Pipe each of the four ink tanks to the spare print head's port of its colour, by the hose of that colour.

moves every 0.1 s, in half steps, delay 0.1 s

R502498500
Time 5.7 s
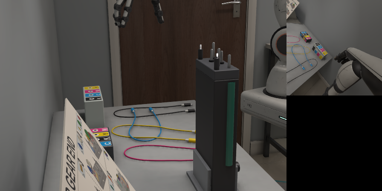C517 R497539630499600500411499454136t521485675i530648677m506649678r482650673l460647646e609469592

Ri499500500m500498500
Ri497500500m500473498r500485502l500497502
Ri494500500m501437479r501441491l502469509
Ri493500499m502423446r502416458l509424494
Rm503445439r503430425l510414454
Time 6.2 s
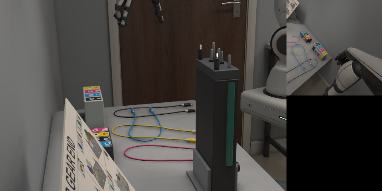C517 R497539630499600500411499454118t521484675i525648677m506600666r483607670l462626654e609469592

Rm502478457r502469435l506446436
R500500498r501494471l501487452
Rm500499491r501500496l500502479
Ri500501500m500500494r501501496l501501492
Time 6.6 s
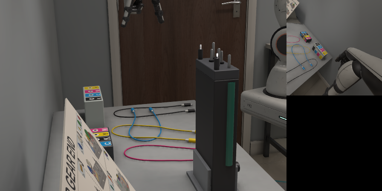C517 R497539630499600500411499454097t521484675i522643678m509562612r485557598l469554593e609469592

R500500500500504498500t500506501i500496500l501500495
R498504498499510496500t500511501i500490500
R493508495498516492500t500513501i500488500
R491512494498522488500t500513500i500489499
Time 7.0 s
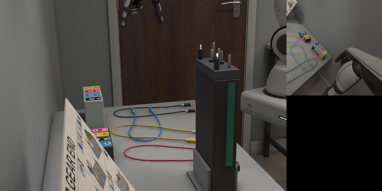C517 R497540630501600500410500457088t522491676i522638678m509562606r486557594l470555585e609469592

R487514495497528486500t500512500i500488500
R485514495499530486500t499512500i499488500
R484514493500532488500t500513500i500487499
R484516491500534488500t500512500i500488493
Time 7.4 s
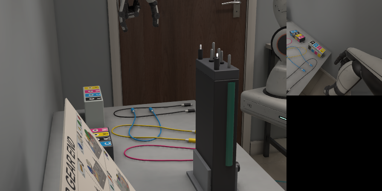C517 R494543629511599496404510476064t521507677i522622678m509562606r486557594l470555585e606470592

R484516491500532490500t500510499i500488486
R484516493500532490500t500509494i501488481
R484516493500534490500t500510486i502489486
R484518491502534489500t501509484i502490493
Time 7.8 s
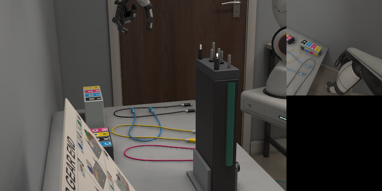C517 R490547627519598490402520504038t522523673i523602660m509562606r486557594l470555585e603470592

R486520491502534489500t500503491i501491499
R486520491502534491500t502506491i501495500
R488520492502534491500t502510494i501495500
R490522490502534491500t502511495
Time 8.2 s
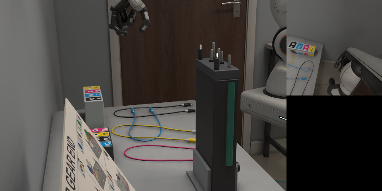C517 R487552625524596484408527529024t523532658i524593657m509562605r486557594l470555585e599471592

R490522490502534491500t501508499
R489522488502534491500
R492524489505536493500
R491524488505536493500t500501500
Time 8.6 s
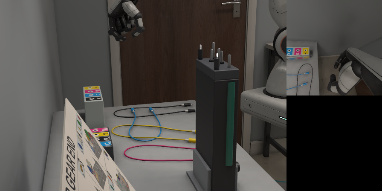C517 R485557622525594478422533553013t524542655i525590657m509562605r486557594l470555585e594473591

R493524487505534493500t500501500
R493526487505536493500t500499500
R493524487505536495500t500501499i500497499m500500499r500500498l500500499
R493524487507534494500i500499500m501500500r499500500l501500500
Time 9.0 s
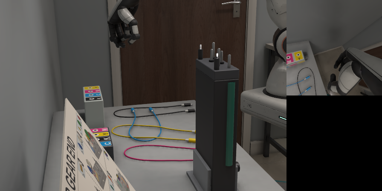C517 R483563620523594474441535573013t524542655i525590657m509562605r486557594l470555585e590474590

R493526485507534494500m500500501
R493526485507536496500t500501500m500500501l500500501
R495526485507536496500
R497524486508536498500
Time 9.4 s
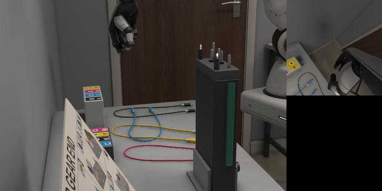C517 R481569617519594473464532588011t524543654i525589657m509562606r485557594l470555585e584477589

R497524486508534498500
R497526484510534498500
R496526482510534498500
R499526484510534498500
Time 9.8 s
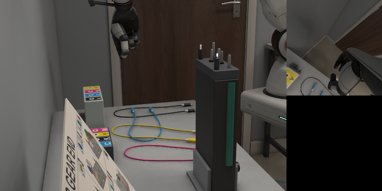C517 R479575613513596474490527596011t524544655i525589657m509562606r485557594l469555585e578479587

R501526484510534500500
R503526483510534500500
R504526481512536500500
R505528483512534500500
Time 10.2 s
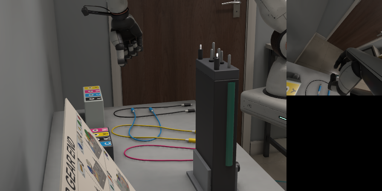C517 R479580610506598479516519597011t524544655i525589657m509562606r485557594l469555585e573483585

R504528481513534501500
R505526483513534501500
R506528480513534501500
R506528480513532503500
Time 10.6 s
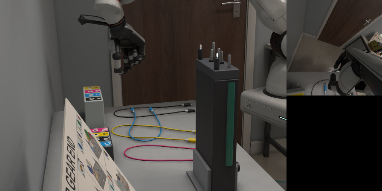C517 R479587607501599488541510590011t524544655i525589657m509562606r485557594l469555585e567487582

R508528480515532503500
R508528480513534503500
R506526480513534503500
R506524480513532505500
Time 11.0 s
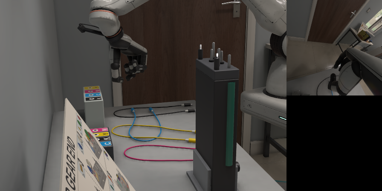C517 R480593603496600499563503577011t524544655i525589657m509562606r485557594l469555585e561493579

R506526480513532505500
R506524478515534505500
R504524479515532505500
R502524479514532507500
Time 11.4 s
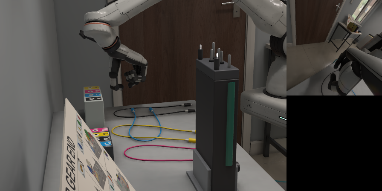C517 R481599599494599512581498559011t524544655i525589657m509562606r485557594l469555585e555499576

R500524480514532509500
R502522479516532509500
R502520479514530509500
R500520480514528509500
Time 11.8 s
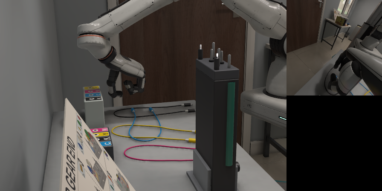C517 R481604595492596526593497537011t524544655i525589657m509562606r485557594l469555585e550506573

R501516484512524508500
R501514487509520506500
R500508492507514505500
hold
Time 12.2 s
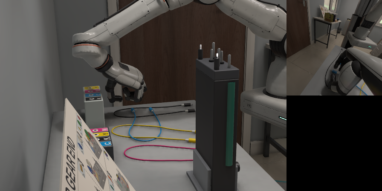C517 R480608592493593536598500520011t524544655i525589657m509562606r485557594l469555585e547511571

R502498498
hold
R502500500500500500500
hold
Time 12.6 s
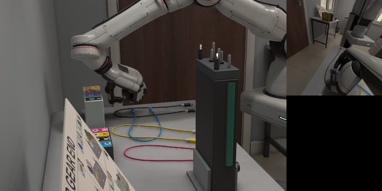C517 R480608592493593537598500519011t524544655i525589657m509562606r485557594l469555585e547511571

hold
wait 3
R502496502
R504496501
hold
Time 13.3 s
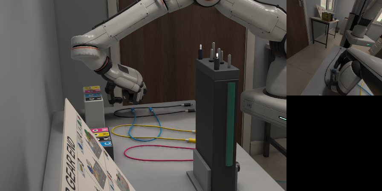C517 R480608592493593537598500518011t524544655i525589657m509562606r485557594l469555585e547511571

hold
hold
R502496500500494500500
R504494499500486500500
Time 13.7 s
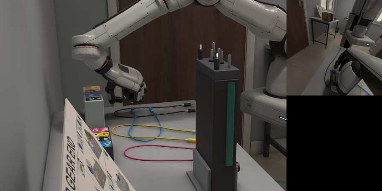C517 R481608592493593537598500520011t524544655i525589657m509562606r485557594l469555585e548510571

R508492498498478500500
R508490498498472500500
R507492496500468500500
R507496494502464500500
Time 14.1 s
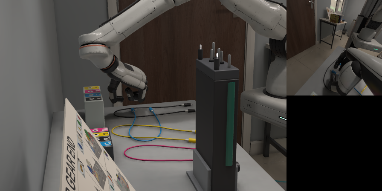C517 R481606591485593534592500540011t524544655i525589657m509562606r485557594l469555585e553503569

R507500492500464500500
R507502492500468500500
R505502495500474500500
R503502495500480500500
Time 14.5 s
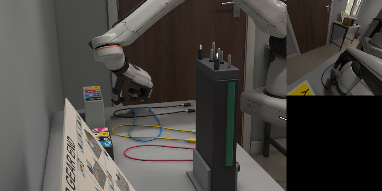C517 R482607590477593530579500561011t524544655i525589657m509562606r485557594l469555585e559497567

R502502498500488500500
R502500500500494500500
hold
R502498500
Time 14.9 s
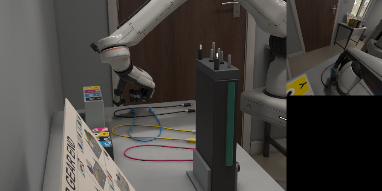C517 R482608589475593528575500566011t524544655i525589657m509562606r485557594l469555585e560495567

hold
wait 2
R502502502500508500500
R505504503500516500500
R507510505500526500500
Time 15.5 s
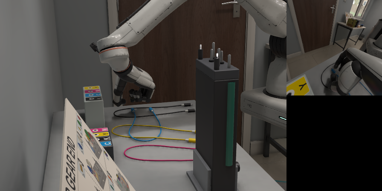C517 R482608589477593530579500561011t524544655i525589657m509562606r485557594l469555585e559497567

R509512504500532500500
R511514506500536500500
R511514506500536500500
R509514506500536500500
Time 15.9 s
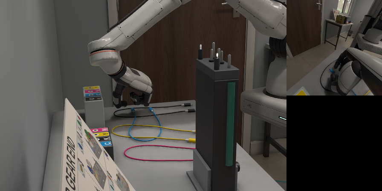C517 R485611590486593535592500539011t524544655i525589657m509562606r485557594l469555585e553503568

R509516504500534500500
R507516505500526500500
R505518503500518500500
R504518501
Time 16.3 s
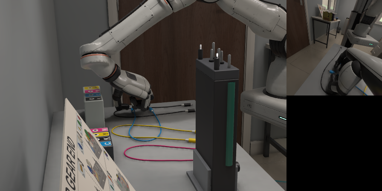C517 R486615591494593537598499519011t524544655i525589657m509562606r485557594l469555585e548509570

R504518501498502502500
R502514502
R500508500
hold
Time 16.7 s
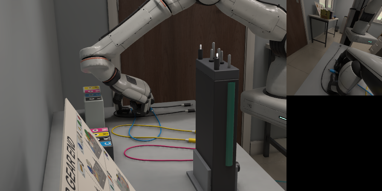C517 R486618591493593537598501517009t525545654i525589656m509562606r485557594l469555585e548510571

Ri499501501
Rt499499501
R502506502
Rt499501501i500499501
Rt499504501i500496501
hold
Ri500496501
Rt499502501i500496501
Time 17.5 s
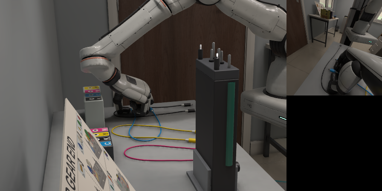C517 R486618591493593537598501518004t525548654i525585656m509562606r485557594l469555585e548510571

Rt499502501i500496501
Rt499503501i500496501
Rt499503500i500495500
Rt499503500
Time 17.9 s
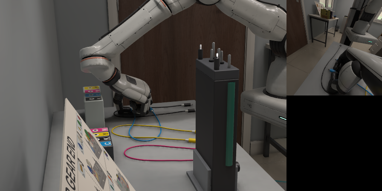C517 R486618591493593537598501517000t525550654i526581657m509562606r485557594l469555585e548510571

Rt499500499i500499499r500500499l501500499
Rt500503498i501497498m500500496r500500496l501501497
Rt500506498i501494497m500499495l501501496
Rr500500496l501501496
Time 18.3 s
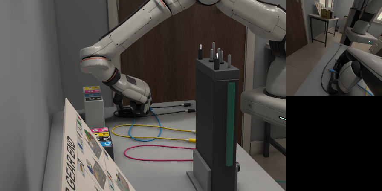C517 R486618591493593537598501517000t525551653i526579655m509562603r486557592l470556583e548510571

Rt500507498i501494497m500500495r500500496l501501496
Rm500500495r500500496
Ri501494497r500501496l500501497
Ri501494498m500500496r500501496l500501497
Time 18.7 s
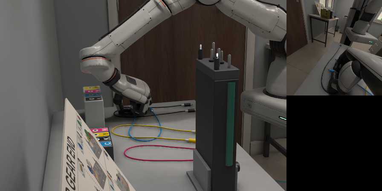C517 R486618591493593537598501518000t526552653i526578655m509561597r486557587l470557578e548510571

Rm500500496r500501496l500501497
hold
Rm500501496r500501496l500501497
hold
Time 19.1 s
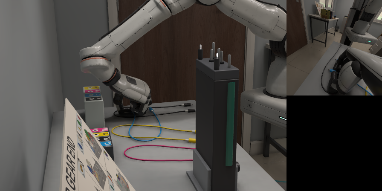C517 R486618591493593537598501517000t526552653i526578656m509561593r486558583l469558575e548510571

hold
Ri501494497m500502498r499502499
hold
hold
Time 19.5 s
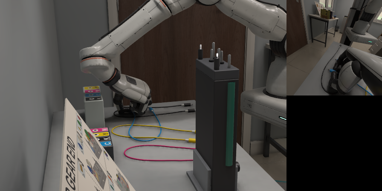C517 R486618591493593537598501517000t526552653i526578656m509563589r486560580l469559573e548510571

hold
hold
hold
hold
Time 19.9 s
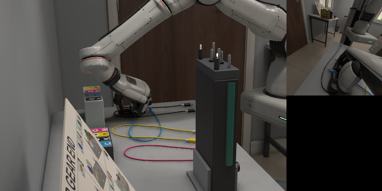C517 R486618591493593537598501518000t526552653i526578656m509564589r485560580l469559573e548510571

R502498502t501512495i502489494m500500502
R504490499500500498500t502519491i504482490
R504478497498502498500t502518492i504483491m500500501
R506468491494502501500t501514494i503487493m500500498r500501498l500500499
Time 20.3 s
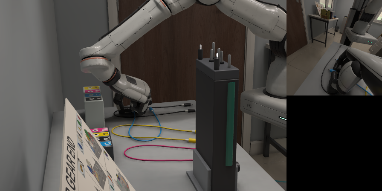C517 R487617591494593536598500517000t525552653i526578655m509564590r485560580l469559573e548509571

R512466481488506502500t501513495i502488494
R518468468482510502500t501509496i502491496
R520468457474512501500t501511495i502490495r500501500
R520468447470514502500t502513494i503487493
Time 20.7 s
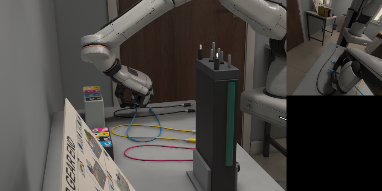C517 R489611586494596529599503513000t525552654i526578656m509564588r486561579l468559572e552504572

R516468441468516505500t502515492i503485491m500500501
R515470436466516505500t502518491i502483490
R513472434464516505500t502520489i500482488
R512474432464514505500t503521488i498481487
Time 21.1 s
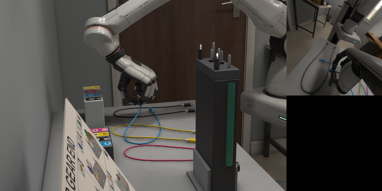C517 R492604571492600504600508499000t524552655i531577656m509564589r486562579l468559572e559495574

R510478430464514505500i500481488
R507482427462514506500t505520489i502481488
R505486425462514506500
R503488426465514507500
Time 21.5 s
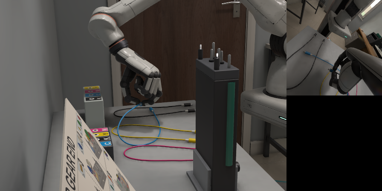C517 R494600556488598483599510488000t524553654i527577657m509564589r486562579l468559572e562492576

R499488427465514507500
R493486426463514510500
R485486428463516510500
R477484429466516511500
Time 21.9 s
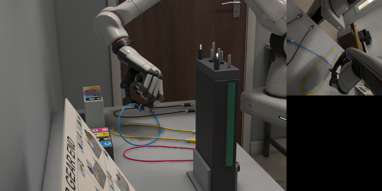C517 R492597536478588459596511473000t524553654i526577657m509564589r486562579l468559572e565489576

R472482434466516513500
R468480437466516513500
R465480438466518513500
R462480436466518513500
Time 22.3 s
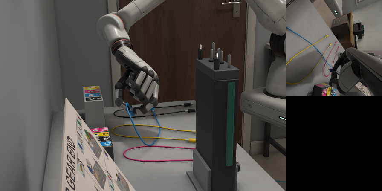C517 R486593522468577445591510460000t524553654i526577657m509564589r486562579l468559572e565489576

R463482438468518515500
R462484436468520515500
R464484436468520513500
R464484436468520513500
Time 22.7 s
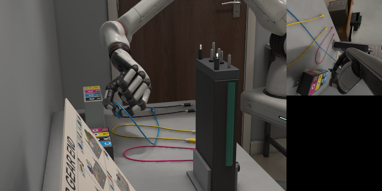C517 R475588506451557434583506444000t524553654i526577657m509564589r486562579l468559572e564491575

R465484438470520514500
R468488443474520514500
R472498455478516511500
R481508467483512508500t503522489i504479487
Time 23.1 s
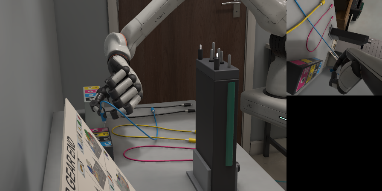C517 R466584493438539432574500433000t524553654i526577657m509564589r486562579l468559572e561493571

R488514482491508506500
R496516493495504505500
R502510498t503520490i503480488
R502506500t502516492i502483490m500501498r500500499
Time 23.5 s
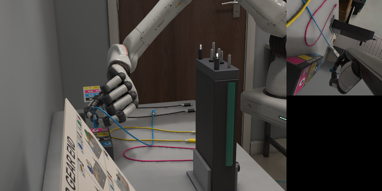C517 R463586489434533433571498429000t524553654i527578657m509564589r486562579l468559572e559495570

Rt502512495i501487493r500501498l501501499
Rt502510496i501489494r500501499
Rm500500501l501500500
Rr499500501
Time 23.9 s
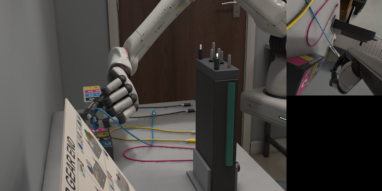C517 R463587489433533433571498429000t523553655i526578657m509565587r486562578l468560571e559496570

hold
hold
hold
hold
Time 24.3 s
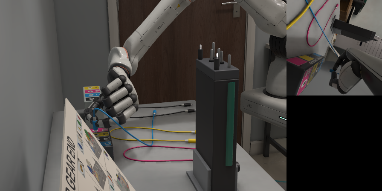C517 R463587489433533433571498429000t524553655i526577657m509565588r485562579l468560571e559496570

hold
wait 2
R503506504498500500500
R503516504494500501500
R505522503494502499500
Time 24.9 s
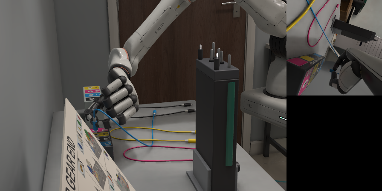C517 R464588490433532433571498429000t524553655i526577657m509565588r485562579l468560571e559496570

R505522503494502501500
R503520504496500501500
R502518502
R500512502
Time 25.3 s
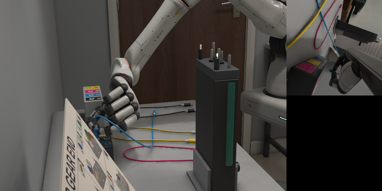C517 R464594490433529432570495429000t524553655i526577657m509565588r485562579l468560571e555500570

R502512502
R502510502
R502508500
R500508502497500496500
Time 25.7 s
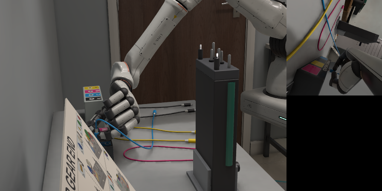C517 R464596490433529432570495429000t523553655i526577657m509565588r485562579l468560571e554501570

R503510504495500495500t502512494i502488493m500499500r500499500l501500501
R503514504492500493500t503514493i503486491
R502516502492500493500t504516492i503484490
R502518502497500495500t504518491i503481489
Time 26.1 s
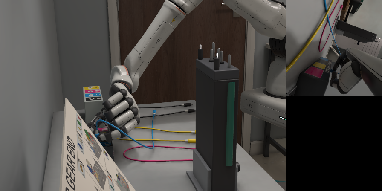C517 R464597490434529430570489429000t522553654i530578658m509564588r485561579l469560572e552504570

R502520502t506520490i501479487
R503518504t507522488i500477484
R504514501t509522488i504477485
R504512499
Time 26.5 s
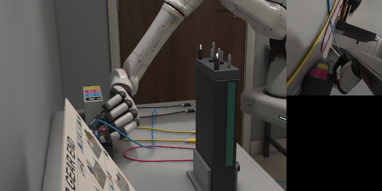C517 R464599490434529430570488429000t520553654i526578658m509564588r485561579l469560572e551505570

hold
hold
hold
R506514499
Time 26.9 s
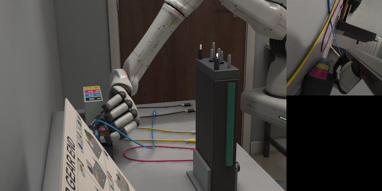C517 R464599490434529430570488429000t520553654i526578658m509564588r485561579l469560572e551505570

R506516499502500502500
R505514497505500503500
R507514496505498505500
hold
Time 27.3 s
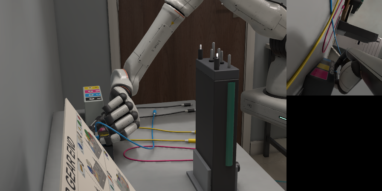C517 R464600490434529431570491429000t520553654i526578658m509564588r485561579l469560572e551505569

hold
R504508499502500500500
R504502499502500502500
R504500497502500502500
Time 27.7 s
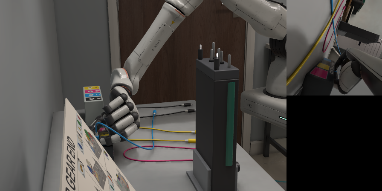C517 R464600490434529431570493429000t520553654i526578658m509564588r485561579l469560572e552504569

R504498497
R504496499500500500500
hold
hold
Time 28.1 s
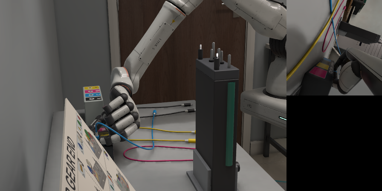C517 R464600490433530432570494429000t521553655i526577658m509564588r485561579l469560572e552504569

R504498499t504512495i502488493
Rt499500500i500499500l500500501
Rt500499500i500501500l500500501
R504498501t500498500i500502500l501500500
R505494505t501498500i500503500l501500500
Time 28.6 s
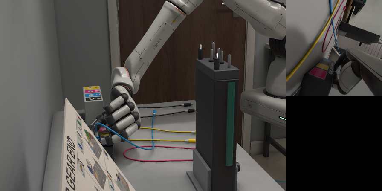C517 R465600490433530431570494429000t521551655i526578658m509564588r485561579l468560572e553503569

R510490510t501498500i500503500
R518484517t502492499i499509499m500499506r500498505l501497503
R523482524i499510499m500497510l500498504
R527480529504496499500t502496500i499507499m499498512r501496506l501497508
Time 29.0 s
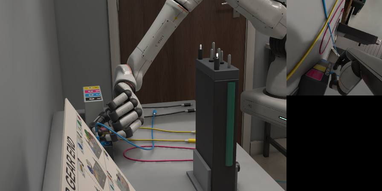C517 R468597493433529432570494429009t523544654i525587657m509562594r486559583l469557575e555500571

R529480533507492496500m499500509r500498508l501500505
R531482541513486493500m500501506r500500506l501500503
R532484546518482488500r500501505l501500502
R533484552524480487500m500500503r500500503l500500502
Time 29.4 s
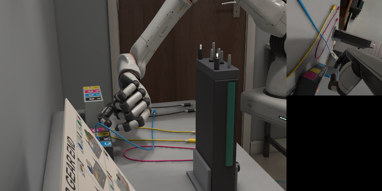C517 R475594502441539429576496435011t524544655i525590657m509562604r486558591l469557580e560494575

R532488557528480486500r500500503l500500502
R533494559529480484500r500500502l500500502
R533498561531480483500
R533502561533482483500
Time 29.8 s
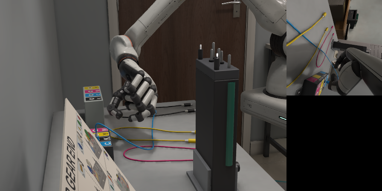C517 R482593513454556431583500445011t524544655i525590657m509561605r486557593l469556583e563491578

R531506561533484483500l501499501
R527510562534484485500
R526510564534484485500l501499501
R521508563534486485500
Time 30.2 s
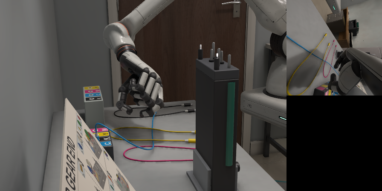C517 R490596527469575442590503456011t524544655i525590657m509561605r486557594l470555584e565489579

R520508565536488486500
R516508566538488486500
R512504565536488488500
R510504565536488488500
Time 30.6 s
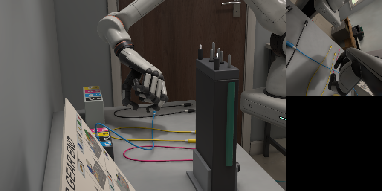C517 R494599544483591463594504466011t524544655i525590657m509561605r486557594l470555584e564490579

R510502565538488488500
R507502564538490488500
R507502562539490490500
R509506562539490490500
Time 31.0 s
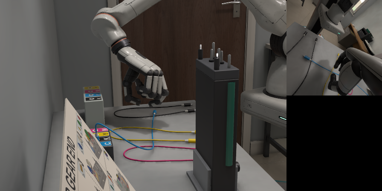C517 R497600557491598484596504474011t524544655i525590657m509561605r486557594l470555584e562491578

R508512560539490490500
R506516560539490490500
R506518558539490490500
R508520558537490490500
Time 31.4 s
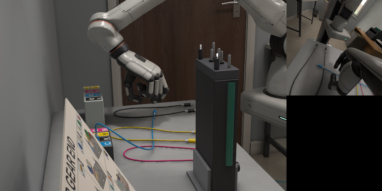C517 R499603572499599510598503483011t524544655i525590657m509561605r486557594l470555584e559495576

R505522552535492491500
R503518542529492494500
R503514532523494495500
R504508520516496497500
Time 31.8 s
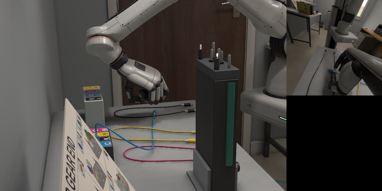C517 R500607584503594534599500490011t524544655i525590657m509561605r486557594l470555584e554500573

R502504510
hold
R500500500502500500500
R502500500
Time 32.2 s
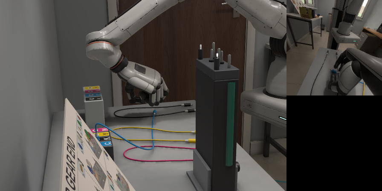C517 R500608586504593537600500490011t524544655i525590657m509561605r486557594l470555584e554501573

hold
hold
hold
R508506498
R515512495500498500500
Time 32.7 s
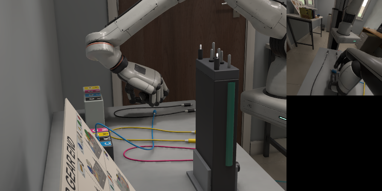C517 R500608585504593537600500490011t524544655i525590657m509561605r486557594l470555584e554501572

R521520494500496500500
R525524493
R521526494
R515522495498498500500
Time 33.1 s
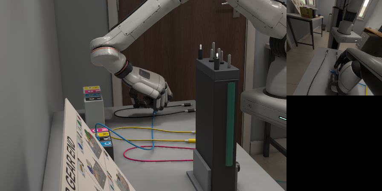C517 R504612584503593538600500492011t524544655i525590657m509561605r486557594l470555584e554501571

R509520496498498500500
R504518499
R502514502
R500508502
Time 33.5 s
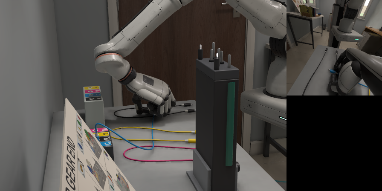C517 R506618583503593538600500493010t524544655i525590657m509561605r486557594l470555584e554502571

hold
Rt500499500
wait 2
Rt500504500i500495500
R502504500t500504501
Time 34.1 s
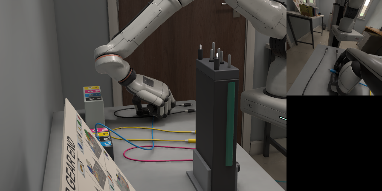C517 R505618583503593537600500493010t524544654i525589656m509561605r486557594l470555584e554502571

hold
Rt499502501i500496501
Rt499502500i500496500
Rt499502500i500495500
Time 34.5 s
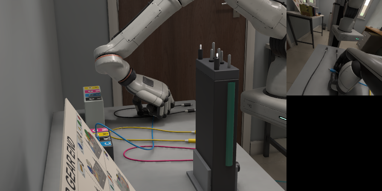C517 R505618583502593537600500493003t525548654i525584656m509561605r486557594l470555584e554502571

Rt499503500i500495500
Rt499503501
Rt499503501i500499501
Rt500501499i501498499m500500499r500500499
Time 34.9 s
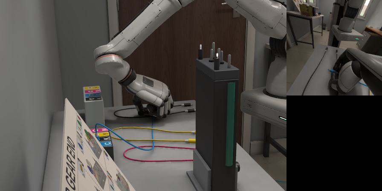C517 R505618583502593537600500493000t525550654i526580657m509561605r486557594l470555584e554502571

Rt500503498i501495497m500500496r500500496l500501497
Rt500506497i501493496m500500495l501501496
Rm500500495r500500496
Rt500507498i501493497m500500495r500500496l501501496
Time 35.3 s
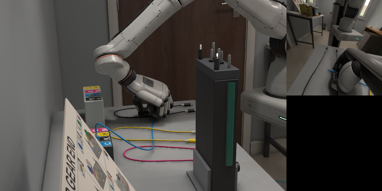C517 R505618583502593537600500493000t525551653i526578656m509562602r486557591l470556582e554502571

Rm500500496r500500496
Rm500500496r500501496l500501497
Rm500500496r500501496l500501497
R502498502t501513495i502488494m500500496r499501496l500501497
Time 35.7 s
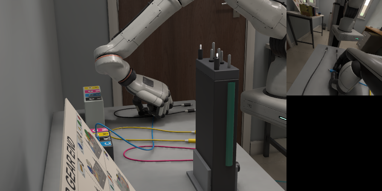C517 R505618583502593537600500493000t525551653i526578656m509562596r486558586l470557577e554502571

R502492502t502520491i504482490m500501497l500501497
R500482502t502519491m500501497r499501497l500501497
R498470500496502501500t502515493i503486492m500501497r500501497l500501497
R493464497491504504500t501510495i502490495m500501496r500501497
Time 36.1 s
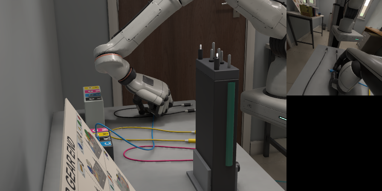C517 R505616583503593537600500493000t525552654i526577656m509563591r486559581l469559573e555500571

R487460495483508508500m500501497r500502498l500501499
R478460494477510509500t501510496i501491496m500501499
R472458494471512510500t502511495i502490495r499502500
R470460492468512513500
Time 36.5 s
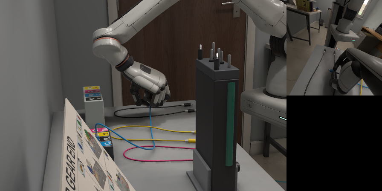C517 R502608582500597526599504488000t525552654i526578656m509564588r486560579l469560572e558496574

R470458492466512515500
R470458492466512515500t502513494i502487493
R472458492468512515500t502515493i502485492m500500501
R472458492468512515500t502517491i503484490
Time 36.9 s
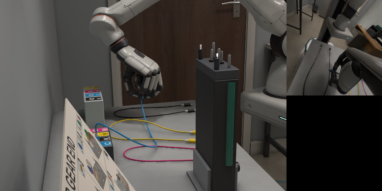C517 R495600578491600503597509477000t525552654i527578657m509564588r485561579l468560572e561492581

R472458492466512515500t503520490i504482489
R470460492466512515500t503522488i504480487
R470460492466512515500
R469462490466512515500
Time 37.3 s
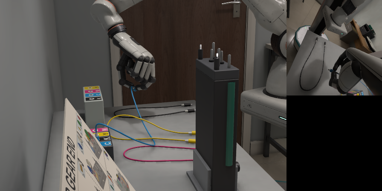C517 R487591575480596480593512466000t525553654i526577656m509564589r485561579l468560572e564490587

R467466489467512517500
R465470489467512517500
R463472489467512517500
R463476487467512517500
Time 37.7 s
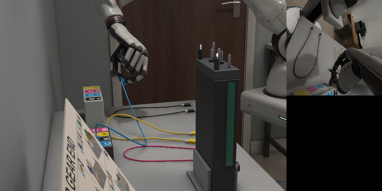C517 R478582571465584458587513453000t525553654i527577657m509564589r485561579l468560572e565489593

R463480487467512517500
R461482488465512518500
R459484488465512518500
R459484488467512517500
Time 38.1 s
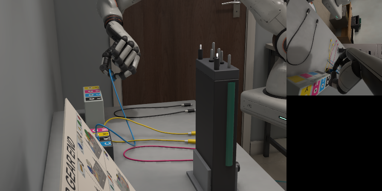C517 R469577568454569445582510444000t525553654i527577657m509564589r485561579l468560572e564491596

R460486486466512515500
R462486485466514515500
R464488485469514517500
R467494487473512516500
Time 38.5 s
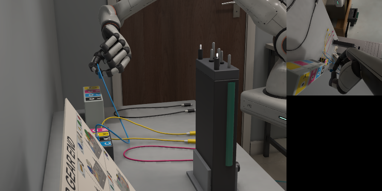C517 R458572564440546434575503434000t525553654i527577657m509564589r485561579l468560572e560496601

R474506491478510513500
R485514495485508507500
R495516497493504504500
R500514498496502503500
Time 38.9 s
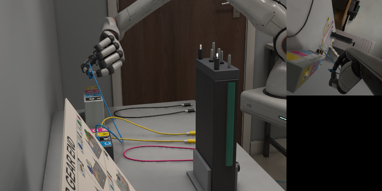C517 R452572563434533433571499430000t525553654i527577657m509564589r485561579l468560572e557499602

R502510500t503518490i502484490m500500499r500501499
Rt503513493i501488493m500501498r500501498l500500499
Rt502510495i500491495
Rr500500499
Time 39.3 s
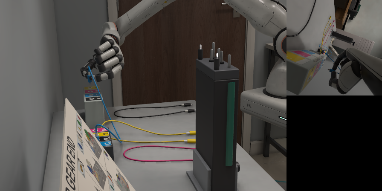C517 R452575563433531433570498429000t525552654i528577657m509564588r485562579l468560572e556501602

Rm500499501l501500501
hold
hold
R502498500
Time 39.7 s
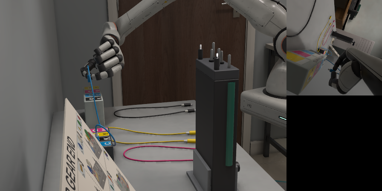C517 R452575563433531433570498429000t525552654i526578657m509564588r486561578l468560572e556501602

hold
hold
R504508499500500502500
R506516499
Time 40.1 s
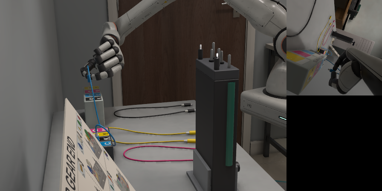C517 R452575563433531433570498429000t525552654i526578657m509564588r486561578l468560572e556501602

R505522497498500502500
R504520497499500504500
R504520499
R504516499
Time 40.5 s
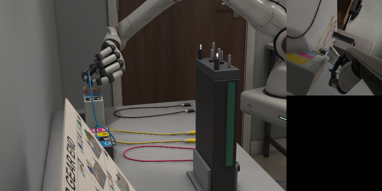C517 R452580562432529433570500429000t526552654i526578657m509564588r486561578l468560572e555503603

R502514500
R502510500
R502508500
R504506499
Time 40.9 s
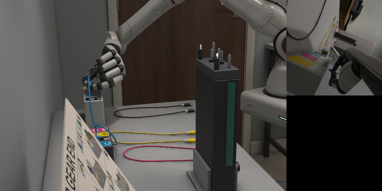C517 R452583562432529433570500429000t526552654i526578657m509564588r486561578l468560572e554504603

R504508499497500496500
R502512502494500493500t502511495r500500501l501499501
R502514502492500493500t503513493i502488493
R502516500492500493500t504515492i503486492
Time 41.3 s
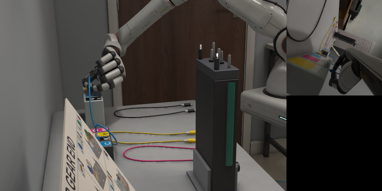C517 R452584562433529432570496429000t524553654i526578657m509564588r486561579l468560572e553506604

R502518500t504518491i503484491
R504520499499500496500t505519490i503482489
R504520499500500498500t506521489i502479487
R502514500
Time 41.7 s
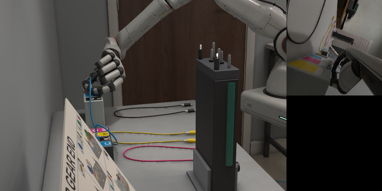C517 R452586562434529431570492429000t523553654i528578657m509564588r486561579l469559572e551508604

hold
Rt508521488i504480487
R504510499
hold
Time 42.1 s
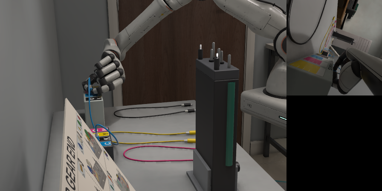C517 R452587562434529431570492429000t522553654i527578657m509564588r486561579l469559572e551508604

hold
R504506499503500504500
R504502499505500505500
R502500500505500505500
R502500500
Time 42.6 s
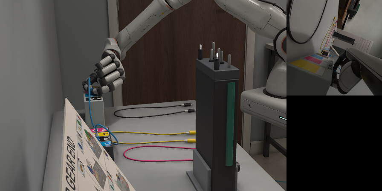C517 R452586562433529432570495429000t523553654i527578657m509564588r486561579l469559572e552507604

R502498500t508521488
hold
hold
R502498502
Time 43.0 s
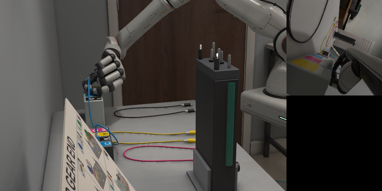C517 R452586562433529432570496429000t524553654i527578657m509564588r486561579l469559572e552507604

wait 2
R502500502t504511495i502489494
Rt499500500i500499500
Rt500499500i500501500
R504500501t500498500i499502500
R507494505t501497500i500502500
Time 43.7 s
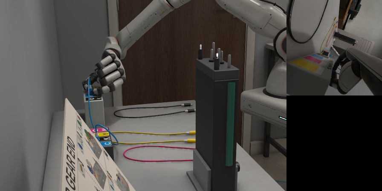C517 R452586563433529432570496429000t524552654i527580657m509564588r486561579l469559572e552506604

R512490510t500497500i499502500
R518484517t500492500i499509499m500498506r500497504l501498503
R523482520502498502500i498509499m500497510r500496505l501497505
R525480523505498505500t500496500m500499512r500497509l501497508
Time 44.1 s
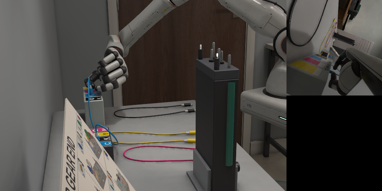C517 R455584566433529432570497429009t524545654i526588656m509562594r486558583l469557575e555504605

R525482523508496507500i499502500m500500509r500499507
R523482522514492509500m500501506r500499505l501500504
R520486518521490514500r500500503l501500502
R517488515526488519500m499500502r500500503l501500503
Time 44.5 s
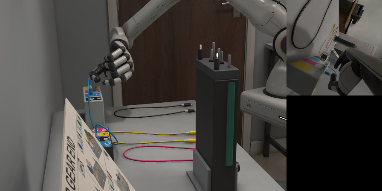C517 R460581570433530432573507432011t524544654i525590657m509562603r486557590l469556581e558500606

R515488515527486521500m499500502r500500503
R514488518528486519500l500500502
R514492518528486519500m500500501
R513492516528484519500
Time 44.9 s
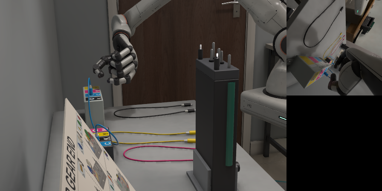C517 R463579575435535432576535445010t524544654i525590657m509562605r486557593l470556584e565492603

R513494516530484518500
R513496514528484519500
R513496512528484519500
R513500512530484516500
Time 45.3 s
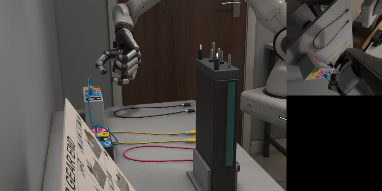C517 R466579578438539432575556464010t524544654i525590657m509561605r486557593l469556584e570487600

R513502512530482516500
R510504510528482517500
R510504508528482517500
R511508506528482515500
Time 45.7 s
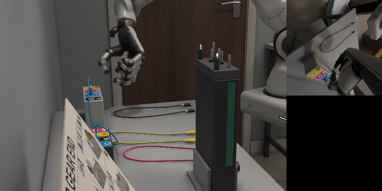C517 R468580580441545433570569484010t524544654i525590657m509561605r486557593l469556584e574484597

R511508504530480514500
R509510502530480514500
R507510505528480515500
R509510504528480515500
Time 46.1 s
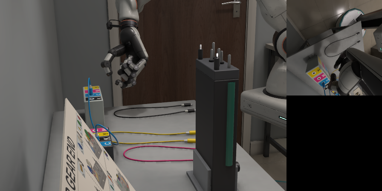C517 R470584582446553435560579514010t524544654i525590657m509561605r486557593l469556584e579480593

R509512502528480515500
R506512501528478515500
R506512501528478515500
R509510502528480515500
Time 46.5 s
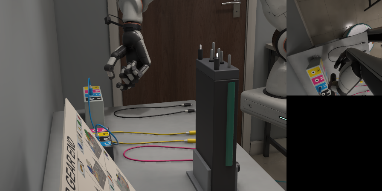C517 R471587582449559437549580536010t524544654i525590657m509561605r486557593l469556584e582478590

R509512502528478515500
R507512503526478515500
R507512503526478515500
R507510503526478515500
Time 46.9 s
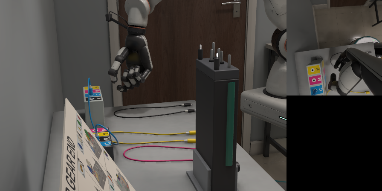C517 R473590583453566441528574561010t524544654i525590657m509561605r486557593l469556584e588475587

R507510503526478515500
R507510505524478517500
R508508507524476517500
R508506507524476515500
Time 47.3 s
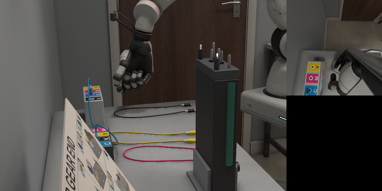C517 R474593584455570445510565575010t524544654i525590657m509561605r486557593l469556584e591473585

R508506507524476515500
R508506507522476516500
R508506507519476514500
R509506506521474514500
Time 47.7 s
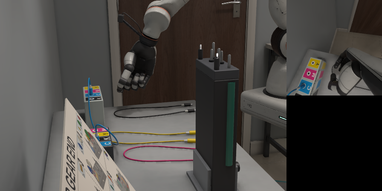C517 R475595586457574449484550585010t524544654i525590657m509561605r486557593l469556584e595472584

R509506506519472514500
R511504506517472515500
R511504506517472515500
R513504503517470515500
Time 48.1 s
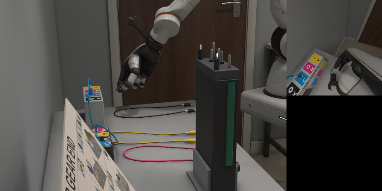C517 R477596587460577451463536586010t524544654i525590657m509561605r486557593l469556584e598471584

R513506501517470513500
R513504501515470511500
R513502501512470510500
R515504501512468510500
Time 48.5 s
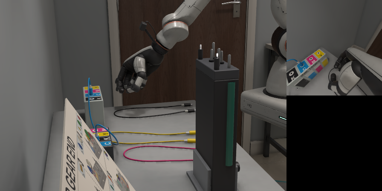C517 R480598587465580451438520576010t524544654i525590657m509561605r486557593l469556584e599471585

R516504499510466510500
R517504494510466508500
R517504494510466508500
R519504492509464506500
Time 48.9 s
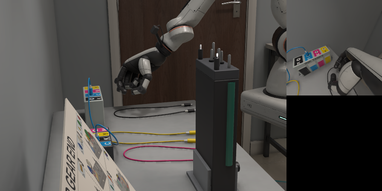C517 R484599586472582450420509559010t524544654i525590657m509561605r486557593l469556584e599471587

R521504494508464507500
R521504494508464507500
R521504494505466505500
R513502495503478504500
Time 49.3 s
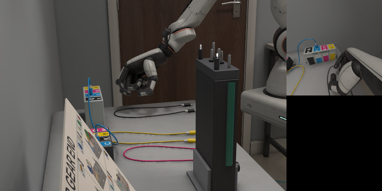C517 R488600585481584450408502538010t524544654i525590657m509561605r486557593l469556584e599471589

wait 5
R500498500
hold
R500498500
hold
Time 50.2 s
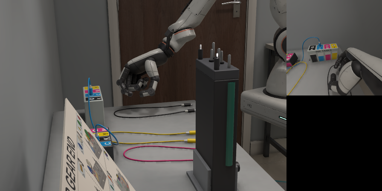C517 R489600584483584449405501532010t524544654i525590657m509561605r486557593l469556584e598471590

hold
R509500496503484504500
R519500494505468505500
R525500495507462505500
R526498497505462505500
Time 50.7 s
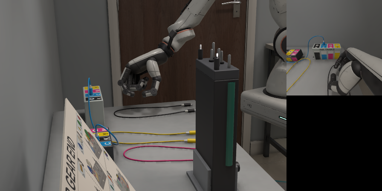C517 R493600583490586450401497514010t524544654i525590657m509561605r486557593l469556584e597472592

R526498497505462505500
R528498498505464505500
R528496498505464503500
R529496500505462503500
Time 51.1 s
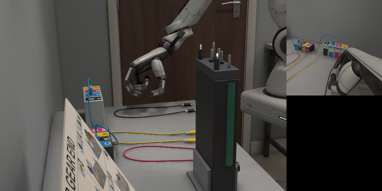C517 R499600583500588453401493487010t524544654i525590657m509561605r486557593l469556584e595473594

R531498500505462503500
R529498502505462503500
R529498502504462501500
R529498502504462501500
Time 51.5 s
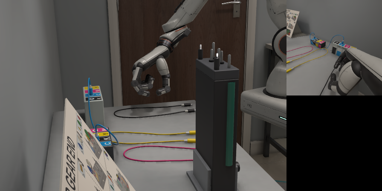C517 R505600583509590458408492462010t524544654i525590657m509561605r486557593l469556584e593474596

R531500502504462501500
R531500504504462501500
R531500504504462501500
R531502504504464501500
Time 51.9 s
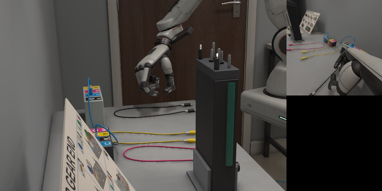C517 R513600584519592466423492437010t524544654i525590657m509561605r486557593l469556584e591475598

R531504504504464501500
R529504504506462499500
R529506504506462499500
R529506504504462499500
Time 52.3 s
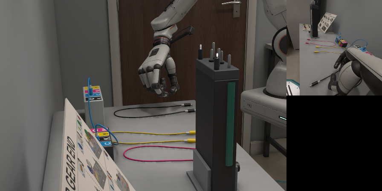C517 R520602586527594478446495416010t524544654i525590657m509561605r486557593l469556584e587477599

R531508504504462497500
R529508504504462497500
R530510506502462498500
R526510507502462498500
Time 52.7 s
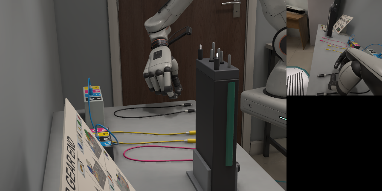C517 R527604588532594488473498404010t524544654i525590657m509561605r486557593l469556584e583479599

R526510507504462497500
R526510507504464497500
R526510507501464496500
R522510508501466496500
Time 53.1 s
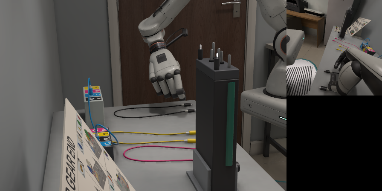C517 R533606590536593500501500400010t524544654i525590657m509561605r486557593l469556584e578481598

R516506507502472498500
R513504505502480498500
R509502504500488498500
R504500501500494498500
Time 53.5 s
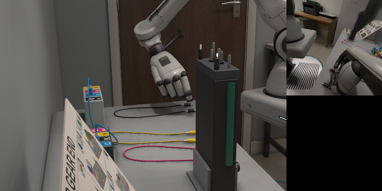C517 R536607592537593506517500401010t524544654i525590657m509561605r486557593l469556584e576482597

hold
hold
hold
R503506493
R503514487
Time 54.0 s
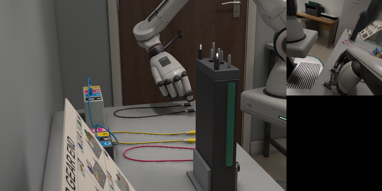C517 R536607592537593507518500402010t524544654i525590657m509561605r486557593l469556584e575483597

R504522479500498500500
R503526475
R504526479
R503524485500500502500
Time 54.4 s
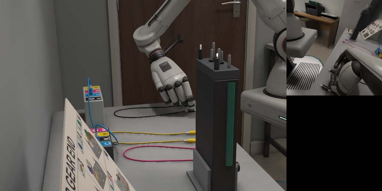C517 R536613587538592507519500402010t524544654i525590657m509561605r486557593l469556584e572484595

R502522491
R502518498
R500512500
R500508500
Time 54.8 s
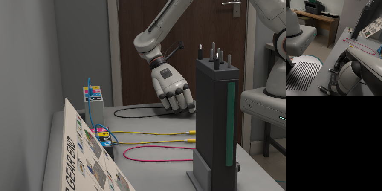C517 R537617586537593507519500402010t524544654i525590656m509561605r486557593l469556584e570486596

hold
hold
Rt500502501i500498501
Rt500504501i500496501
hold
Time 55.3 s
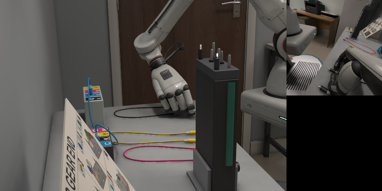C517 R536618586537593507519500402007t525546654i525588656m509561605r486557593l469556584e570486596

Rt499503501i500496501
Ri500496501
Rt499502500i500496500
Rt499503500i500495500
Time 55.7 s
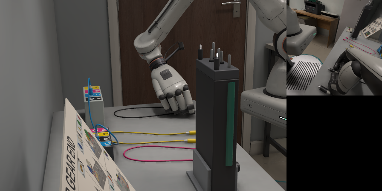C517 R536618586537593507519500402002t525549654i526583656m509561605r486557593l469556584e571486596

Rt499503500
Rt499503501i500496501
Rt499499500i500500501
Rt499501499i500498499m500500499r500500499l501500499
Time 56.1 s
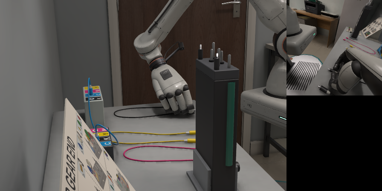C517 R536618586537593507519500402000t525551654i526580657m509561605r486557593l469556584e570486596

Rt500504498i501495497m500500495r500500496l501501496
Rt500507498i501494497
Rt500506498m500500495r500500496l501501496
Rt500507498i501494498m500500495r500500496l501501497
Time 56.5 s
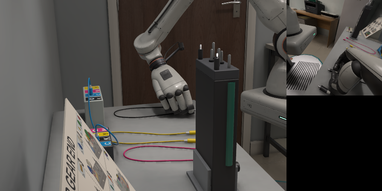C517 R536618586537593507519500402000t525552653i526579655m509561600r486557589l470557580e570486596

Rr500501496l501501497
Rm500500496r500501496l500501497
Rt501509497i502491496m500500496r500501496l500500497
R502496500t502516493i503485492m500500496l500501497
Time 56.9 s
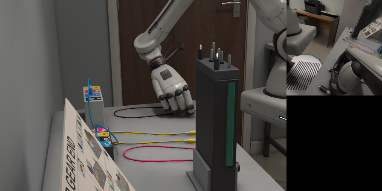C517 R536618586537593507519500402000t525552653i526578656m509562595r486558585l470558577e570486596

R502486500t502520490i503482489m500501497r499501497l500501497
R497474496498498502500t502519491i503483490m500501497r499501497
R491464494495496505500t501515493i501486492m500501497r500501497l500501497
R479458488488494509500t501511495i501490495m500501497r500501497
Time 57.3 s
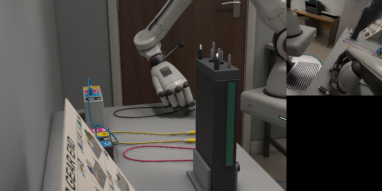C517 R536614585535593507520500402000t525553654i526578656m509563591r486558581l469559573e572485595

R470454482482490512500t501510495m500502498r500502498l500501498
R460452476479488517500t502513494i503488494r499502499
R455450471477486519500t502515493i502486493r499502500l500500501
R453448469474484522500t502517492i502484491
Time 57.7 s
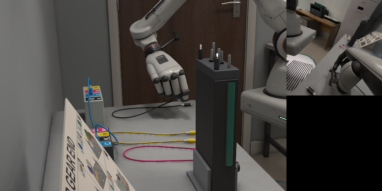C517 R528604580524597497528490405000t525553654i528578656m509565588r486560579l469560571e575482594

R455448469474484522500t502519490i502482489
R455448469474484524500t503521489i504480488
R455450469474484524500
R453452471474486524500t503521488
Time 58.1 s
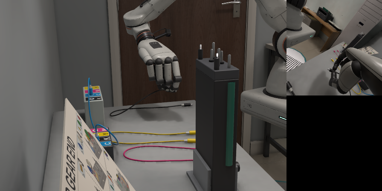C517 R516593573508598481543479412000t525553654i528578656m509565588r485561579l468560572e576481593

R452454473474486524500
R448458474475486526500
R444464477475486528500
R441470480476488530500
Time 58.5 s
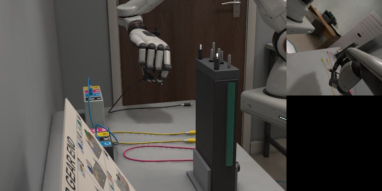C517 R503582565491592461558473423000t525553654i527578656m509565588r485561579l468560572e574483593

R437474482476488530500
R434478485476490530500
R430480488477490529500
R432480488478490531500
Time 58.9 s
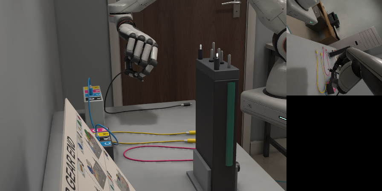C517 R487576561476580445570475434000t525553654i527578656m509565588r485561579l468560572e567488595

R434480487478492533500
R436480487478494533500
R438480486480494531500
R440484486480494531500t504519489i503482489l501500500
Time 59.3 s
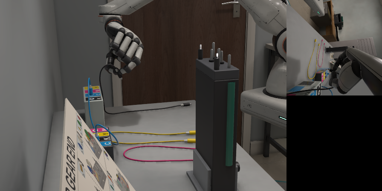C517 R472571557464563432580483442000t525553654i527578656m509565588r485561579l468560572e560495597

R441488484478494533500t504521488i503481488
R441496482478494533500
R447504482479494529500t503519490i503483490
R456516487483496524500t504521488i504481488
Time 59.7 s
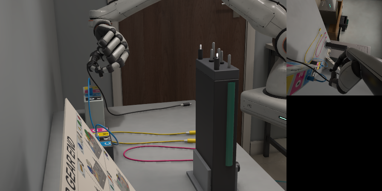C517 R460569554456545422585492448000t526553654i527578656m509565588r485561579l469560572e554502598

R469522490488500519500t503521488
R484524493492502512500t502522488i503479487
R493520495495502507500
R498512498t502520490i504481489
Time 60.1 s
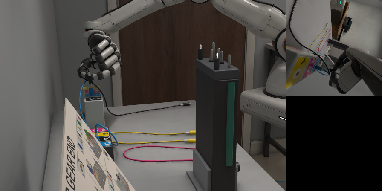C517 R454573551453532418586498450000t525553654i526578656m509565588r485561579l469560572e548511599

R502506500t501516492i503485491m500500499r500501499l500500499
Rt500512495i502488494r500502498
R502500500t501510495i502490495r500501499
Rm500500501
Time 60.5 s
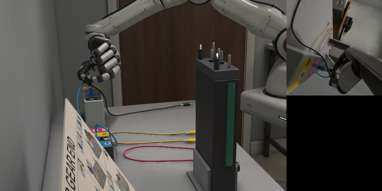C517 R454574551452532418586498449000t524553655i526578657m509565587r486562578l468560571e548511599

R502498500l501500501
hold
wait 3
R504498499
hold
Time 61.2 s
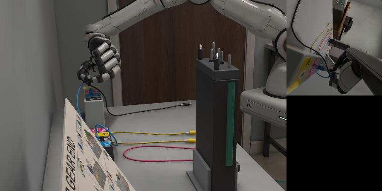C517 R454574551452532418586498449000t525553655i526578657m509565588r486562579l468560572e548511599

R504498499
hold
hold
R504506499
R506514499498498500500
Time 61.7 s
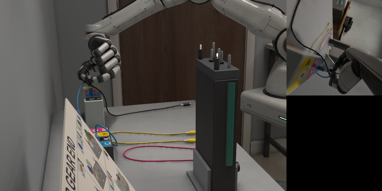C517 R454574551452532418586498449000t525553655i526578657m509565588r486562579l468560572e548511599

R507520496
R505522497496500501500
R504520499
R504518501t502513494i503487493r500500501
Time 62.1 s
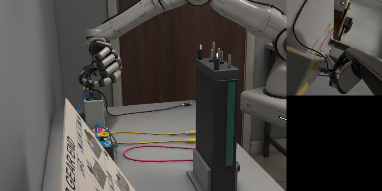C517 R455579551453530417586497450000t524553655i526578657m509565588r486562579l468560572e547513599

R504514501t502515493i503485492
R502514502t503517491i503483490l501499500
R502512502t503520490i502481489
R502510500500500498500t504522488i504479487
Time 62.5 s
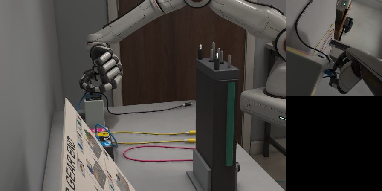C517 R455582551453530417586497450000t523553655i526578657m509565588r486562579l469560572e546515599

R502510500497500496500t504523488
R502510502496500493500i505478486
R504514501494500491500i505478486
R504516499494500491500
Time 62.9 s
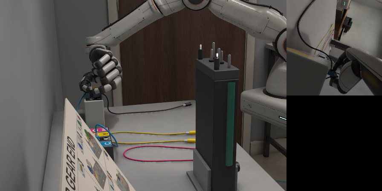C517 R454584551454531417586494450000t523553655i526578657m509565588r486562580l469559572e545517600

R504518499
R504520499497500496500
R506520499
R506518499
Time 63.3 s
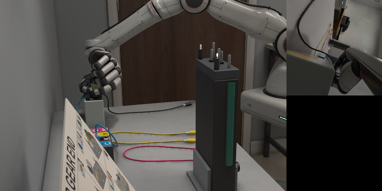C517 R454586551455530416586490450000t521554655i526578658m509565588r486562580l469559572e544520600

R504512499500500498500
hold
hold
R504508499500500502500
R504502499503500505500
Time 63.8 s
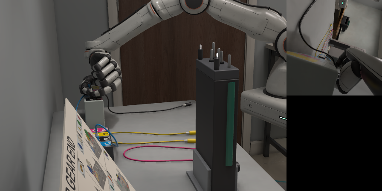C517 R454586551454530416586490450000t521554655i526578658m509565588r486562580l469559572e544519600

R504500499
R504498499500500502500
R502496500500500502500
R502496500
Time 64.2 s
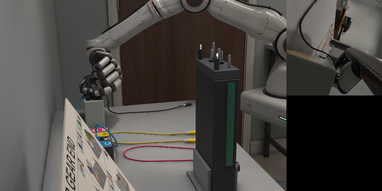C517 R454586551454531417586494450000t522554655i526578658m509565588r486562580l469559572e545518600

hold
hold
R502498500t505520489i504480487m500499502r500499501l500500501
Rt504508494i502492493m500500503r500500504l501500504
Rt502495499i499506498m500499509r500495508l501497510
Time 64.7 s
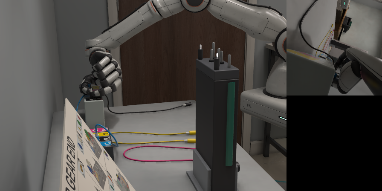C517 R454585551454530417586494450000t523553655i527578657m509564590r486561581l469559573e545518600

R504498501t502490500i498511499m500497512r500498507l501498506
R505490505t501490501i498512500m500499508l500499503
R503482505t501491501i499507501r500500503l500500502
R502474510t501494501m500500503r500500503
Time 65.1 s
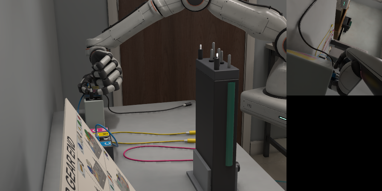C517 R455584552454530417586494450012t524543655i525590656m509562600r486558588l469557580e545516600

R505466513m500500503r500500503l501500502
R508460517502500500500t500499500i500499500m500500503r500500503l501500502
R510460518504500497500m500500503
R519464525507502492500t499503499r500499502l500499502
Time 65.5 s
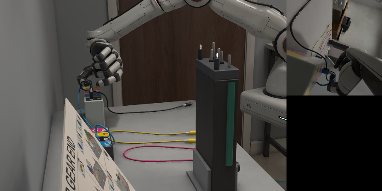C517 R456577555454532417586494449015t525539655i525590656m509562604r486558592l470557583e548513601

R529470531514502489500t499503499r500499502
R540478537519502484500t500503499l501499501
R545488538524502477500t500502500
R549498539525504474500
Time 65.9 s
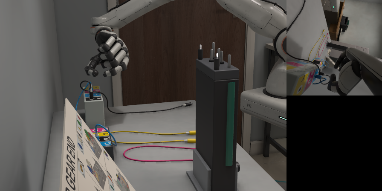C517 R463573563457548424584490446012t525543654i525590656m509562605r486557594l470555585e554504602

R555504538525504474500
R558512535525504474500t500501500
R556516535527504474500
R556520535527504474500
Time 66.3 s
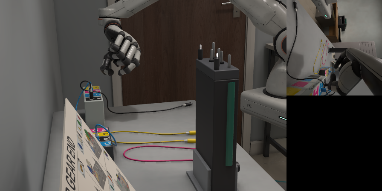C517 R476577572465569437579485441011t525544655i525590656m509562605r486557594l470555585e560496601

R556522535527504472500
R556526533527506472500
R556528533525506474500
R558530533525506474500
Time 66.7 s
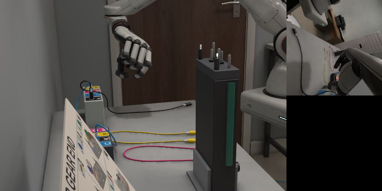C517 R487583579477584451574482435011t525544655i525590656m509562605r486557594l470555585e564493601

R558528533527506474500
R558530533527506474500
R558528533528506476500
R560528532528508476500
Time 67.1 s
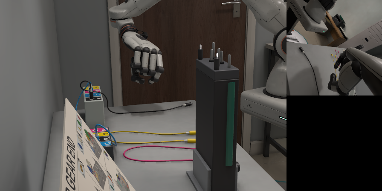C517 R500591588492595469566482427011t525544655i525590656m509562605r486557594l470555585e567490600

R562528532530508475500
R560528532528508476500
R562528532528506476500
R562528534528506478500
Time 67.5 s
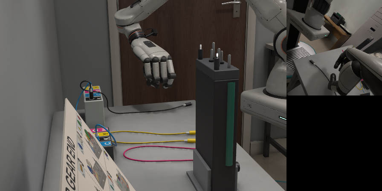C517 R515599597511599492558487420011t525544655i525590656m509562605r486557594l470555585e569487599

R560526532528508480500
R559526530528508480500
R555524527527506480500
R548520523523506483500
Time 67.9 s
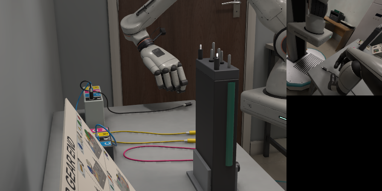C517 R527604605524597509552495415011t525544655i525590656m509562605r486557594l470555585e570486599

R536514517516504488500
R522508510509502494500
R511504504505500497500
hold
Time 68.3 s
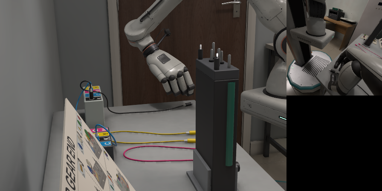C517 R534607608532593519550500413011t525544655i525590656m509562605r486557594l470555585e570486599

hold
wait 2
R503506495
R506514489500502500500
R509522484
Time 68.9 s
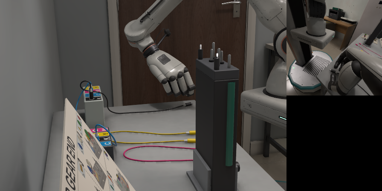C517 R535608608532593519550500413011t525544655i525590656m509562605r486557594l470555585e570487599

R508526482500502500500
R509526484
R506522489
R503520493498502502500
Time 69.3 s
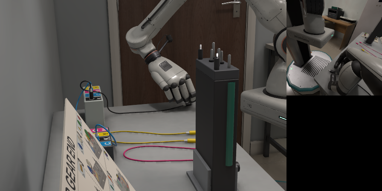C517 R536614604533592519549500413011t525544655i525590656m509562605r486557594l470555585e568488598

R502518498
R502514500
R502508500
hold
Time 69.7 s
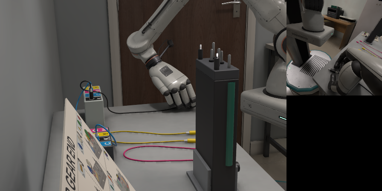C517 R536618604533593518548500412010t525544654i525589656m509562605r486557594l470555585e567489598

hold
Rt499504501i500496501
hold
Ri500496500
Rt500503500i501495500
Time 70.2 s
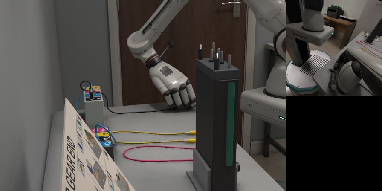C517 R536618604533593518548500412005t525548655i525586656m509562605r486557594l470555585e567489598

hold
Rt499502500i500495500
Rt499503500i500496500
Ri500496501
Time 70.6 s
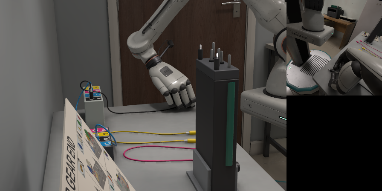C517 R536618604533593518548500412000t525550654i526580656m509562605r486557594l470555585e567489598

Rt499498500i500501500
Rt500501499i501498499m499500499r500500499l500500499
Rt500504498i501496497m500500495r500500496l500500496
Rt500507498i501493497l501500496
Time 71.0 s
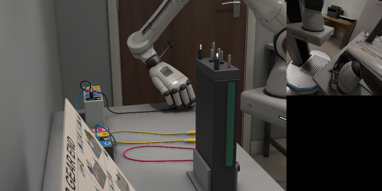C517 R536618604533593518548500412000t525550653i526579656m509562605r486557594l470555584e567489598

Rm500500495r500500496l501501496
Rt501507498i501494497m500500495r500500496l501501496
Ri501494497r500500496
Ri501493497m500500496r500501496l500501497
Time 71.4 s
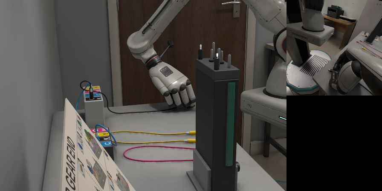C517 R536618604533593518548500412000t525552653i526578656m509562598r486557588l470556579e567489598

Rm500500496r500501496l500501497
R502498500t501512495i502488494m500500496r500501496l500501497
R502490500t503520491i504482490m500501496r499501497
R499480496t502519491i503483490m500501497r499501497l500501498
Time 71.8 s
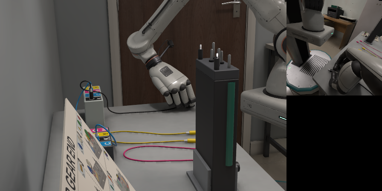C517 R536618604533593518548500412000t525552654i526577656m509562593r486558583l470558575e567489598

R494468491496498503500t502515493i503486493m500501497r499501497l500501498
R483462477491498508500t501510495i502490495m500501497r500501497l500501497
R473462459487498515500t501512494i499489494r500502498l500501498
R464460444482496520500t501514493i500487493
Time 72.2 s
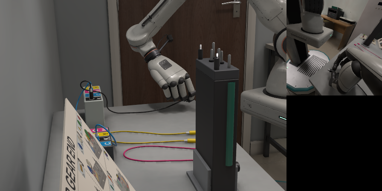C517 R533611600528595514549499413000t525552654i528577656m509564589r486559580l469559572e570486597

R455460432476494523500t502516492i502485492r499502500
R450460425475494526500t503518491i504483490l500500501
R447460423473494528500t503520489i504481488m500500501
R449460423473494528500t503521489
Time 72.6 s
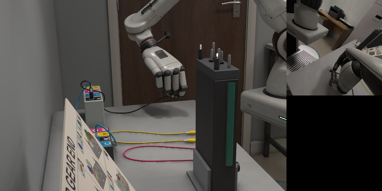C517 R520601582507600497555493416000t525552654i526577656m509564588r485561579l468559572e576481592

R449458423473496528500
R449454423473496528500
R452454426473494528500
R452454424474494530500
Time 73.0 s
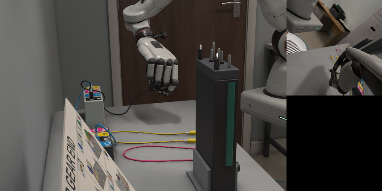C517 R510593566490598481559490420000t525553654i527578657m509564589r485561580l468560572e579479589

R451456422474496530500
R449462423474496530500
R446466419474494530500
R444474420474496530500
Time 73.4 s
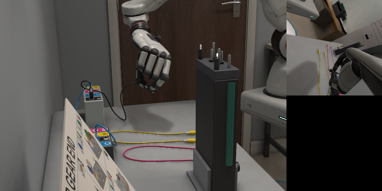C517 R496582546468586461565490425000t525553654i527578657m509564589r485561580l468560572e581478586

R442484418474496530500
R440490419474498530500
R440494417474498532500
R440500417474498532500
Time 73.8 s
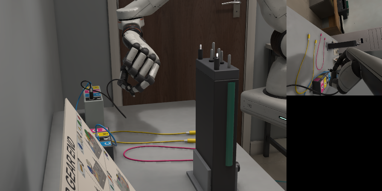C517 R482579527452569445569491428000t525553654i527578657m509564589r485561580l468560572e575481583

R442504418474500532500
R444508418476500532500
R446514417476502532500
R454522428479502529500
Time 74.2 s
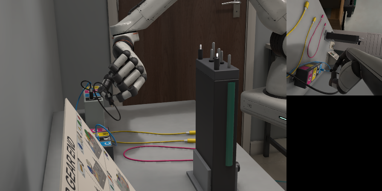C517 R470579510441550436571494430000t525553654i527578657m509564589r485561580l468560572e569486579

R465532442485504524500
R476532462489504517500
R488532480492502510500
R497522495
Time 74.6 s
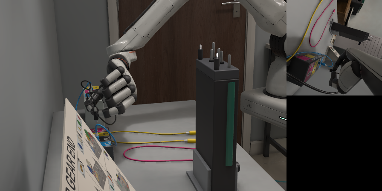C517 R463585499434534433570497429000t525553654i527578657m509564589r485561580l468560572e560493574

R502512500498500502500t503519490i503482489l501500500
R502504500t503515492i503486491m500501498r500501498l501500499
Rt502511494i501490494l500501498
Rt501509495i499491495l500500499
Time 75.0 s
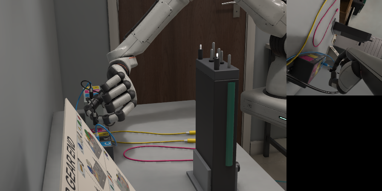C517 R462587498433532433570498429000t526552654i529578657m509565588r485561578l468560571e558496574

R500498502m500500501
Rt502510496r500500501l501499501
hold
hold
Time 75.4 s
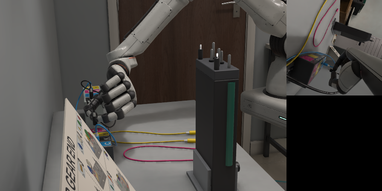C517 R462587498433532433570498429000t526552654i526577656m509565588r486561579l468559571e558496574

hold
hold
hold
R500498502
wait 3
R502506500498500502500
R504514499
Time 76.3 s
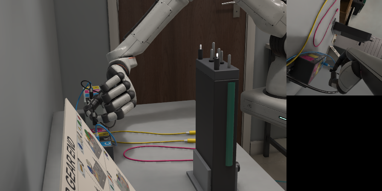C517 R462587498433532433570498429000t526552655i526578657m509565588r486561579l468559572e558496574

R504520501496500503500
R504520501
R504522501498500502500
R502518500
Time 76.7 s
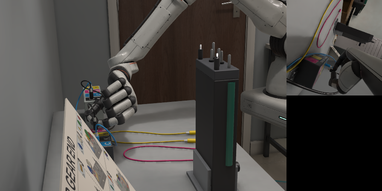C517 R462591498433530432570497429000t526552655i526578657m509565588r486561579l468559572e556498574

R502514500
R502510500
R502508502
R500508502500500498500
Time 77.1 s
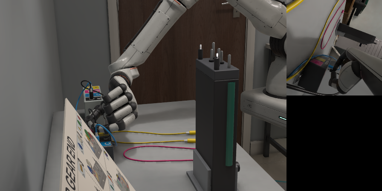C517 R463595498433529432570498429000t526552655i526578657m509565588r486561579l468559572e554500573

R500508502497500496500
R502510502495500495500t502511495i502490495m500499501l501500501
R503514504492500493500t502513493i502488493
R503516504492500491500t503515492i503486492
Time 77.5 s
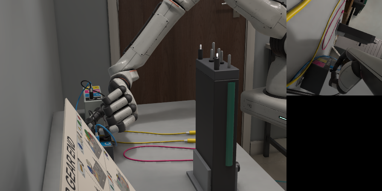C517 R463596498433529431570494429000t525552654i526578657m509564589r486561579l468559572e552503574

R502518502t504517491i503484491
R502518500t505519490i504482489
R502520502t506521489i503479487
R502516502
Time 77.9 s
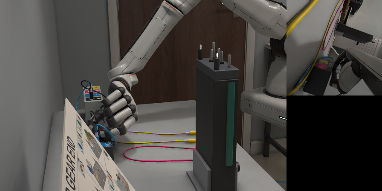C517 R463598498434529430570490430000t523553654i528578657m509564589r486561579l469559572e551504574

R502514500500500498500i504480487
hold
Rt504520489i504479486
hold
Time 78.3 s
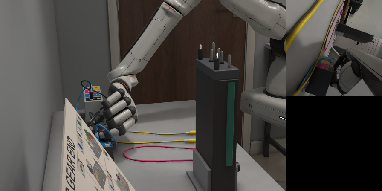C517 R463599498434529430570490429000t523553654i527578657m509564589r486561579l469559572e551505574

hold
R502504502502500502500
R502500502503500504500
R502498502503500504500
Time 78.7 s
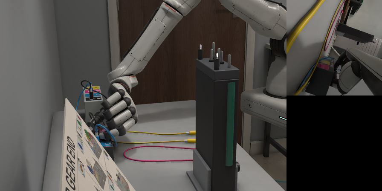C517 R463599498434529431570491429000t523553654i527578657m509564589r486561579l469559572e551504574

hold
R502496502
R500494502t504517491i503483489m500501499
R500494502500500502500t503514493i502486491l500500499
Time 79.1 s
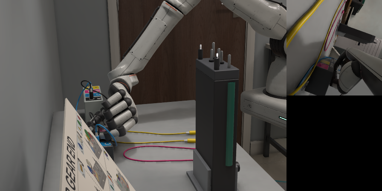C517 R463599498434529431570492429000t523553654i527578657m509564589r486561579l469559572e552504574

Ri502485491
R502496502t503517492i504483490l501500500
Rt503519490i504482488
Rt502515492i503485491l501500500
R502498502t501505497i501495497l499500500
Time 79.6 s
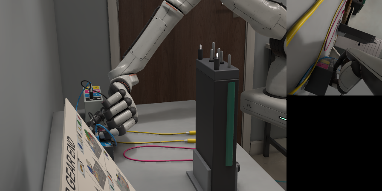C517 R463599498434529431570493429000t524553654i526578657m509565588r486561579l469559572e552504574

Rt500499500i500501500
Rt500498500
R503498504t500498500i500502500
R506494507t500497500i500503500l501500500
R510490510t500494500i499507499m500499503r500499502l501499502
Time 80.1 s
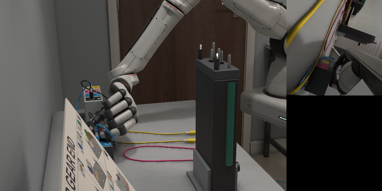C517 R463599499433529431570493429001t524550654i526580657m509565588r486561579l467559572e552503574

R518486517t500492500i498510499m500498509l502498505
R523484522500500498500t501495500m500497510r500497508l502497508
R529480523501500496500i500503500m500498511r500498505l501499505
R533478522504500491500m499500508r500498509
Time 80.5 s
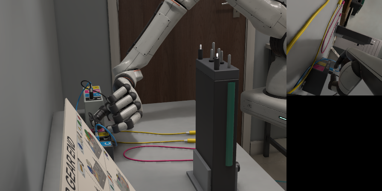C517 R468595503434530431570492429011t524543654i525590656m509561599r486558586l469556579e556498576

R539476520507500482500r500499507l501500502
R543474518509500476500m500501503r500499506l501500502
R546472513512500469500l500500502
R551470512513502467500m500500501l500500502
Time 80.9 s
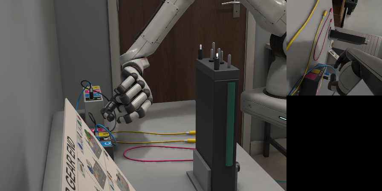C517 R476592507438542434568486428011t525543654i525590656m509562605r486557593l469557581e561492578

R556472513515504466500r500500501l500500502
R558474512515504464500l501500502
R556482513513504465500
R554490513515504466500l501499501
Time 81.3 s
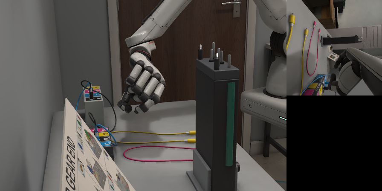C517 R490587510452566442560476423011t525543654i525589656m509562605r486557594l470557583e575482578

R552498514515504466500l500499501
R548504513515506466500l500499501
R542512514516508468500
R540516514516508468500
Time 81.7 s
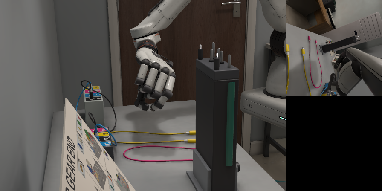C517 R501589514468582453549472418011t525543654i525589656m509562605r486557594l469555584e580479578

R537520513518510468500
R533520511518510470500
R531518512518510470500
R531516514518510470500
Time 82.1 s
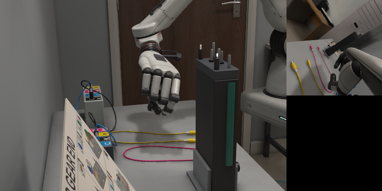C517 R509595517487593466536473411011t525543654i525589656m509562605r486557594l469555584e581478577

R531516512518512470500
R531516512519512472500
R531518512519512472500
R531520512521512471500
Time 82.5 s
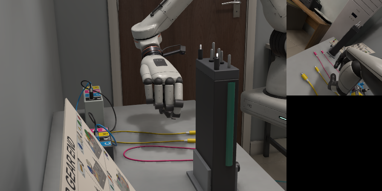C517 R517599521506598480522479405011t525543654i525589656m509562605r486557594l469555584e580479576

R531522512521512471500
R531522512521512473500
R529522512519512476500
R527520511517512476500
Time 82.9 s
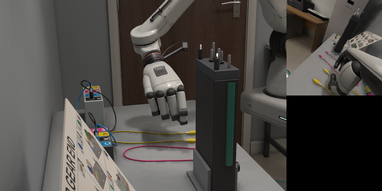C517 R524604523523597492511490401011t525543654i525589656m509562605r486557594l469555584e578480575

R524516509516510480500
R518510507512508487500
R513506505507504492500
R507502503503502495500
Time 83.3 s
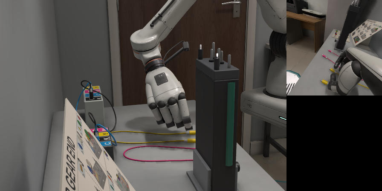C517 R529607526536593500503499400011t525543654i525589656m509562605r486557594l469555584e576482573

hold
hold
hold
R501504494
R501512487
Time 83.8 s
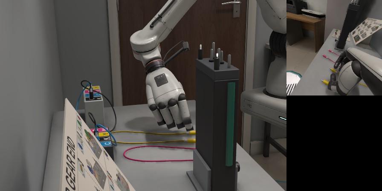C517 R529608525538593501502500400011t525543654i525589656m509562605r486557594l469555584e575482573

R500522480500498500500
R501526475
R500526480
R499524486
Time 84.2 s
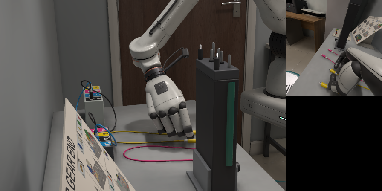C517 R529613521538592501503500400011t525543654i525589656m509562605r486557594l469555584e572484571

R501522494
R502518500
R502514502
R502508502
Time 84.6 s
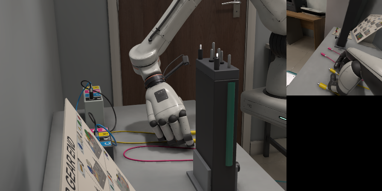C517 R529617519538593501503500400011t525544654i525589656m509562605r486557594l469555584e569487569

hold
Rt499500501i499501501
R502504502500498500500
hold
hold
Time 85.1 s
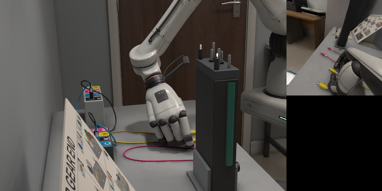C517 R529617519537593501504500400011t525544654i525589656m509562605r486557594l469555584e569487569

Rt499502501i500499501
Rt499504501i500496501
hold
Rt499503501i500496501
Rt499502500i500496500
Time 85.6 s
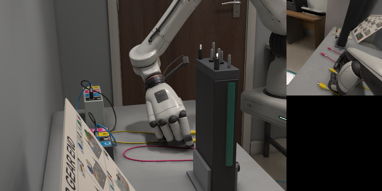C517 R529617519537593501504500400005t525547654i525585656m509562605r486557594l469555584e569487569

Rt499502500i500496500
Rt499503500i500496500
Rt499503501i500496501
Rt499503501i500496501
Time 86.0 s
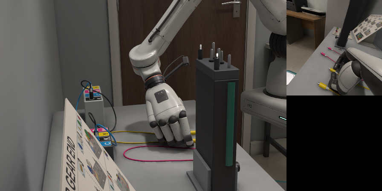C517 R529618519537593501504500400001t525550654i526582656m509562605r486557594l469555584e569487569

Rt499498500i500501500
Rt500501499i501498499m500500499r500500498l501500499
Rt500504498i501496497m500500496r500500496l501501496
Rt500506498i501494497m500500495r500500496
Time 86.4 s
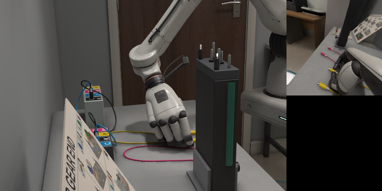C517 R529618519537593501504500400000t525551653i526580656m509562604r486557593l470555584e569487569

Rm500500495r500500496l501501496
Rt500507498i501494498m500500496r500500496l501501497
Rm500500496r500500496l501501497
Rm500500496r500501496l500501497
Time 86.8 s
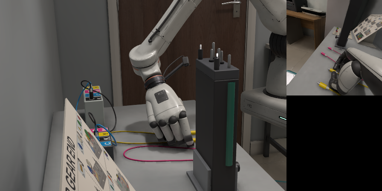C517 R529618519537593502504500400000t525552653i527578655m509562597r486557587l470557578e569487569

R502502502500500500500t501509497i501492496m500500496r500501496l500501497
R502496502t501516494i502486493m500500496r500501496l500501497
R502488500t502520491i503482490m500501496l500501497
R500474500498498502500t502518491i503483490m500501497r499501497
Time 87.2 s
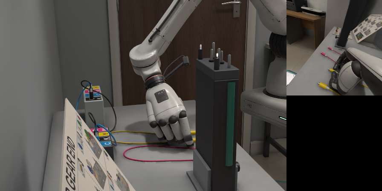C517 R529617519537593502504500400000t524553654i526578656m509562593r486558583l470558574e569487569

R496464501495496505500t503514493i503486492m500501497r499501497l500501498
R490458500492494512500t502510496i500490495m500501497r499501497l500501498
R484454499489490517500r500502498
R477452499486488521500t502509496i499491496
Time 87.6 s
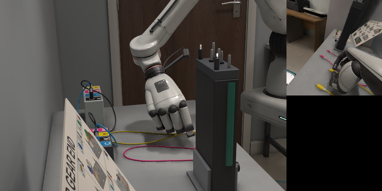C517 R526608519529596498509495401000t524553654i528578656m509564588r486559579l469560572e575483571

R471452496483486526500t503510495i500490495r500502500
R466452495481484528500t503513494i501488494m500500501l500500501
R464452495481484528500t503511495i502490495r499502500
R462454496483486528500t503513494i502488494
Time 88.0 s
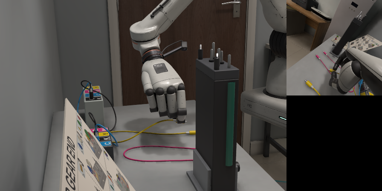C517 R519599517512599489521487403000t525553654i526578656m509564589r486561579l468560572e579480573

R458452496484488530500t503515492i502486492
R458452496484488530500t503517491i503484491
R458454494484486530500t504519490i504483490
R456458495484488530500t504521489i504481488
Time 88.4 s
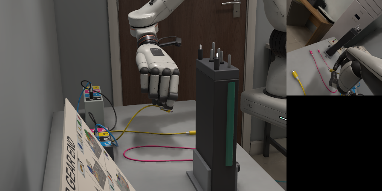C517 R509589516491597477534481408000t525553654i526578656m509564589r485562579l468560572e583477575

R454462495482488532500
R454468495482488532500
R452476494484488532500
R449486492484490532500
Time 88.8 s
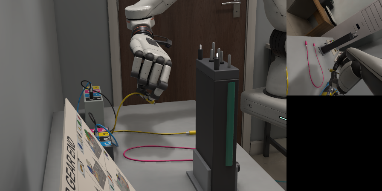C517 R497581513471588463547480414000t525553654i527578656m509564589r485562579l468560572e584477576

R445492493484490532500
R445498493484490532500
R445500493485490534500
R446502495485492534500t503519490i503482489
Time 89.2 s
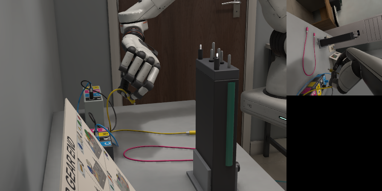C517 R482579511453572449560484422000t525553654i527578656m509564589r485562579l468560572e576481577

R448502495485494534500t504521489i504481488
R451506492485494534500t503517491i502484491m500500499r500500499l501500499
R453510491485494534500t503514493i502487493
R454514493485494534500i503487492
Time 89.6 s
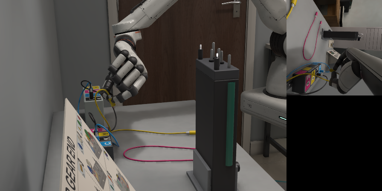C517 R471579509441555440567490426000t525553654i526578656m509564589r485562579l468560572e571485577

R458516494487496533500t503517491i503485491l501500500
R467522497489498527500t504519490i503482489
R477526499492498520500t504521488i504481488m500500501
R485528499495500513500t504519489i504482489
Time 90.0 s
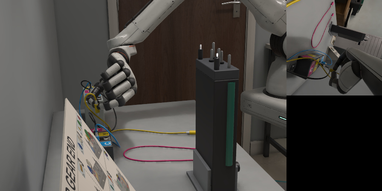C517 R462583507433534434570499429000t525553654i527578656m509564588r485561579l469560571e560493578

R494524499t503515492i502486492m500501499
R500514500500500502500t503511495i502490495m500501498r500501498l500500499
R502504500t503509496i502492496r500501499
Rm500500501l501500500
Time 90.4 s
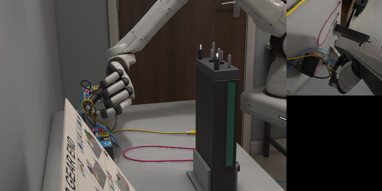C517 R460587507432531433570501429000t525553654i526578657m509565587r486562578l468560571e558495578

Rr500500501
hold
hold
R502508502
R504516499
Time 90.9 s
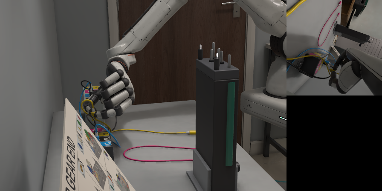C517 R461587507432531433570501429000t526553654i527578657m509565588r486562579l469560571e558496578

R504520499500500502500
R504520499502500502500t500510496i501490495m500499500l500499501
R504520499
R504518499
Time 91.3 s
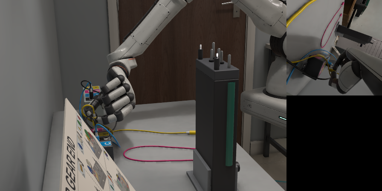C517 R461591507432532434570502429000t526553654i527578657m509565589r486562579l469560571e557497577

R502514502
R502510502
R502508502
R502508500
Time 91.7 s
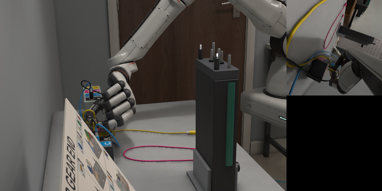C517 R461595507432532434570502429000t524553655i526578657m509564588r486562579l468559572e555499577

R500508500497500496500
R500510502492500493500t501512495i502488494
R501514504492500493500t502514493i503486492
R502516502492500493500t503516492i503484491
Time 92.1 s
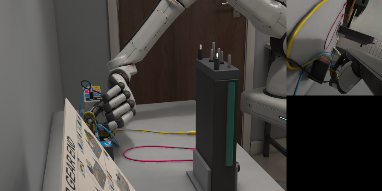C517 R461596506433532433570498429000t524553655i526578657m509564588r486562579l468559572e554500577

R502516502t504518491i504482490
R502520502t504520489i504480488
R502520500500500498500t505522488i505478486
R502518500
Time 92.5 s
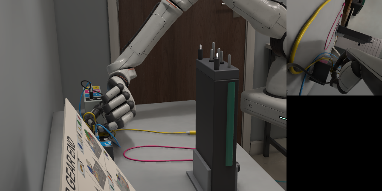C517 R461598507434531432570494429000t522553654i526579657m509564588r486562579l468559572e552503578

hold
hold
R500508502502500502500
R500504500505500505500
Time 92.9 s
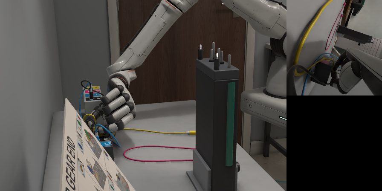C517 R461599507434532432570494429000t521554654i526579657m509564588r486562579l468559572e552503578

R500500500505500505500
R500498500503500504500
hold
R500496502
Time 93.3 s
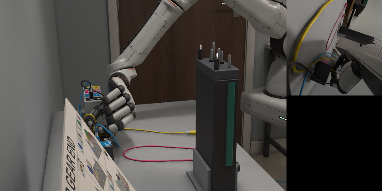C517 R461598507433532433570498429000t522554655i526579657m509564588r486562579l468559572e553502577

hold
hold
R500498502t504519490i504480488m500500502r500499501l501500501
R500500502t503508495i502492494m500499507r500497504l501500504
Rt502495500i499506498m500499508r500498508l501497509
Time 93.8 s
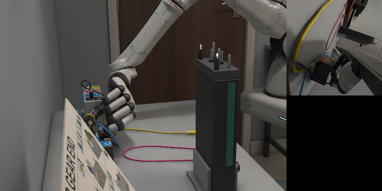C517 R461598507433532433570498429000t523554655i526579657m509564589r486561579l468559572e553502577

R501498504t501490501i498511499m500498512r500498508l501497510
R506494507t501488502i498512500m500499510r500499505
R512490510t501490501i499507501r500500503l501499504
R518486517i500501500m500500503r500500503
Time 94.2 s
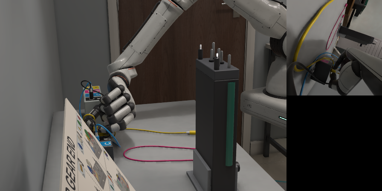C517 R462598508433532433570498429011t524544655i525590656m509561603r486558589l469556583e554501578

R523482522502500500500t500500499i500499500r500500503
R529478523503500495500t500503499r500500503
R535476519504502489500r500499502
R538474517504502481500t500502500r500499502
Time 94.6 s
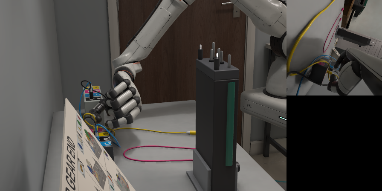C517 R467594512433534434570497429012t525543654i525590656m509561605r486558592l470555584e559494580

R542472514507504474500
R545472511510506469500
R550470512511506467500
R550470514513506465500
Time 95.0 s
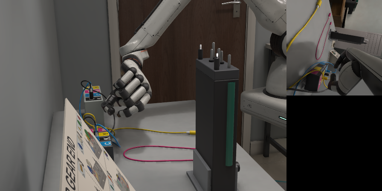C517 R477589515439551439565488425011t525544655i525590656m509561605r486557594l470555584e569486581

R550470516513508465500
R551476518513510467500
R553482520511510467500
R551488520511510465500
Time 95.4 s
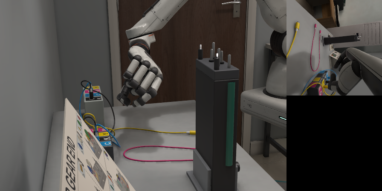C517 R487586519450568447557480420011t525544655i525590656m509561605r486557594l470555584e577480581

R549496520513512465500
R545506519513512467500
R545512519514512469500
R543518518514514469500
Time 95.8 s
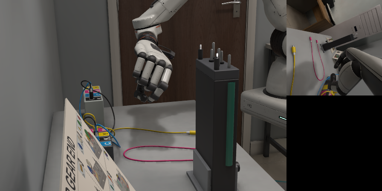C517 R499586524465584458544475414011t525544655i525590656m509561605r486557594l470555584e584476581

R541524518513514467500
R539526519513514467500
R537526521514514469500
R537526521514514470500
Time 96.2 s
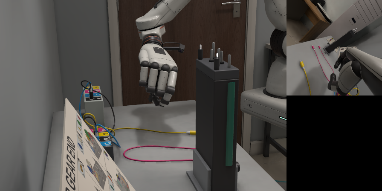C517 R509592529486595471525475406011t525544655i525590656m509561605r486557594l470555584e586476581

R539526520514516469500
R541524518514516469500
R541524520516514470500
R541526520516514470500
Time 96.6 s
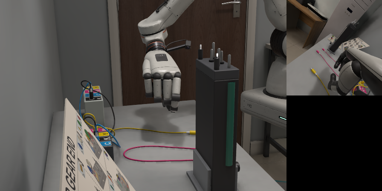C517 R519599534507598482509481402011t525544655i525590656m509561605r486557594l470555584e585476581

R541526518516516470500
R539524519517516472500
R536522517515514474500
R531518514512512479500
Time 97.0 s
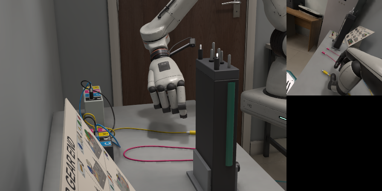C517 R527604538525596491495492400011t525544655i525590656m509561605r486557594l470555584e584477581

R525516511509510484500
R516508507506506491500
R509504504503502495500
hold
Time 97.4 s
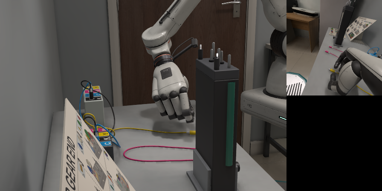C517 R533607541537593495487500401011t525544655i525590656m509561605r486557594l470555584e582477581

hold
hold
R499504494
R500512488500502500500
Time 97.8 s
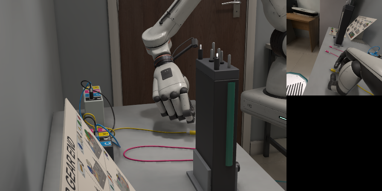C517 R533608540537593495487500401011t525544655i525590656m509561605r486557594l470555584e582478580

R498522482500504500500
R499526478500504500500
R500526482500504500500
R500524488
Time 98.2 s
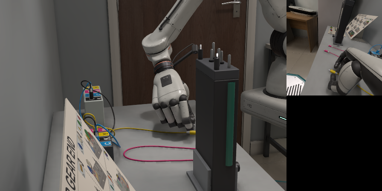C517 R533613536538592495485501401011t525544655i525590656m509561605r486557594l470555584e578480579

R499522496
R502518498
R502512500
R500508502
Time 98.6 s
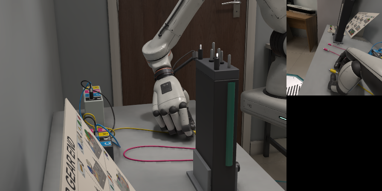C517 R533617535538592494484500401011t525544655i525590656m509561605r486557594l470555584e576481578

R500504502t500499500
Rt499502500i500498500m500501499r500500499l500500499
Rt500504499i501496499m500500496r500500496l501500496
Rt500506498i501494498m500500495
Rt500505498i501495498m500500495r500500496l501501496
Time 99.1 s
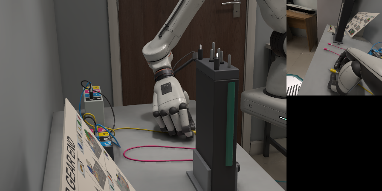C517 R533618535537593494484500401008t525546654i525588655m509562603r486557592l470555583e575481578

Rt500505499i501495499m500500495r500500496l501501496
Rt499504499m500500496r500500496
Rt500504500i500496500m500500496r500501496l500501497
Rt500504500i500496500m500500496r499501496l500501497
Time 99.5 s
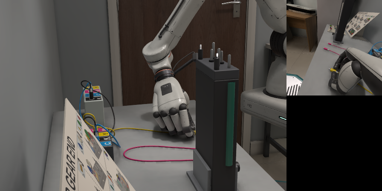C517 R533618535537593494484500401000t525552652i526582654m509562596r486557586l470556577e575482578

Rt500502501i500498501m500500496r499501496l500501497
Rt500502500i500498500m500501496r499501496l500501497
Rt500503499i501497499
Rt500504498i501496498m500502498r500502498l500501498
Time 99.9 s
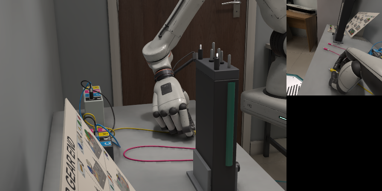C517 R533618535537593494484500401000t525553653i526581655m509562591r486558581l469558574e575481578

Rl500501499
Rt500506499i500494498m500501499r500502499
Rt500508498i501492497
R502494502t501514494i502487493m500500501r500501501l501500501
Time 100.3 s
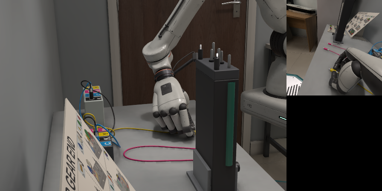C517 R533618535537593494484500401000t525553653i526580655m509564589r486560580l469559572e575481578

R500486502500500502500t502519491i503483490r500501500
R495474505499498504500t502517491i503484491m499500500
R489466508495496505500t502514494i500486493m500501498r499501498l500501499
R475462519492494512500t502509496i495491496m500501497r499501497l500501498
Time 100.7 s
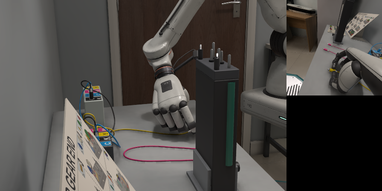C517 R532614536535593494485499401000t523555653i529580655m509564590r486561580l469559573e578480579

R466460532490490519500t504511495i502489494m500500499r499501498
R456458542488486523500
R451460547487484525500l500499501
R445460548485482528500t503514493i502487492
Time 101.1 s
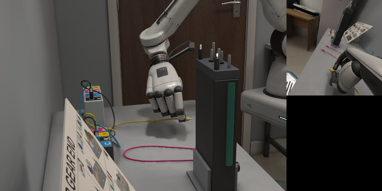C517 R523606543522597488494490401000t524554654i526580656m509564588r485562578l468560571e581478583

R445460550486482530500t504516492i503485491r500500501
R445462548486484531500t504518491i504483490l501500500
R445462550486486531500t504520489i504481488
R445462550488486531500m500500501l501500500
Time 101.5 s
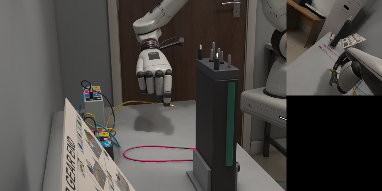C517 R509597553500598479510479403000t524554654i526580656m509564588r485561579l468559572e581478588

R445464550489486533500t505521489i504480488
R445466548489486533500
R444466546490488533500
R442466543490488533500
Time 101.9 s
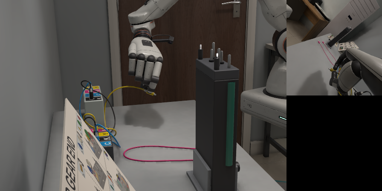C517 R498590562481594470524475406000t524555654i526580656m509564589r485561579l468559572e580479592

R441468539489488535500
R442472535489490535500
R441472533491490535500
R441474529491490537500
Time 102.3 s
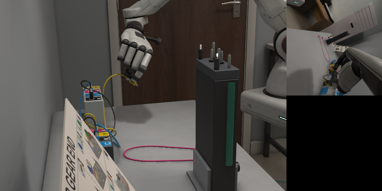C517 R482581571459582459541476412000t524555654i526580656m509564589r485561579l468559572e575483598

R440476527491492537500
R438478527491494537500
R440480527491494537500
R442484526491494537500t505518490i504481489
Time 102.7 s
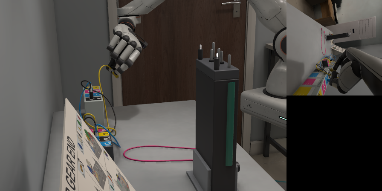C517 R467575577442565451552483416000t524555654i526580656m509564589r485561579l468559572e569489603

R442486524491494537500t505520489i505480488
R444488524491494537500
R450492523493496534500
R461500518494498530500
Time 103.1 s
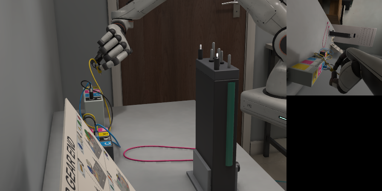C517 R454571582430544444560493420000t524555654i526580656m509564589r485561579l468559572e562497608

R472510512494500522500
R483516506497500515500
R494518501t504517491i503483490m500500499r500500499
R500510500t504514493i503486492
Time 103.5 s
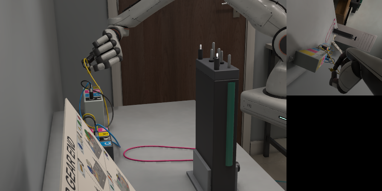C517 R448573584426532441562499421000t524555654i526580656m509564589r485561579l468559572e558502610

R502506500t503509496i502490495r500501499l501501499
Rl501500500
hold
hold
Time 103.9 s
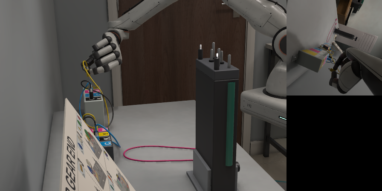C517 R447575585425532442561499421000t525554654i526580656m509564588r486562579l469560571e558503610

hold
hold
R504496499
hold
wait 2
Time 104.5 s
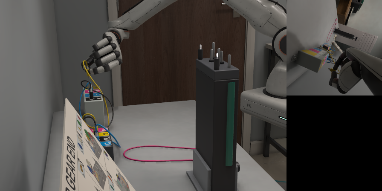C517 R448575585425532442561499421000t525554654i526580656m509564588r486562579l469559572e558502610

R504506497497500507500
R505516497496500511500
R508522498496500511500t503511495i502490494m500500501r500499500
R508522498498500509500t503510496i502491495
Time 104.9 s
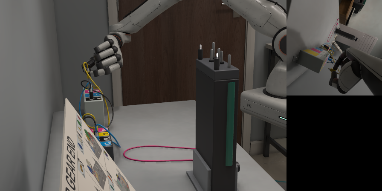C517 R448577584424527441561501421000t525554654i526580656m509564588r486562579l469559572e558503611

R506520499499500506500
R504518499
R502514500
R502510500
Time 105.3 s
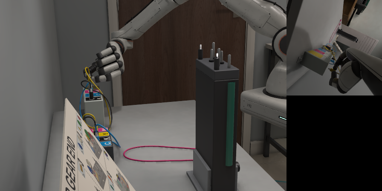C517 R449582584423524441561503421000t525554654i526580656m509564589r486561579l469559572e556505612

R502508500500500498500
R502506500
R502508500497500496500
R504512497493500495500t504512494i502488493
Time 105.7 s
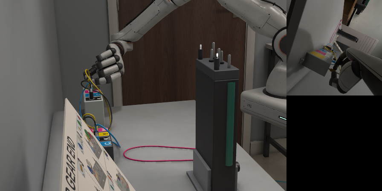C517 R448584584423524441561501421000t524554654i526580656m509564589r486561579l469559572e555507612

R504514499492500493500t504514493i502486492
R502516500492500493500t505516492i503484491
R502518498t506518491i504483490
R503520495497500496500t506520489i504481488
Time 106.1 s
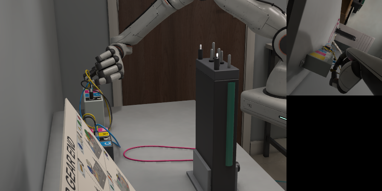C517 R448585585424524440561495421000t524555654i527580656m509564589r486561579l469559572e554509613

R504518497498500498500t504520488i502479487
R504516499
hold
hold
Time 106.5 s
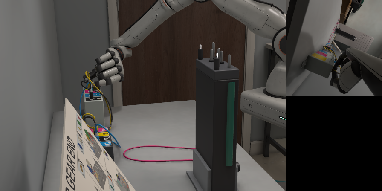C517 R448586584424524440561494421000t522555654i526580657m509564589r486561579l469559572e553510614

R504506497502500502500
R504502497505500503500
R504500497505500503500
R502498500505500503500
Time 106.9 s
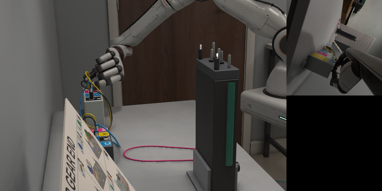C517 R448586584423524440561498421000t522555654i526580657m509564589r486561579l469559572e554509613

R502498500
R502496500
hold
Rt504517491i503483490m500500499
Rt504512494i503487493m500501498r499501498l500501499
Rt503509496i502491495
Rt502507497i501493497r500501499
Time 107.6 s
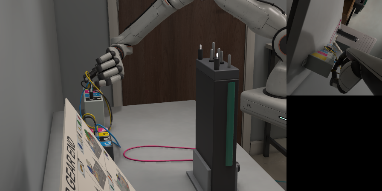C517 R448586584423525441561499421000t523555654i526580657m509565588r485562578l468560571e554509613

R502500498t500502499i500497499m500499501r500500501l501499501
R502502498t499500500i499500500r500499501
R502500500t500499500i500501500r500499501
R504498501t501498500i500502500
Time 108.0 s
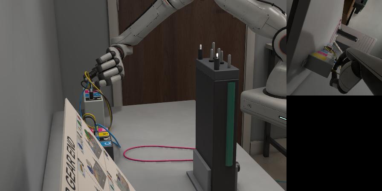C517 R448586584423524441561499421000t522554655i526581657m509564588r486561579l468559572e554508613

R507494503t501497500i500503500
R511490506t500494500i499506500m500499503r500499502l501499502
R521486512t501492500i499507500m500499508r500496505l502496504
R528484517m500499508r500497509l500499506
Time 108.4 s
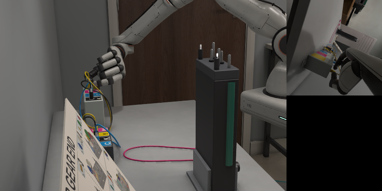C517 R450585586423525441561499421004t523549655i525586657m509563590r486560580l469558573e555508613

R534480515501500496500m500500509r500499505l500499504
R537476511502500489500m500500508r500500503l501499508
R542470497505500483500m500500503r500500503
R548468484505502476500m500500503
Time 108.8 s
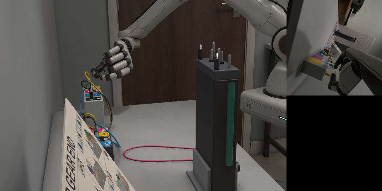C517 R459581588425531442560496420011t524544655i525590657m509562602r486557588l470555582e562499613

R551470471508504470500m500500503r500500503l500500502
R554474464509504465500r500500503
R554480456509504465500m500500502r500500503
R555488452509504463500r500500503
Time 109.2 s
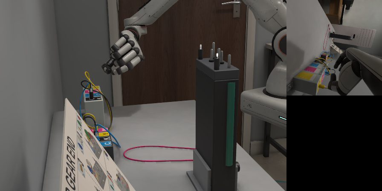C517 R469577583431549447555488418011t524544655i525590657m509562604r486557592l469555584e569490608

R554494444509504463500m500500501
R553500442507504466500l501500500
R557504439507506466500
R557508439507508466500
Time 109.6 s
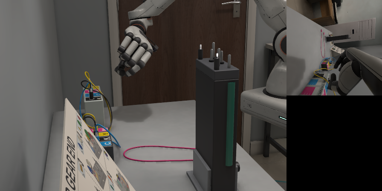C517 R483578569447571454546478414011t524544655i525590657m509562605r486557594l470555584e579480597

R555510440509508465500
R557514439509508465500
R557516439507510466500
R559520439507510466500
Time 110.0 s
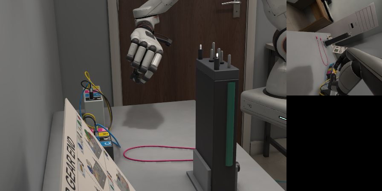C517 R494582558462585462534475410011t524544655i525590657m509562605r486557594l470555584e585477592

R559522439508510468500
R558526437510512467500
R560528436510512467500
R562528434510512469500
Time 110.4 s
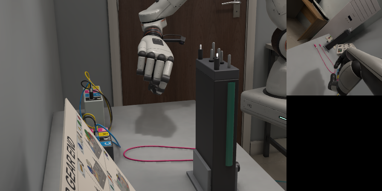C517 R508588544482594471519475405011t524544655i525590657m509562605r486557594l470555584e589474586

R566526435510514469500
R567526437510514469500
R567526437510514469500
R569526437510516471500
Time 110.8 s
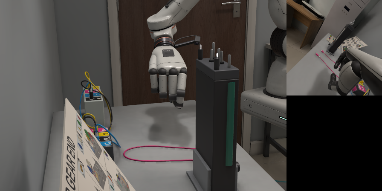C517 R525596529506598482501482402011t524544655i525590657m509562605r486557594l470555584e593473580

R571526438510518471500
R571528440509516474500
R568530443509516476500
R567530447509516476500
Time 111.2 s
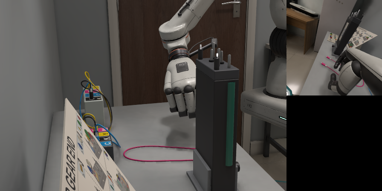C517 R541602516525596489486492401011t524544655i525590657m509562605r486557594l470555584e595472575

R555526460508514480500
R541520471505510485500
R523512483502506491500
R513504493
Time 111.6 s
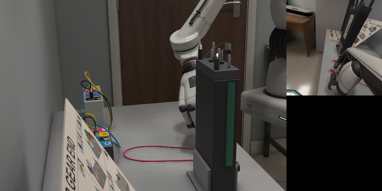C517 R551607509536593492478500402011t524544655i525590657m509562605r486557594l470555584e595473572

R506500499500502500500
hold
hold
R498498500498500500500
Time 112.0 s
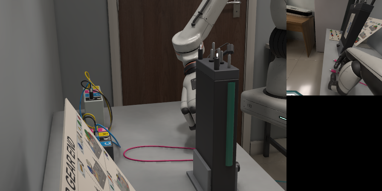C517 R552607508536593492477501403011t524544655i525590657m509562605r486557594l470555584e595473572

hold
R500502498500502500500
R499510494500506500500
R495518487500508500500
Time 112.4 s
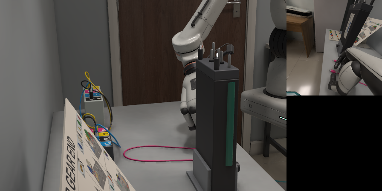C517 R552608507536593491475500403011t524544655i525590657m509562605r486557594l470555584e594473571

R492524481500512500500
R494526481500512500500
R497526486498510502500
R498522492498506502500
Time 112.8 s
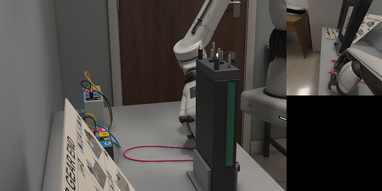C517 R550614503536593488467500405011t524544655i525590657m509562605r486557594l470555584e591475569

R500520498
R500516502
R500510502
R500506502
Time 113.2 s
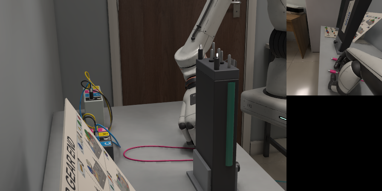C517 R550617503535593487467500406010t524544654i525589656m509562605r486557594l470555584e588476567

hold
hold
Rt500504501i500496501
hold
Ri500496500
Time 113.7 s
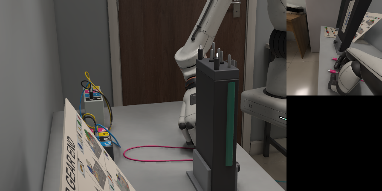C517 R549617503535593487467500406007t525546654i525587656m509562605r486557594l470555584e588476567

Rt499503500i500495500
hold
Rt499502500i501496500
Rt499503501i500496501
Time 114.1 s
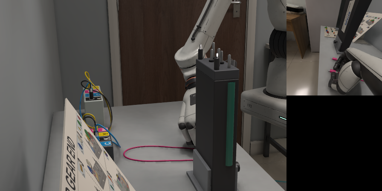C517 R549618503535593487466500406001t525550654i526581656m509562605r486557594l470555584e588476567

Ri500496501
Rt499499500i499500500
Rt500502498i501498498m500500498r500500498l500501498
Rt500505497i501495496m500499495r500500496l501500496
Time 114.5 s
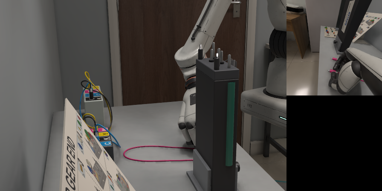C517 R549618503535593487467500406000t525550654i526580656m509562605r486557593l470555584e588476567

Rt500506498i501494497r500500496l501501496
Rt500507498i501493497m500500495r500500496l501501496
Ri501494498m500500495r500500496l501501496
Rr500500496
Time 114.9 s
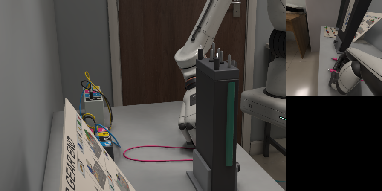C517 R549618503535593487467500406000t525551653i526578655m509562598r486557588l470557579e588476567

Rt500507498i501494498m500500496r500501496l500501497
Rm500500496r500501496l500501497
R502500500t501513495i502488494m500501496r499501496l500501497
R502492502t502520491i504482490m500501497r499501497l500501498
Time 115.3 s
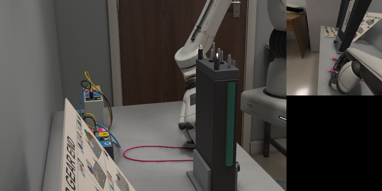C517 R549618503535593487467500406000t525552654i526578656m509562593r486558583l470558575e588476567

R498482502t502521490i504481489m500501498r499502498l500501498
R491470504498498502500t501518491i503484491m500501497r500502498l500501498
R475460509495492507500t501513494i503488494m500501497r500501497l500501498
R459454519490486510500t500509496i500491496m500501497r500501497
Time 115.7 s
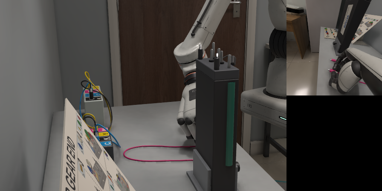C517 R547612504533594487469498405000t525553655i531578656m509563589r486560580l469559572e591474570

R445454528487482515500t501512494i498489494m500501499r499502498
R432454537486478519500t502514493i500487493
R425452542486476521500t502516492i502485491m500500501r500501500
R422452547486476521500t502518490i502483489
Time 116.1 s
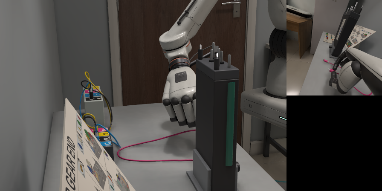C517 R532602511522596481485484402000t525553654i527578657m509564588r485561579l469560571e589475574

R424454547485476524500t503520489i503481488
R426456546485476524500t503521488i503480487
R428454548485478524500
R431454549487478525500
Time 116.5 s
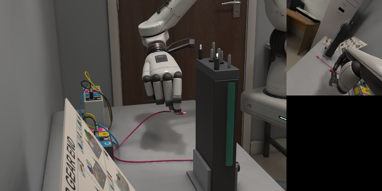C517 R515591520508596472507472404000t525553654i526578656m509564589r486561579l469560571e584477578

R431456551487478525500
R433458551485478526500
R435462550485480526500
R437464552485480528500
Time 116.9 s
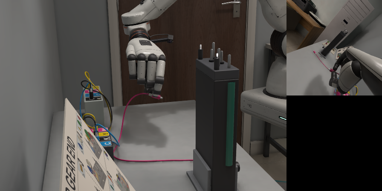C517 R500582531494592462528465411000t525553654i526578656m509564589r486561579l469560571e577480583

R439468551485480528500
R442472553485482528500
R441478551486482530500
R442482553484482530500
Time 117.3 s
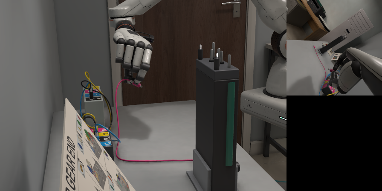C517 R488576540482586452546464419000t525553654i526578656m509564589r486561579l469560571e572484587

R443486551484484530500
R447486550484484530500
R449488547486486531500
R449490547486486531500
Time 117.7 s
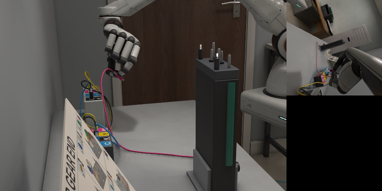C517 R473571552469572438566468431000t525553654i526578656m509564589r486561579l469560571e561494594

R451492547486486531500
R453494547485488534500
R454496544485490534500
R456498544487490533500
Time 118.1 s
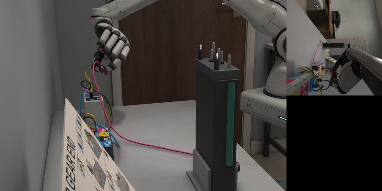C517 R463569560462558428577477441000t525553654i526578656m509564589r486561579l469560571e555501599

R458502543487492533500
R462504541486494531500
R469510535488494529500
R477518527491496524500
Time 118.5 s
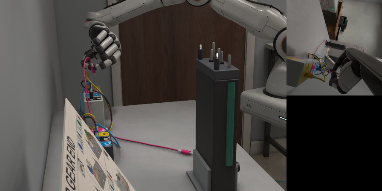C517 R453569570455538419586493449000t525553654i526578656m509564589r486561579l469560571e547516607

R487524517493498516500
R494522509498500509500
R499516504t503517491i503484490
R502508500t502513494i503486493m500501499r499501499
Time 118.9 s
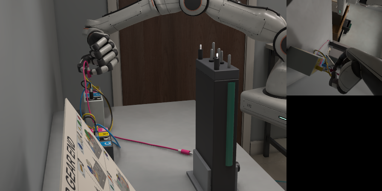C517 R451574573453532418587498450000t525553654i528578657m509564589r486561579l469560571e545522609

R502502500t500510496i500490495
Ri496490495
Rt501511495m500499500
Rm500499501r500500501
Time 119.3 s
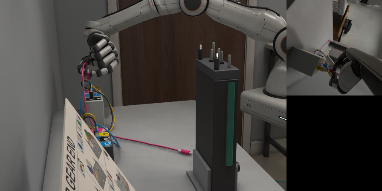C517 R451575573453532418586498450000t524553655i527578657m509565588r485562578l469560571e545522609

Ri502489494
hold
hold
hold
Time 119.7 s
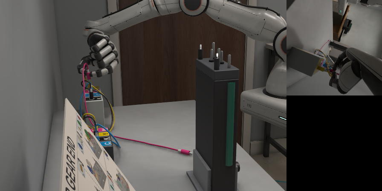C517 R451575573453532418586498450000t524553655i528578657m509564589r486562579l469560572e545522609

hold
R504508499492500502500
R504516501484500503500
R505524503482500502500t502512494i501488493
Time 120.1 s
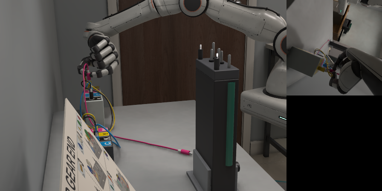C517 R451576573452527416586496450000t524553655i528577657m509564589r486562579l469560572e545524609

R506524501484500501500r500500499
R506522499490500502500t502513494i501487493
R504520499t503516492i502485491
R504514499t503518491i502483490
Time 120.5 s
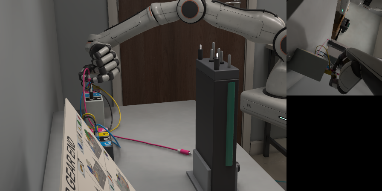C517 R451580573452520415586494450000t523552655i528577657m509564589r486561579l469560572e543528611

R504512499t504520489i501481488
R504510499t505523487i498480487
R502510502500500498500t505524487i502478486
R502510502497500495500
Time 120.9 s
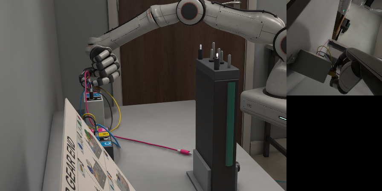C517 R451583573453521414587493450000t522553655i526577658m509564589r486561579l469560571e543530611

R502510500494502493500t506524487
R504514499494502491500
R504516499496500491500
R504518499
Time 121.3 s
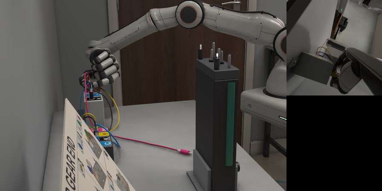C517 R451584573453520414586488450000t521553655i526578658m509564589r486561579l469560571e542533611

R504518497497500496500
R504516497
R504514497
hold
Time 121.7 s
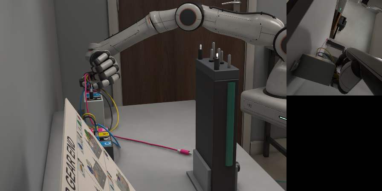C517 R451586573453520414585485450000t520554655i526578658m509564589r486561579l469560571e542535612

hold
R502508498502498502500
R502504498503498505500
R502500498503500505500
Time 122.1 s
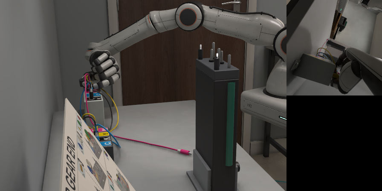C517 R451586573453521414586488450000t520554655i526578658m509564589r486561579l469560571e542534611

R502498498501500504500
hold
R500496498500500502500
hold
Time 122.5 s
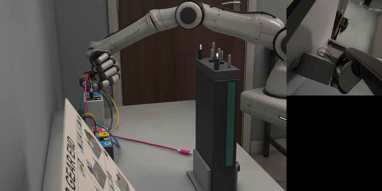C517 R451586573453520414586490450000t520554655i526578658m509564589r486561579l469560571e542533611

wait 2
R502498498t506521489i504479486m500500501r500499501l501499502
R502500498t505509494i502492492m500498507r500500504l502497504
R502500500t503495498i499506497m499501510r500499508l502496508
R502498500t503490500i498511498m499499513r500498508l501498511
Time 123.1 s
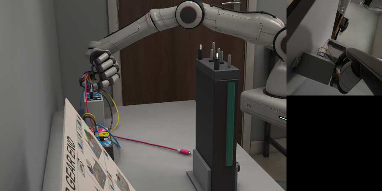C517 R451585573452520414586490450000t522553654i527579657m509563593r486561582l470557574e542533611

R502490502t503489501i498512500m500499510l500499508
R502478502t501493501i499507501m500498506r500500503
R502468502t500498500r500500503l500500502
R503462504i500499500
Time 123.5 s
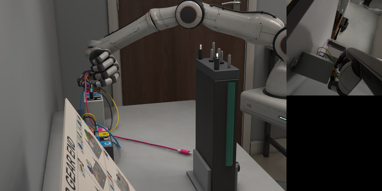C517 R451584574453520414586490450012t525543654i525590656m509562605r486559589l470555584e542532611

R503458504t499501500r500499502
R503456504502500498500r500499502
R505456497503500493500t499501500
R510454490504502489500r500499502
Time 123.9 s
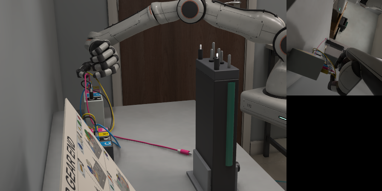C517 R451576574453521415586490450011t525543655i525590656m509561605r486558592l469556585e544528611

R518456478506504480500
R524460470511504473500
R527468464512506469500
R531474461514508469500
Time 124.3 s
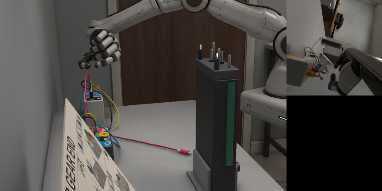C517 R455566569455535418581478446011t524544655i525590656m509561605r486557594l470556585e549513607

R533484461514508469500
R534490458511510467500
R536498458511510467500
R538500457512510469500
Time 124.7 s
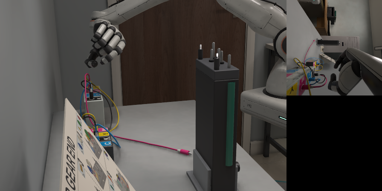C517 R462565561460553426569465437011t524544655i525590656m509561605r486557594l470556585e555502601

R540504457512510469500
R544508458512512469500
R546510456512514469500
R546510456514514469500
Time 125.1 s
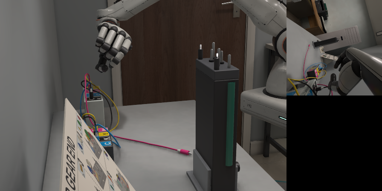C517 R471568552468569434553456428011t524544655i525590656m509561605r486557594l470556585e562493595

R546512456514514469500
R548514457512514471500
R550516457512516471500
R546516458512516471500
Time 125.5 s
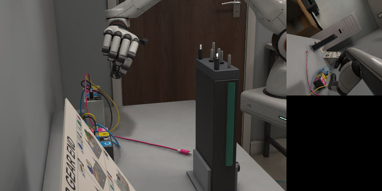C517 R480572544478580444536453419011t524544655i525590656m509561605r486557594l470556585e568487591

R546518456513518473500
R548520455515518472500
R552522456515518472500
R552524456513520475500
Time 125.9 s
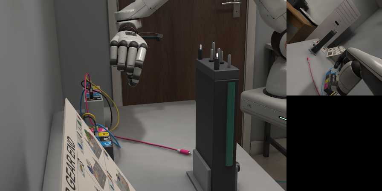C517 R492578533492589456511457410011t524544655i525590656m509561605r486557594l470556585e577480585

R556528456513520475500
R558530457513520475500
R560532457513522475500
R560534457513522475500
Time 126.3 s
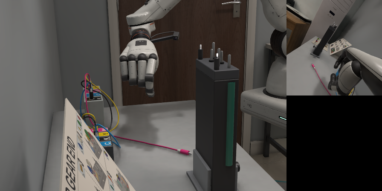C517 R503584525503594465492465407011t524544655i525590656m509561605r486557594l470556585e582477581

R558538457513522475500
R551540461514522477500
R547542462514524479500
R541544463512526479500
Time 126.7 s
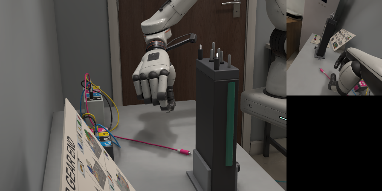C517 R517594515518595474467481407011t524544655i525590656m509561605r486557594l470556585e589474576

R533544464512524481500
R528544468510524481500
R521536473509520486500
R517526482506516491500
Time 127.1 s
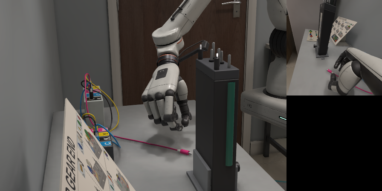C517 R524604508529593478449496414011t524544655i525590656m509561605r486557594l470556585e588475572

R508514490504510497500
R505506495502504500500
hold
hold
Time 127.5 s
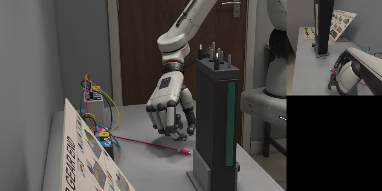C517 R526607505531593479444500417011t524544655i525590656m509561605r486557594l470556585e588475571

hold
hold
hold
R498500502
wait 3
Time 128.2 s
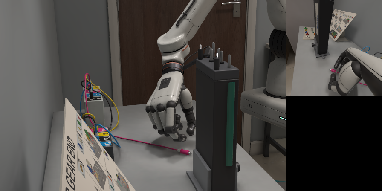C517 R526608506531593479444500417011t524544655i525590656m509561605r486557594l470556585e588475571

R497504496
R492512491
R487522486
R485526485500502500500
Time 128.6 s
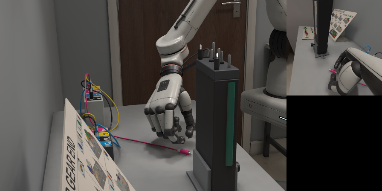C517 R524610504531593479444500417011t524544655i525590656m509561605r486557594l470556585e586476570

R489526486
R492522491
R498520498
R500516500
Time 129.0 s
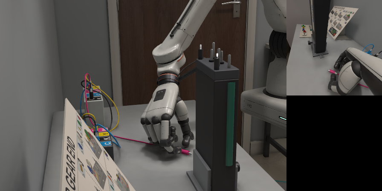C517 R522616501531593479443500418011t524544655i525590656m509561605r486557594l470556585e580480567

R500512502
R500508502
hold
hold
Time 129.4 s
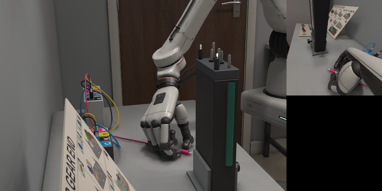C517 R522617501531593479443500418010t525544654i525589656m509561605r486557594l470556585e579481567

Rt500501501i500498501
Rt500504501i500496501
hold
Ri500496500
Rt499502500i500496500
Rt499502500i500496500
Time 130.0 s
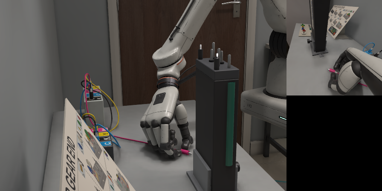C517 R521617501531593479443500418004t525548654i525585656m509561605r486557594l470556585e579481567

Rt499503501i501496501
Rt499503501i500496501
Ri500496501
Rt499499500i500499500
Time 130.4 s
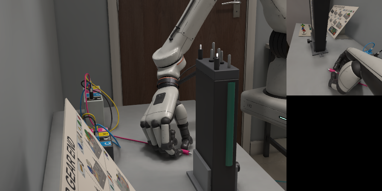C517 R522617501531593479443500418000t525551654i526581656m509561605r486557594l470556585e579481567

Rt500502498i501497498m500501498r500500498l501500498
Rt500505497i501495497m500500495r500500496l501500496
Rt500507497i501494497r500500496
Rt500507498i501494497m500500495r500500496l501501496
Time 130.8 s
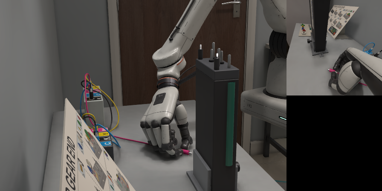C517 R522618501531593479443500418000t525551653i526579655m509562601r486557591l470556582e579481567

Rm500500496r500500496l501501496
Rm500500496r500500496
Ri501494497m500500496r500501496l500501497
Rt500509497i501491496m500500496r500501496l500501497
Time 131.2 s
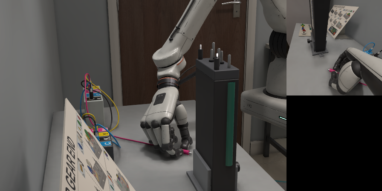C517 R522618501531593479443500418000t525552653i527579655m509562597r486557587l470557578e579481567

R502496500t501515493i502485492m500501496l500501497
R502488502t502520491i504482490m500501497r499501497l500501497
R502476502498498502500t502518491i503483491m500501497r499501497
R503466504499494504500t502515493i503487493m500501497r499501497l500501498
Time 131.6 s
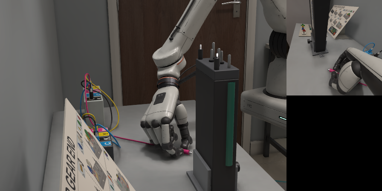C517 R522617501531593479443500418000t525553654i526578655m509563592r486558582l470558574e579480567

R508462507498490509500t501510495i502490495m500501497r500501497l500501498
R508458511497486515500t501509496i499491496m500501498r500502498
R507458513496480519500
R503458514495476524500t502511495i501489495r499502500
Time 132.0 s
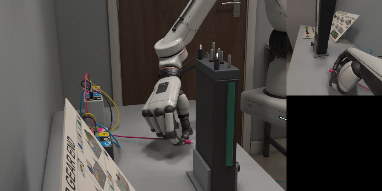C517 R523608503524595479451493413000t525552654i527578656m509564588r486560579l469559572e587476571

R497462513493476526500t502514493i501487493m500500501
R488462511494476528500t502516492i502486492
R480462510494478528500t502518490i503484490
R474462512495480526500t503520489i504482489
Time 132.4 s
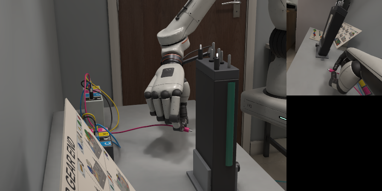C517 R520600505507597478470481407000t525553654i527578656m509564589r485561579l469559572e593473574

R468460511494480528500t503521489i502481488
R461462510494480530500t503522488i501479487
R459462511494480530500i504480488
R459460511496482529500
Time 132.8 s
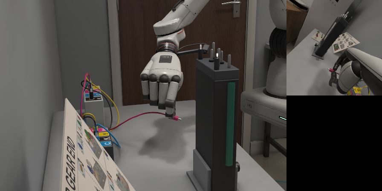C517 R513592507491596474487473405000t525553654i526577656m509564589r485561579l469559572e594473575

R459462511496484529500
R457464509494482532500
R455470509494482532500
R455474511496484531500
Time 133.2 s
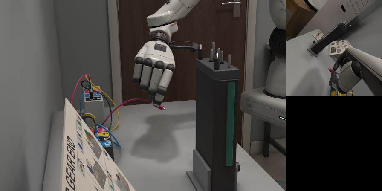C517 R501583509470590467510469405000t525553654i526577656m509564589r485561579l469559572e593473577

R453480512496484531500
R453484510494484532500
R451490510494484532500
R449494511497484533500
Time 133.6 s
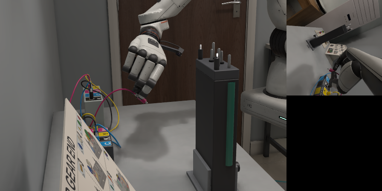C517 R489578511454579460529471409000t525553654i526577656m509564589r485561579l469559572e587475578

R451498510497486533500
R451502510495486534500
R449504511495486534500
R451506510495488534500
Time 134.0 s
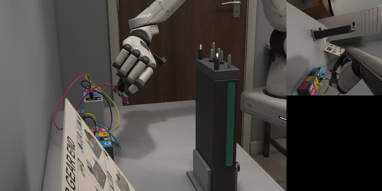C517 R477577512441565452546478414000t525553654i526577656m509564589r485561579l469559572e578480579

R453508512495488534500
R455512511495488534500
R457516511497490533500t503520489i503482489
R461520510496492531500t504522488i504480488
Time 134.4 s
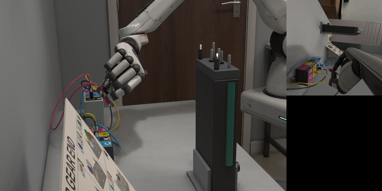C517 R466579514432546444558488420000t525553654i526577656m509564589r485561579l469559572e568486580

R471524508495492526500
R479528506498494519500t503520489i502482489
R489524504499498513500t503519490
R496520501t503515493i503486493m500501498r500501499l500501499
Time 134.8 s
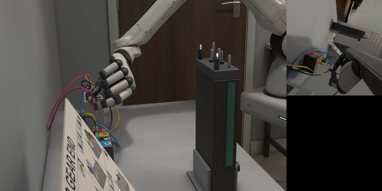C517 R460583515428534439564497423000t525553654i526577656m509564589r485561579l469559572e562491581

R500512500t502511495i502490495r500502498
R500504500i502491495m500500499r500501499
R500502502m500499501l501499501
Rr500500501
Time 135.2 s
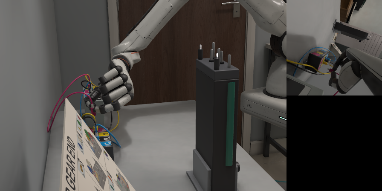C517 R459586515427532439564498423000t526553655i527578657m509565587r486562578l468560571e560493581

R502498502
hold
hold
hold
R502506500498500502500
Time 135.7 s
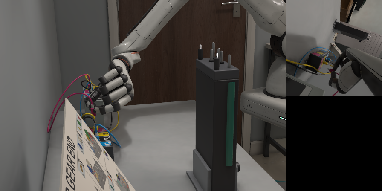C517 R459586516427532439564498423000t526553655i527578657m509564588r486562579l469559572e560493581

R504514497497500505500
R504522497495500505500
R504522497495500505500
R504522497
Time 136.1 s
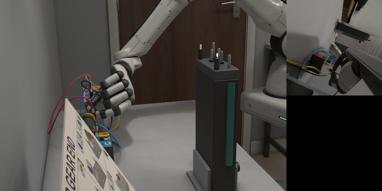C517 R459590515426528438564498423000t526553655i527578657m509564588r486562579l469559572e558495581

R504518499
R502512500
R502510502
R502510500
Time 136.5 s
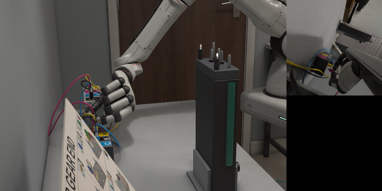C517 R459594515426527438564498423000t526553655i527578657m509564588r486562579l469559572e556498581

R502508502
R502508502498500498500
R505510503493500495500t502512494i501489494m500500501
R503514504492500493500t503514493i501487493
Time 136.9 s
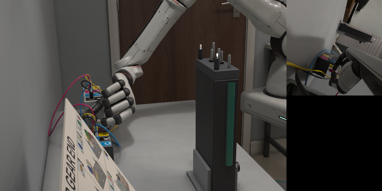C517 R460596515427527437564495423000t525553655i527578657m509564588r486562579l469559572e554500581

R503516504492500493500t504516492i502485492
R504516499495500495500t504518490i503484490
R504518499497500496500t505520489i504482489
R504520499t506522488i503479487
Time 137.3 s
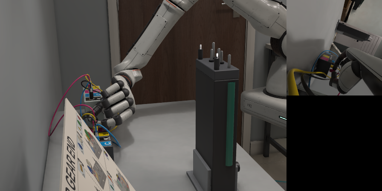C517 R460597515428527436564490424000t522554654i532578658m509564589r486562579l469559572e552502581

R501516504i498478485
Ri504479486
Ri505479487
hold
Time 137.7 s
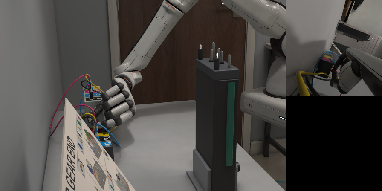C517 R460598516428527436564490423000t522554654i526578657m509564589r486562579l469559572e552503582

hold
R504512497500500500500
R505514495502500502500
R505516495505500503500
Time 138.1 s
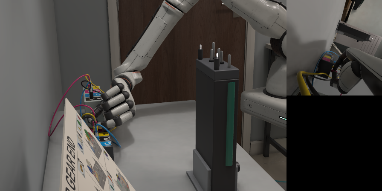C517 R460599515427527437564491423000t521554654i526578657m509564589r486562579l469559572e552503581

R505514495505500503500t510522488
hold
hold
hold
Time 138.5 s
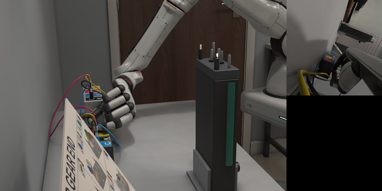C517 R460599515427527437564494423000t522554654i526578657m509564589r486562579l469559572e552502581

R504508497500500500500
R504502497502500502500
R504500497
R502498498502498502500
R502498498
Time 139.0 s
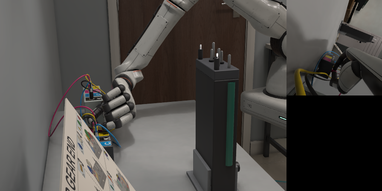C517 R460599515427527438564496423000t523553654i526578657m509564589r486562579l469559572e553501581

hold
R502498498
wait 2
Rt505512495i502489494
R502500498t499500500i500499500
R504500499t500499500i500501500
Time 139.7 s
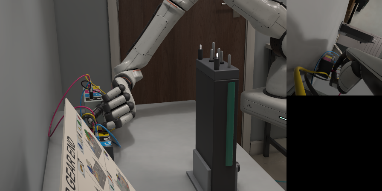C517 R460599515427527437564497423000t523553655i526578657m509564589r486562579l469559572e553501581

R504498499t500498500i500502500
R505494503t501498500i500503500
R512490508t501498500i500503500
R520486516t501492500i499509500m500499506r500497504l501498505
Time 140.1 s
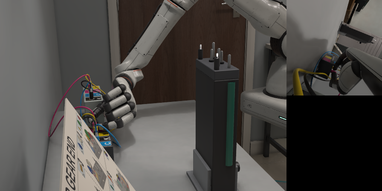C517 R461598516427527437564497423001t523550655i526581657m509564589r486562579l469559572e554500581

R525482521t500488501i498512499m500499508r500498504
R530476526t500491500m500500508r500497509l501497508
R535468530m500500508r500499505l500499505
R542460534t501500499m500499507l500500504
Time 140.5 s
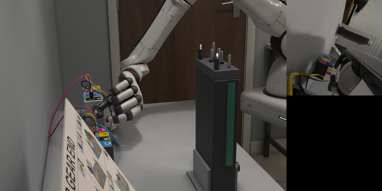C517 R467593521427527438564497423017t523540655i524593656m509563599r486558588l469556580e559494584

R544452536m500499506r500500503l501500502
R547444539498500500500l501500502
R547440541r500500503l501500502
R550438543r500500503l500500502
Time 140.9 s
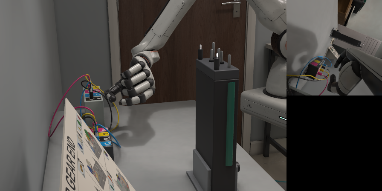C517 R477582530426526438564496423016t524540654i524593656m509562605r486558590l469556583e570485588

R549438541
R549440539r500499502l501499501
R545446538l501499501
R537456531r500499501
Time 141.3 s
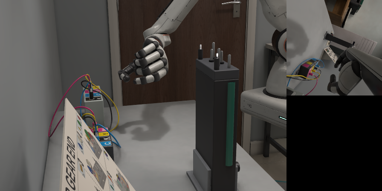C517 R488570539426527438564496423016t524540654i524593656m509562605r486558593l470555584e584477590

R527466523
R517480513
R509490504
hold
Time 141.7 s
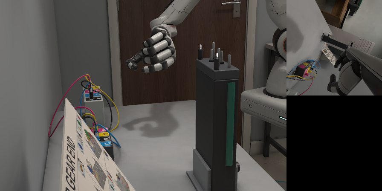C517 R492565542427526438564496423016t524540654i524593656m509562605r486557594l470555585e590474590

hold
hold
hold
hold
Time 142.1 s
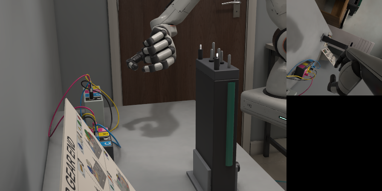C517 R492565542427526437564496423016t524540654i524593656m509562605r486557594l470555585e590474590

hold
hold
hold
hold
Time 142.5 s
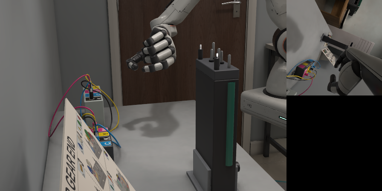C517 R492565542427526437564496423016t524540654i524593656m509562605r486557594l470555585e590474590

done
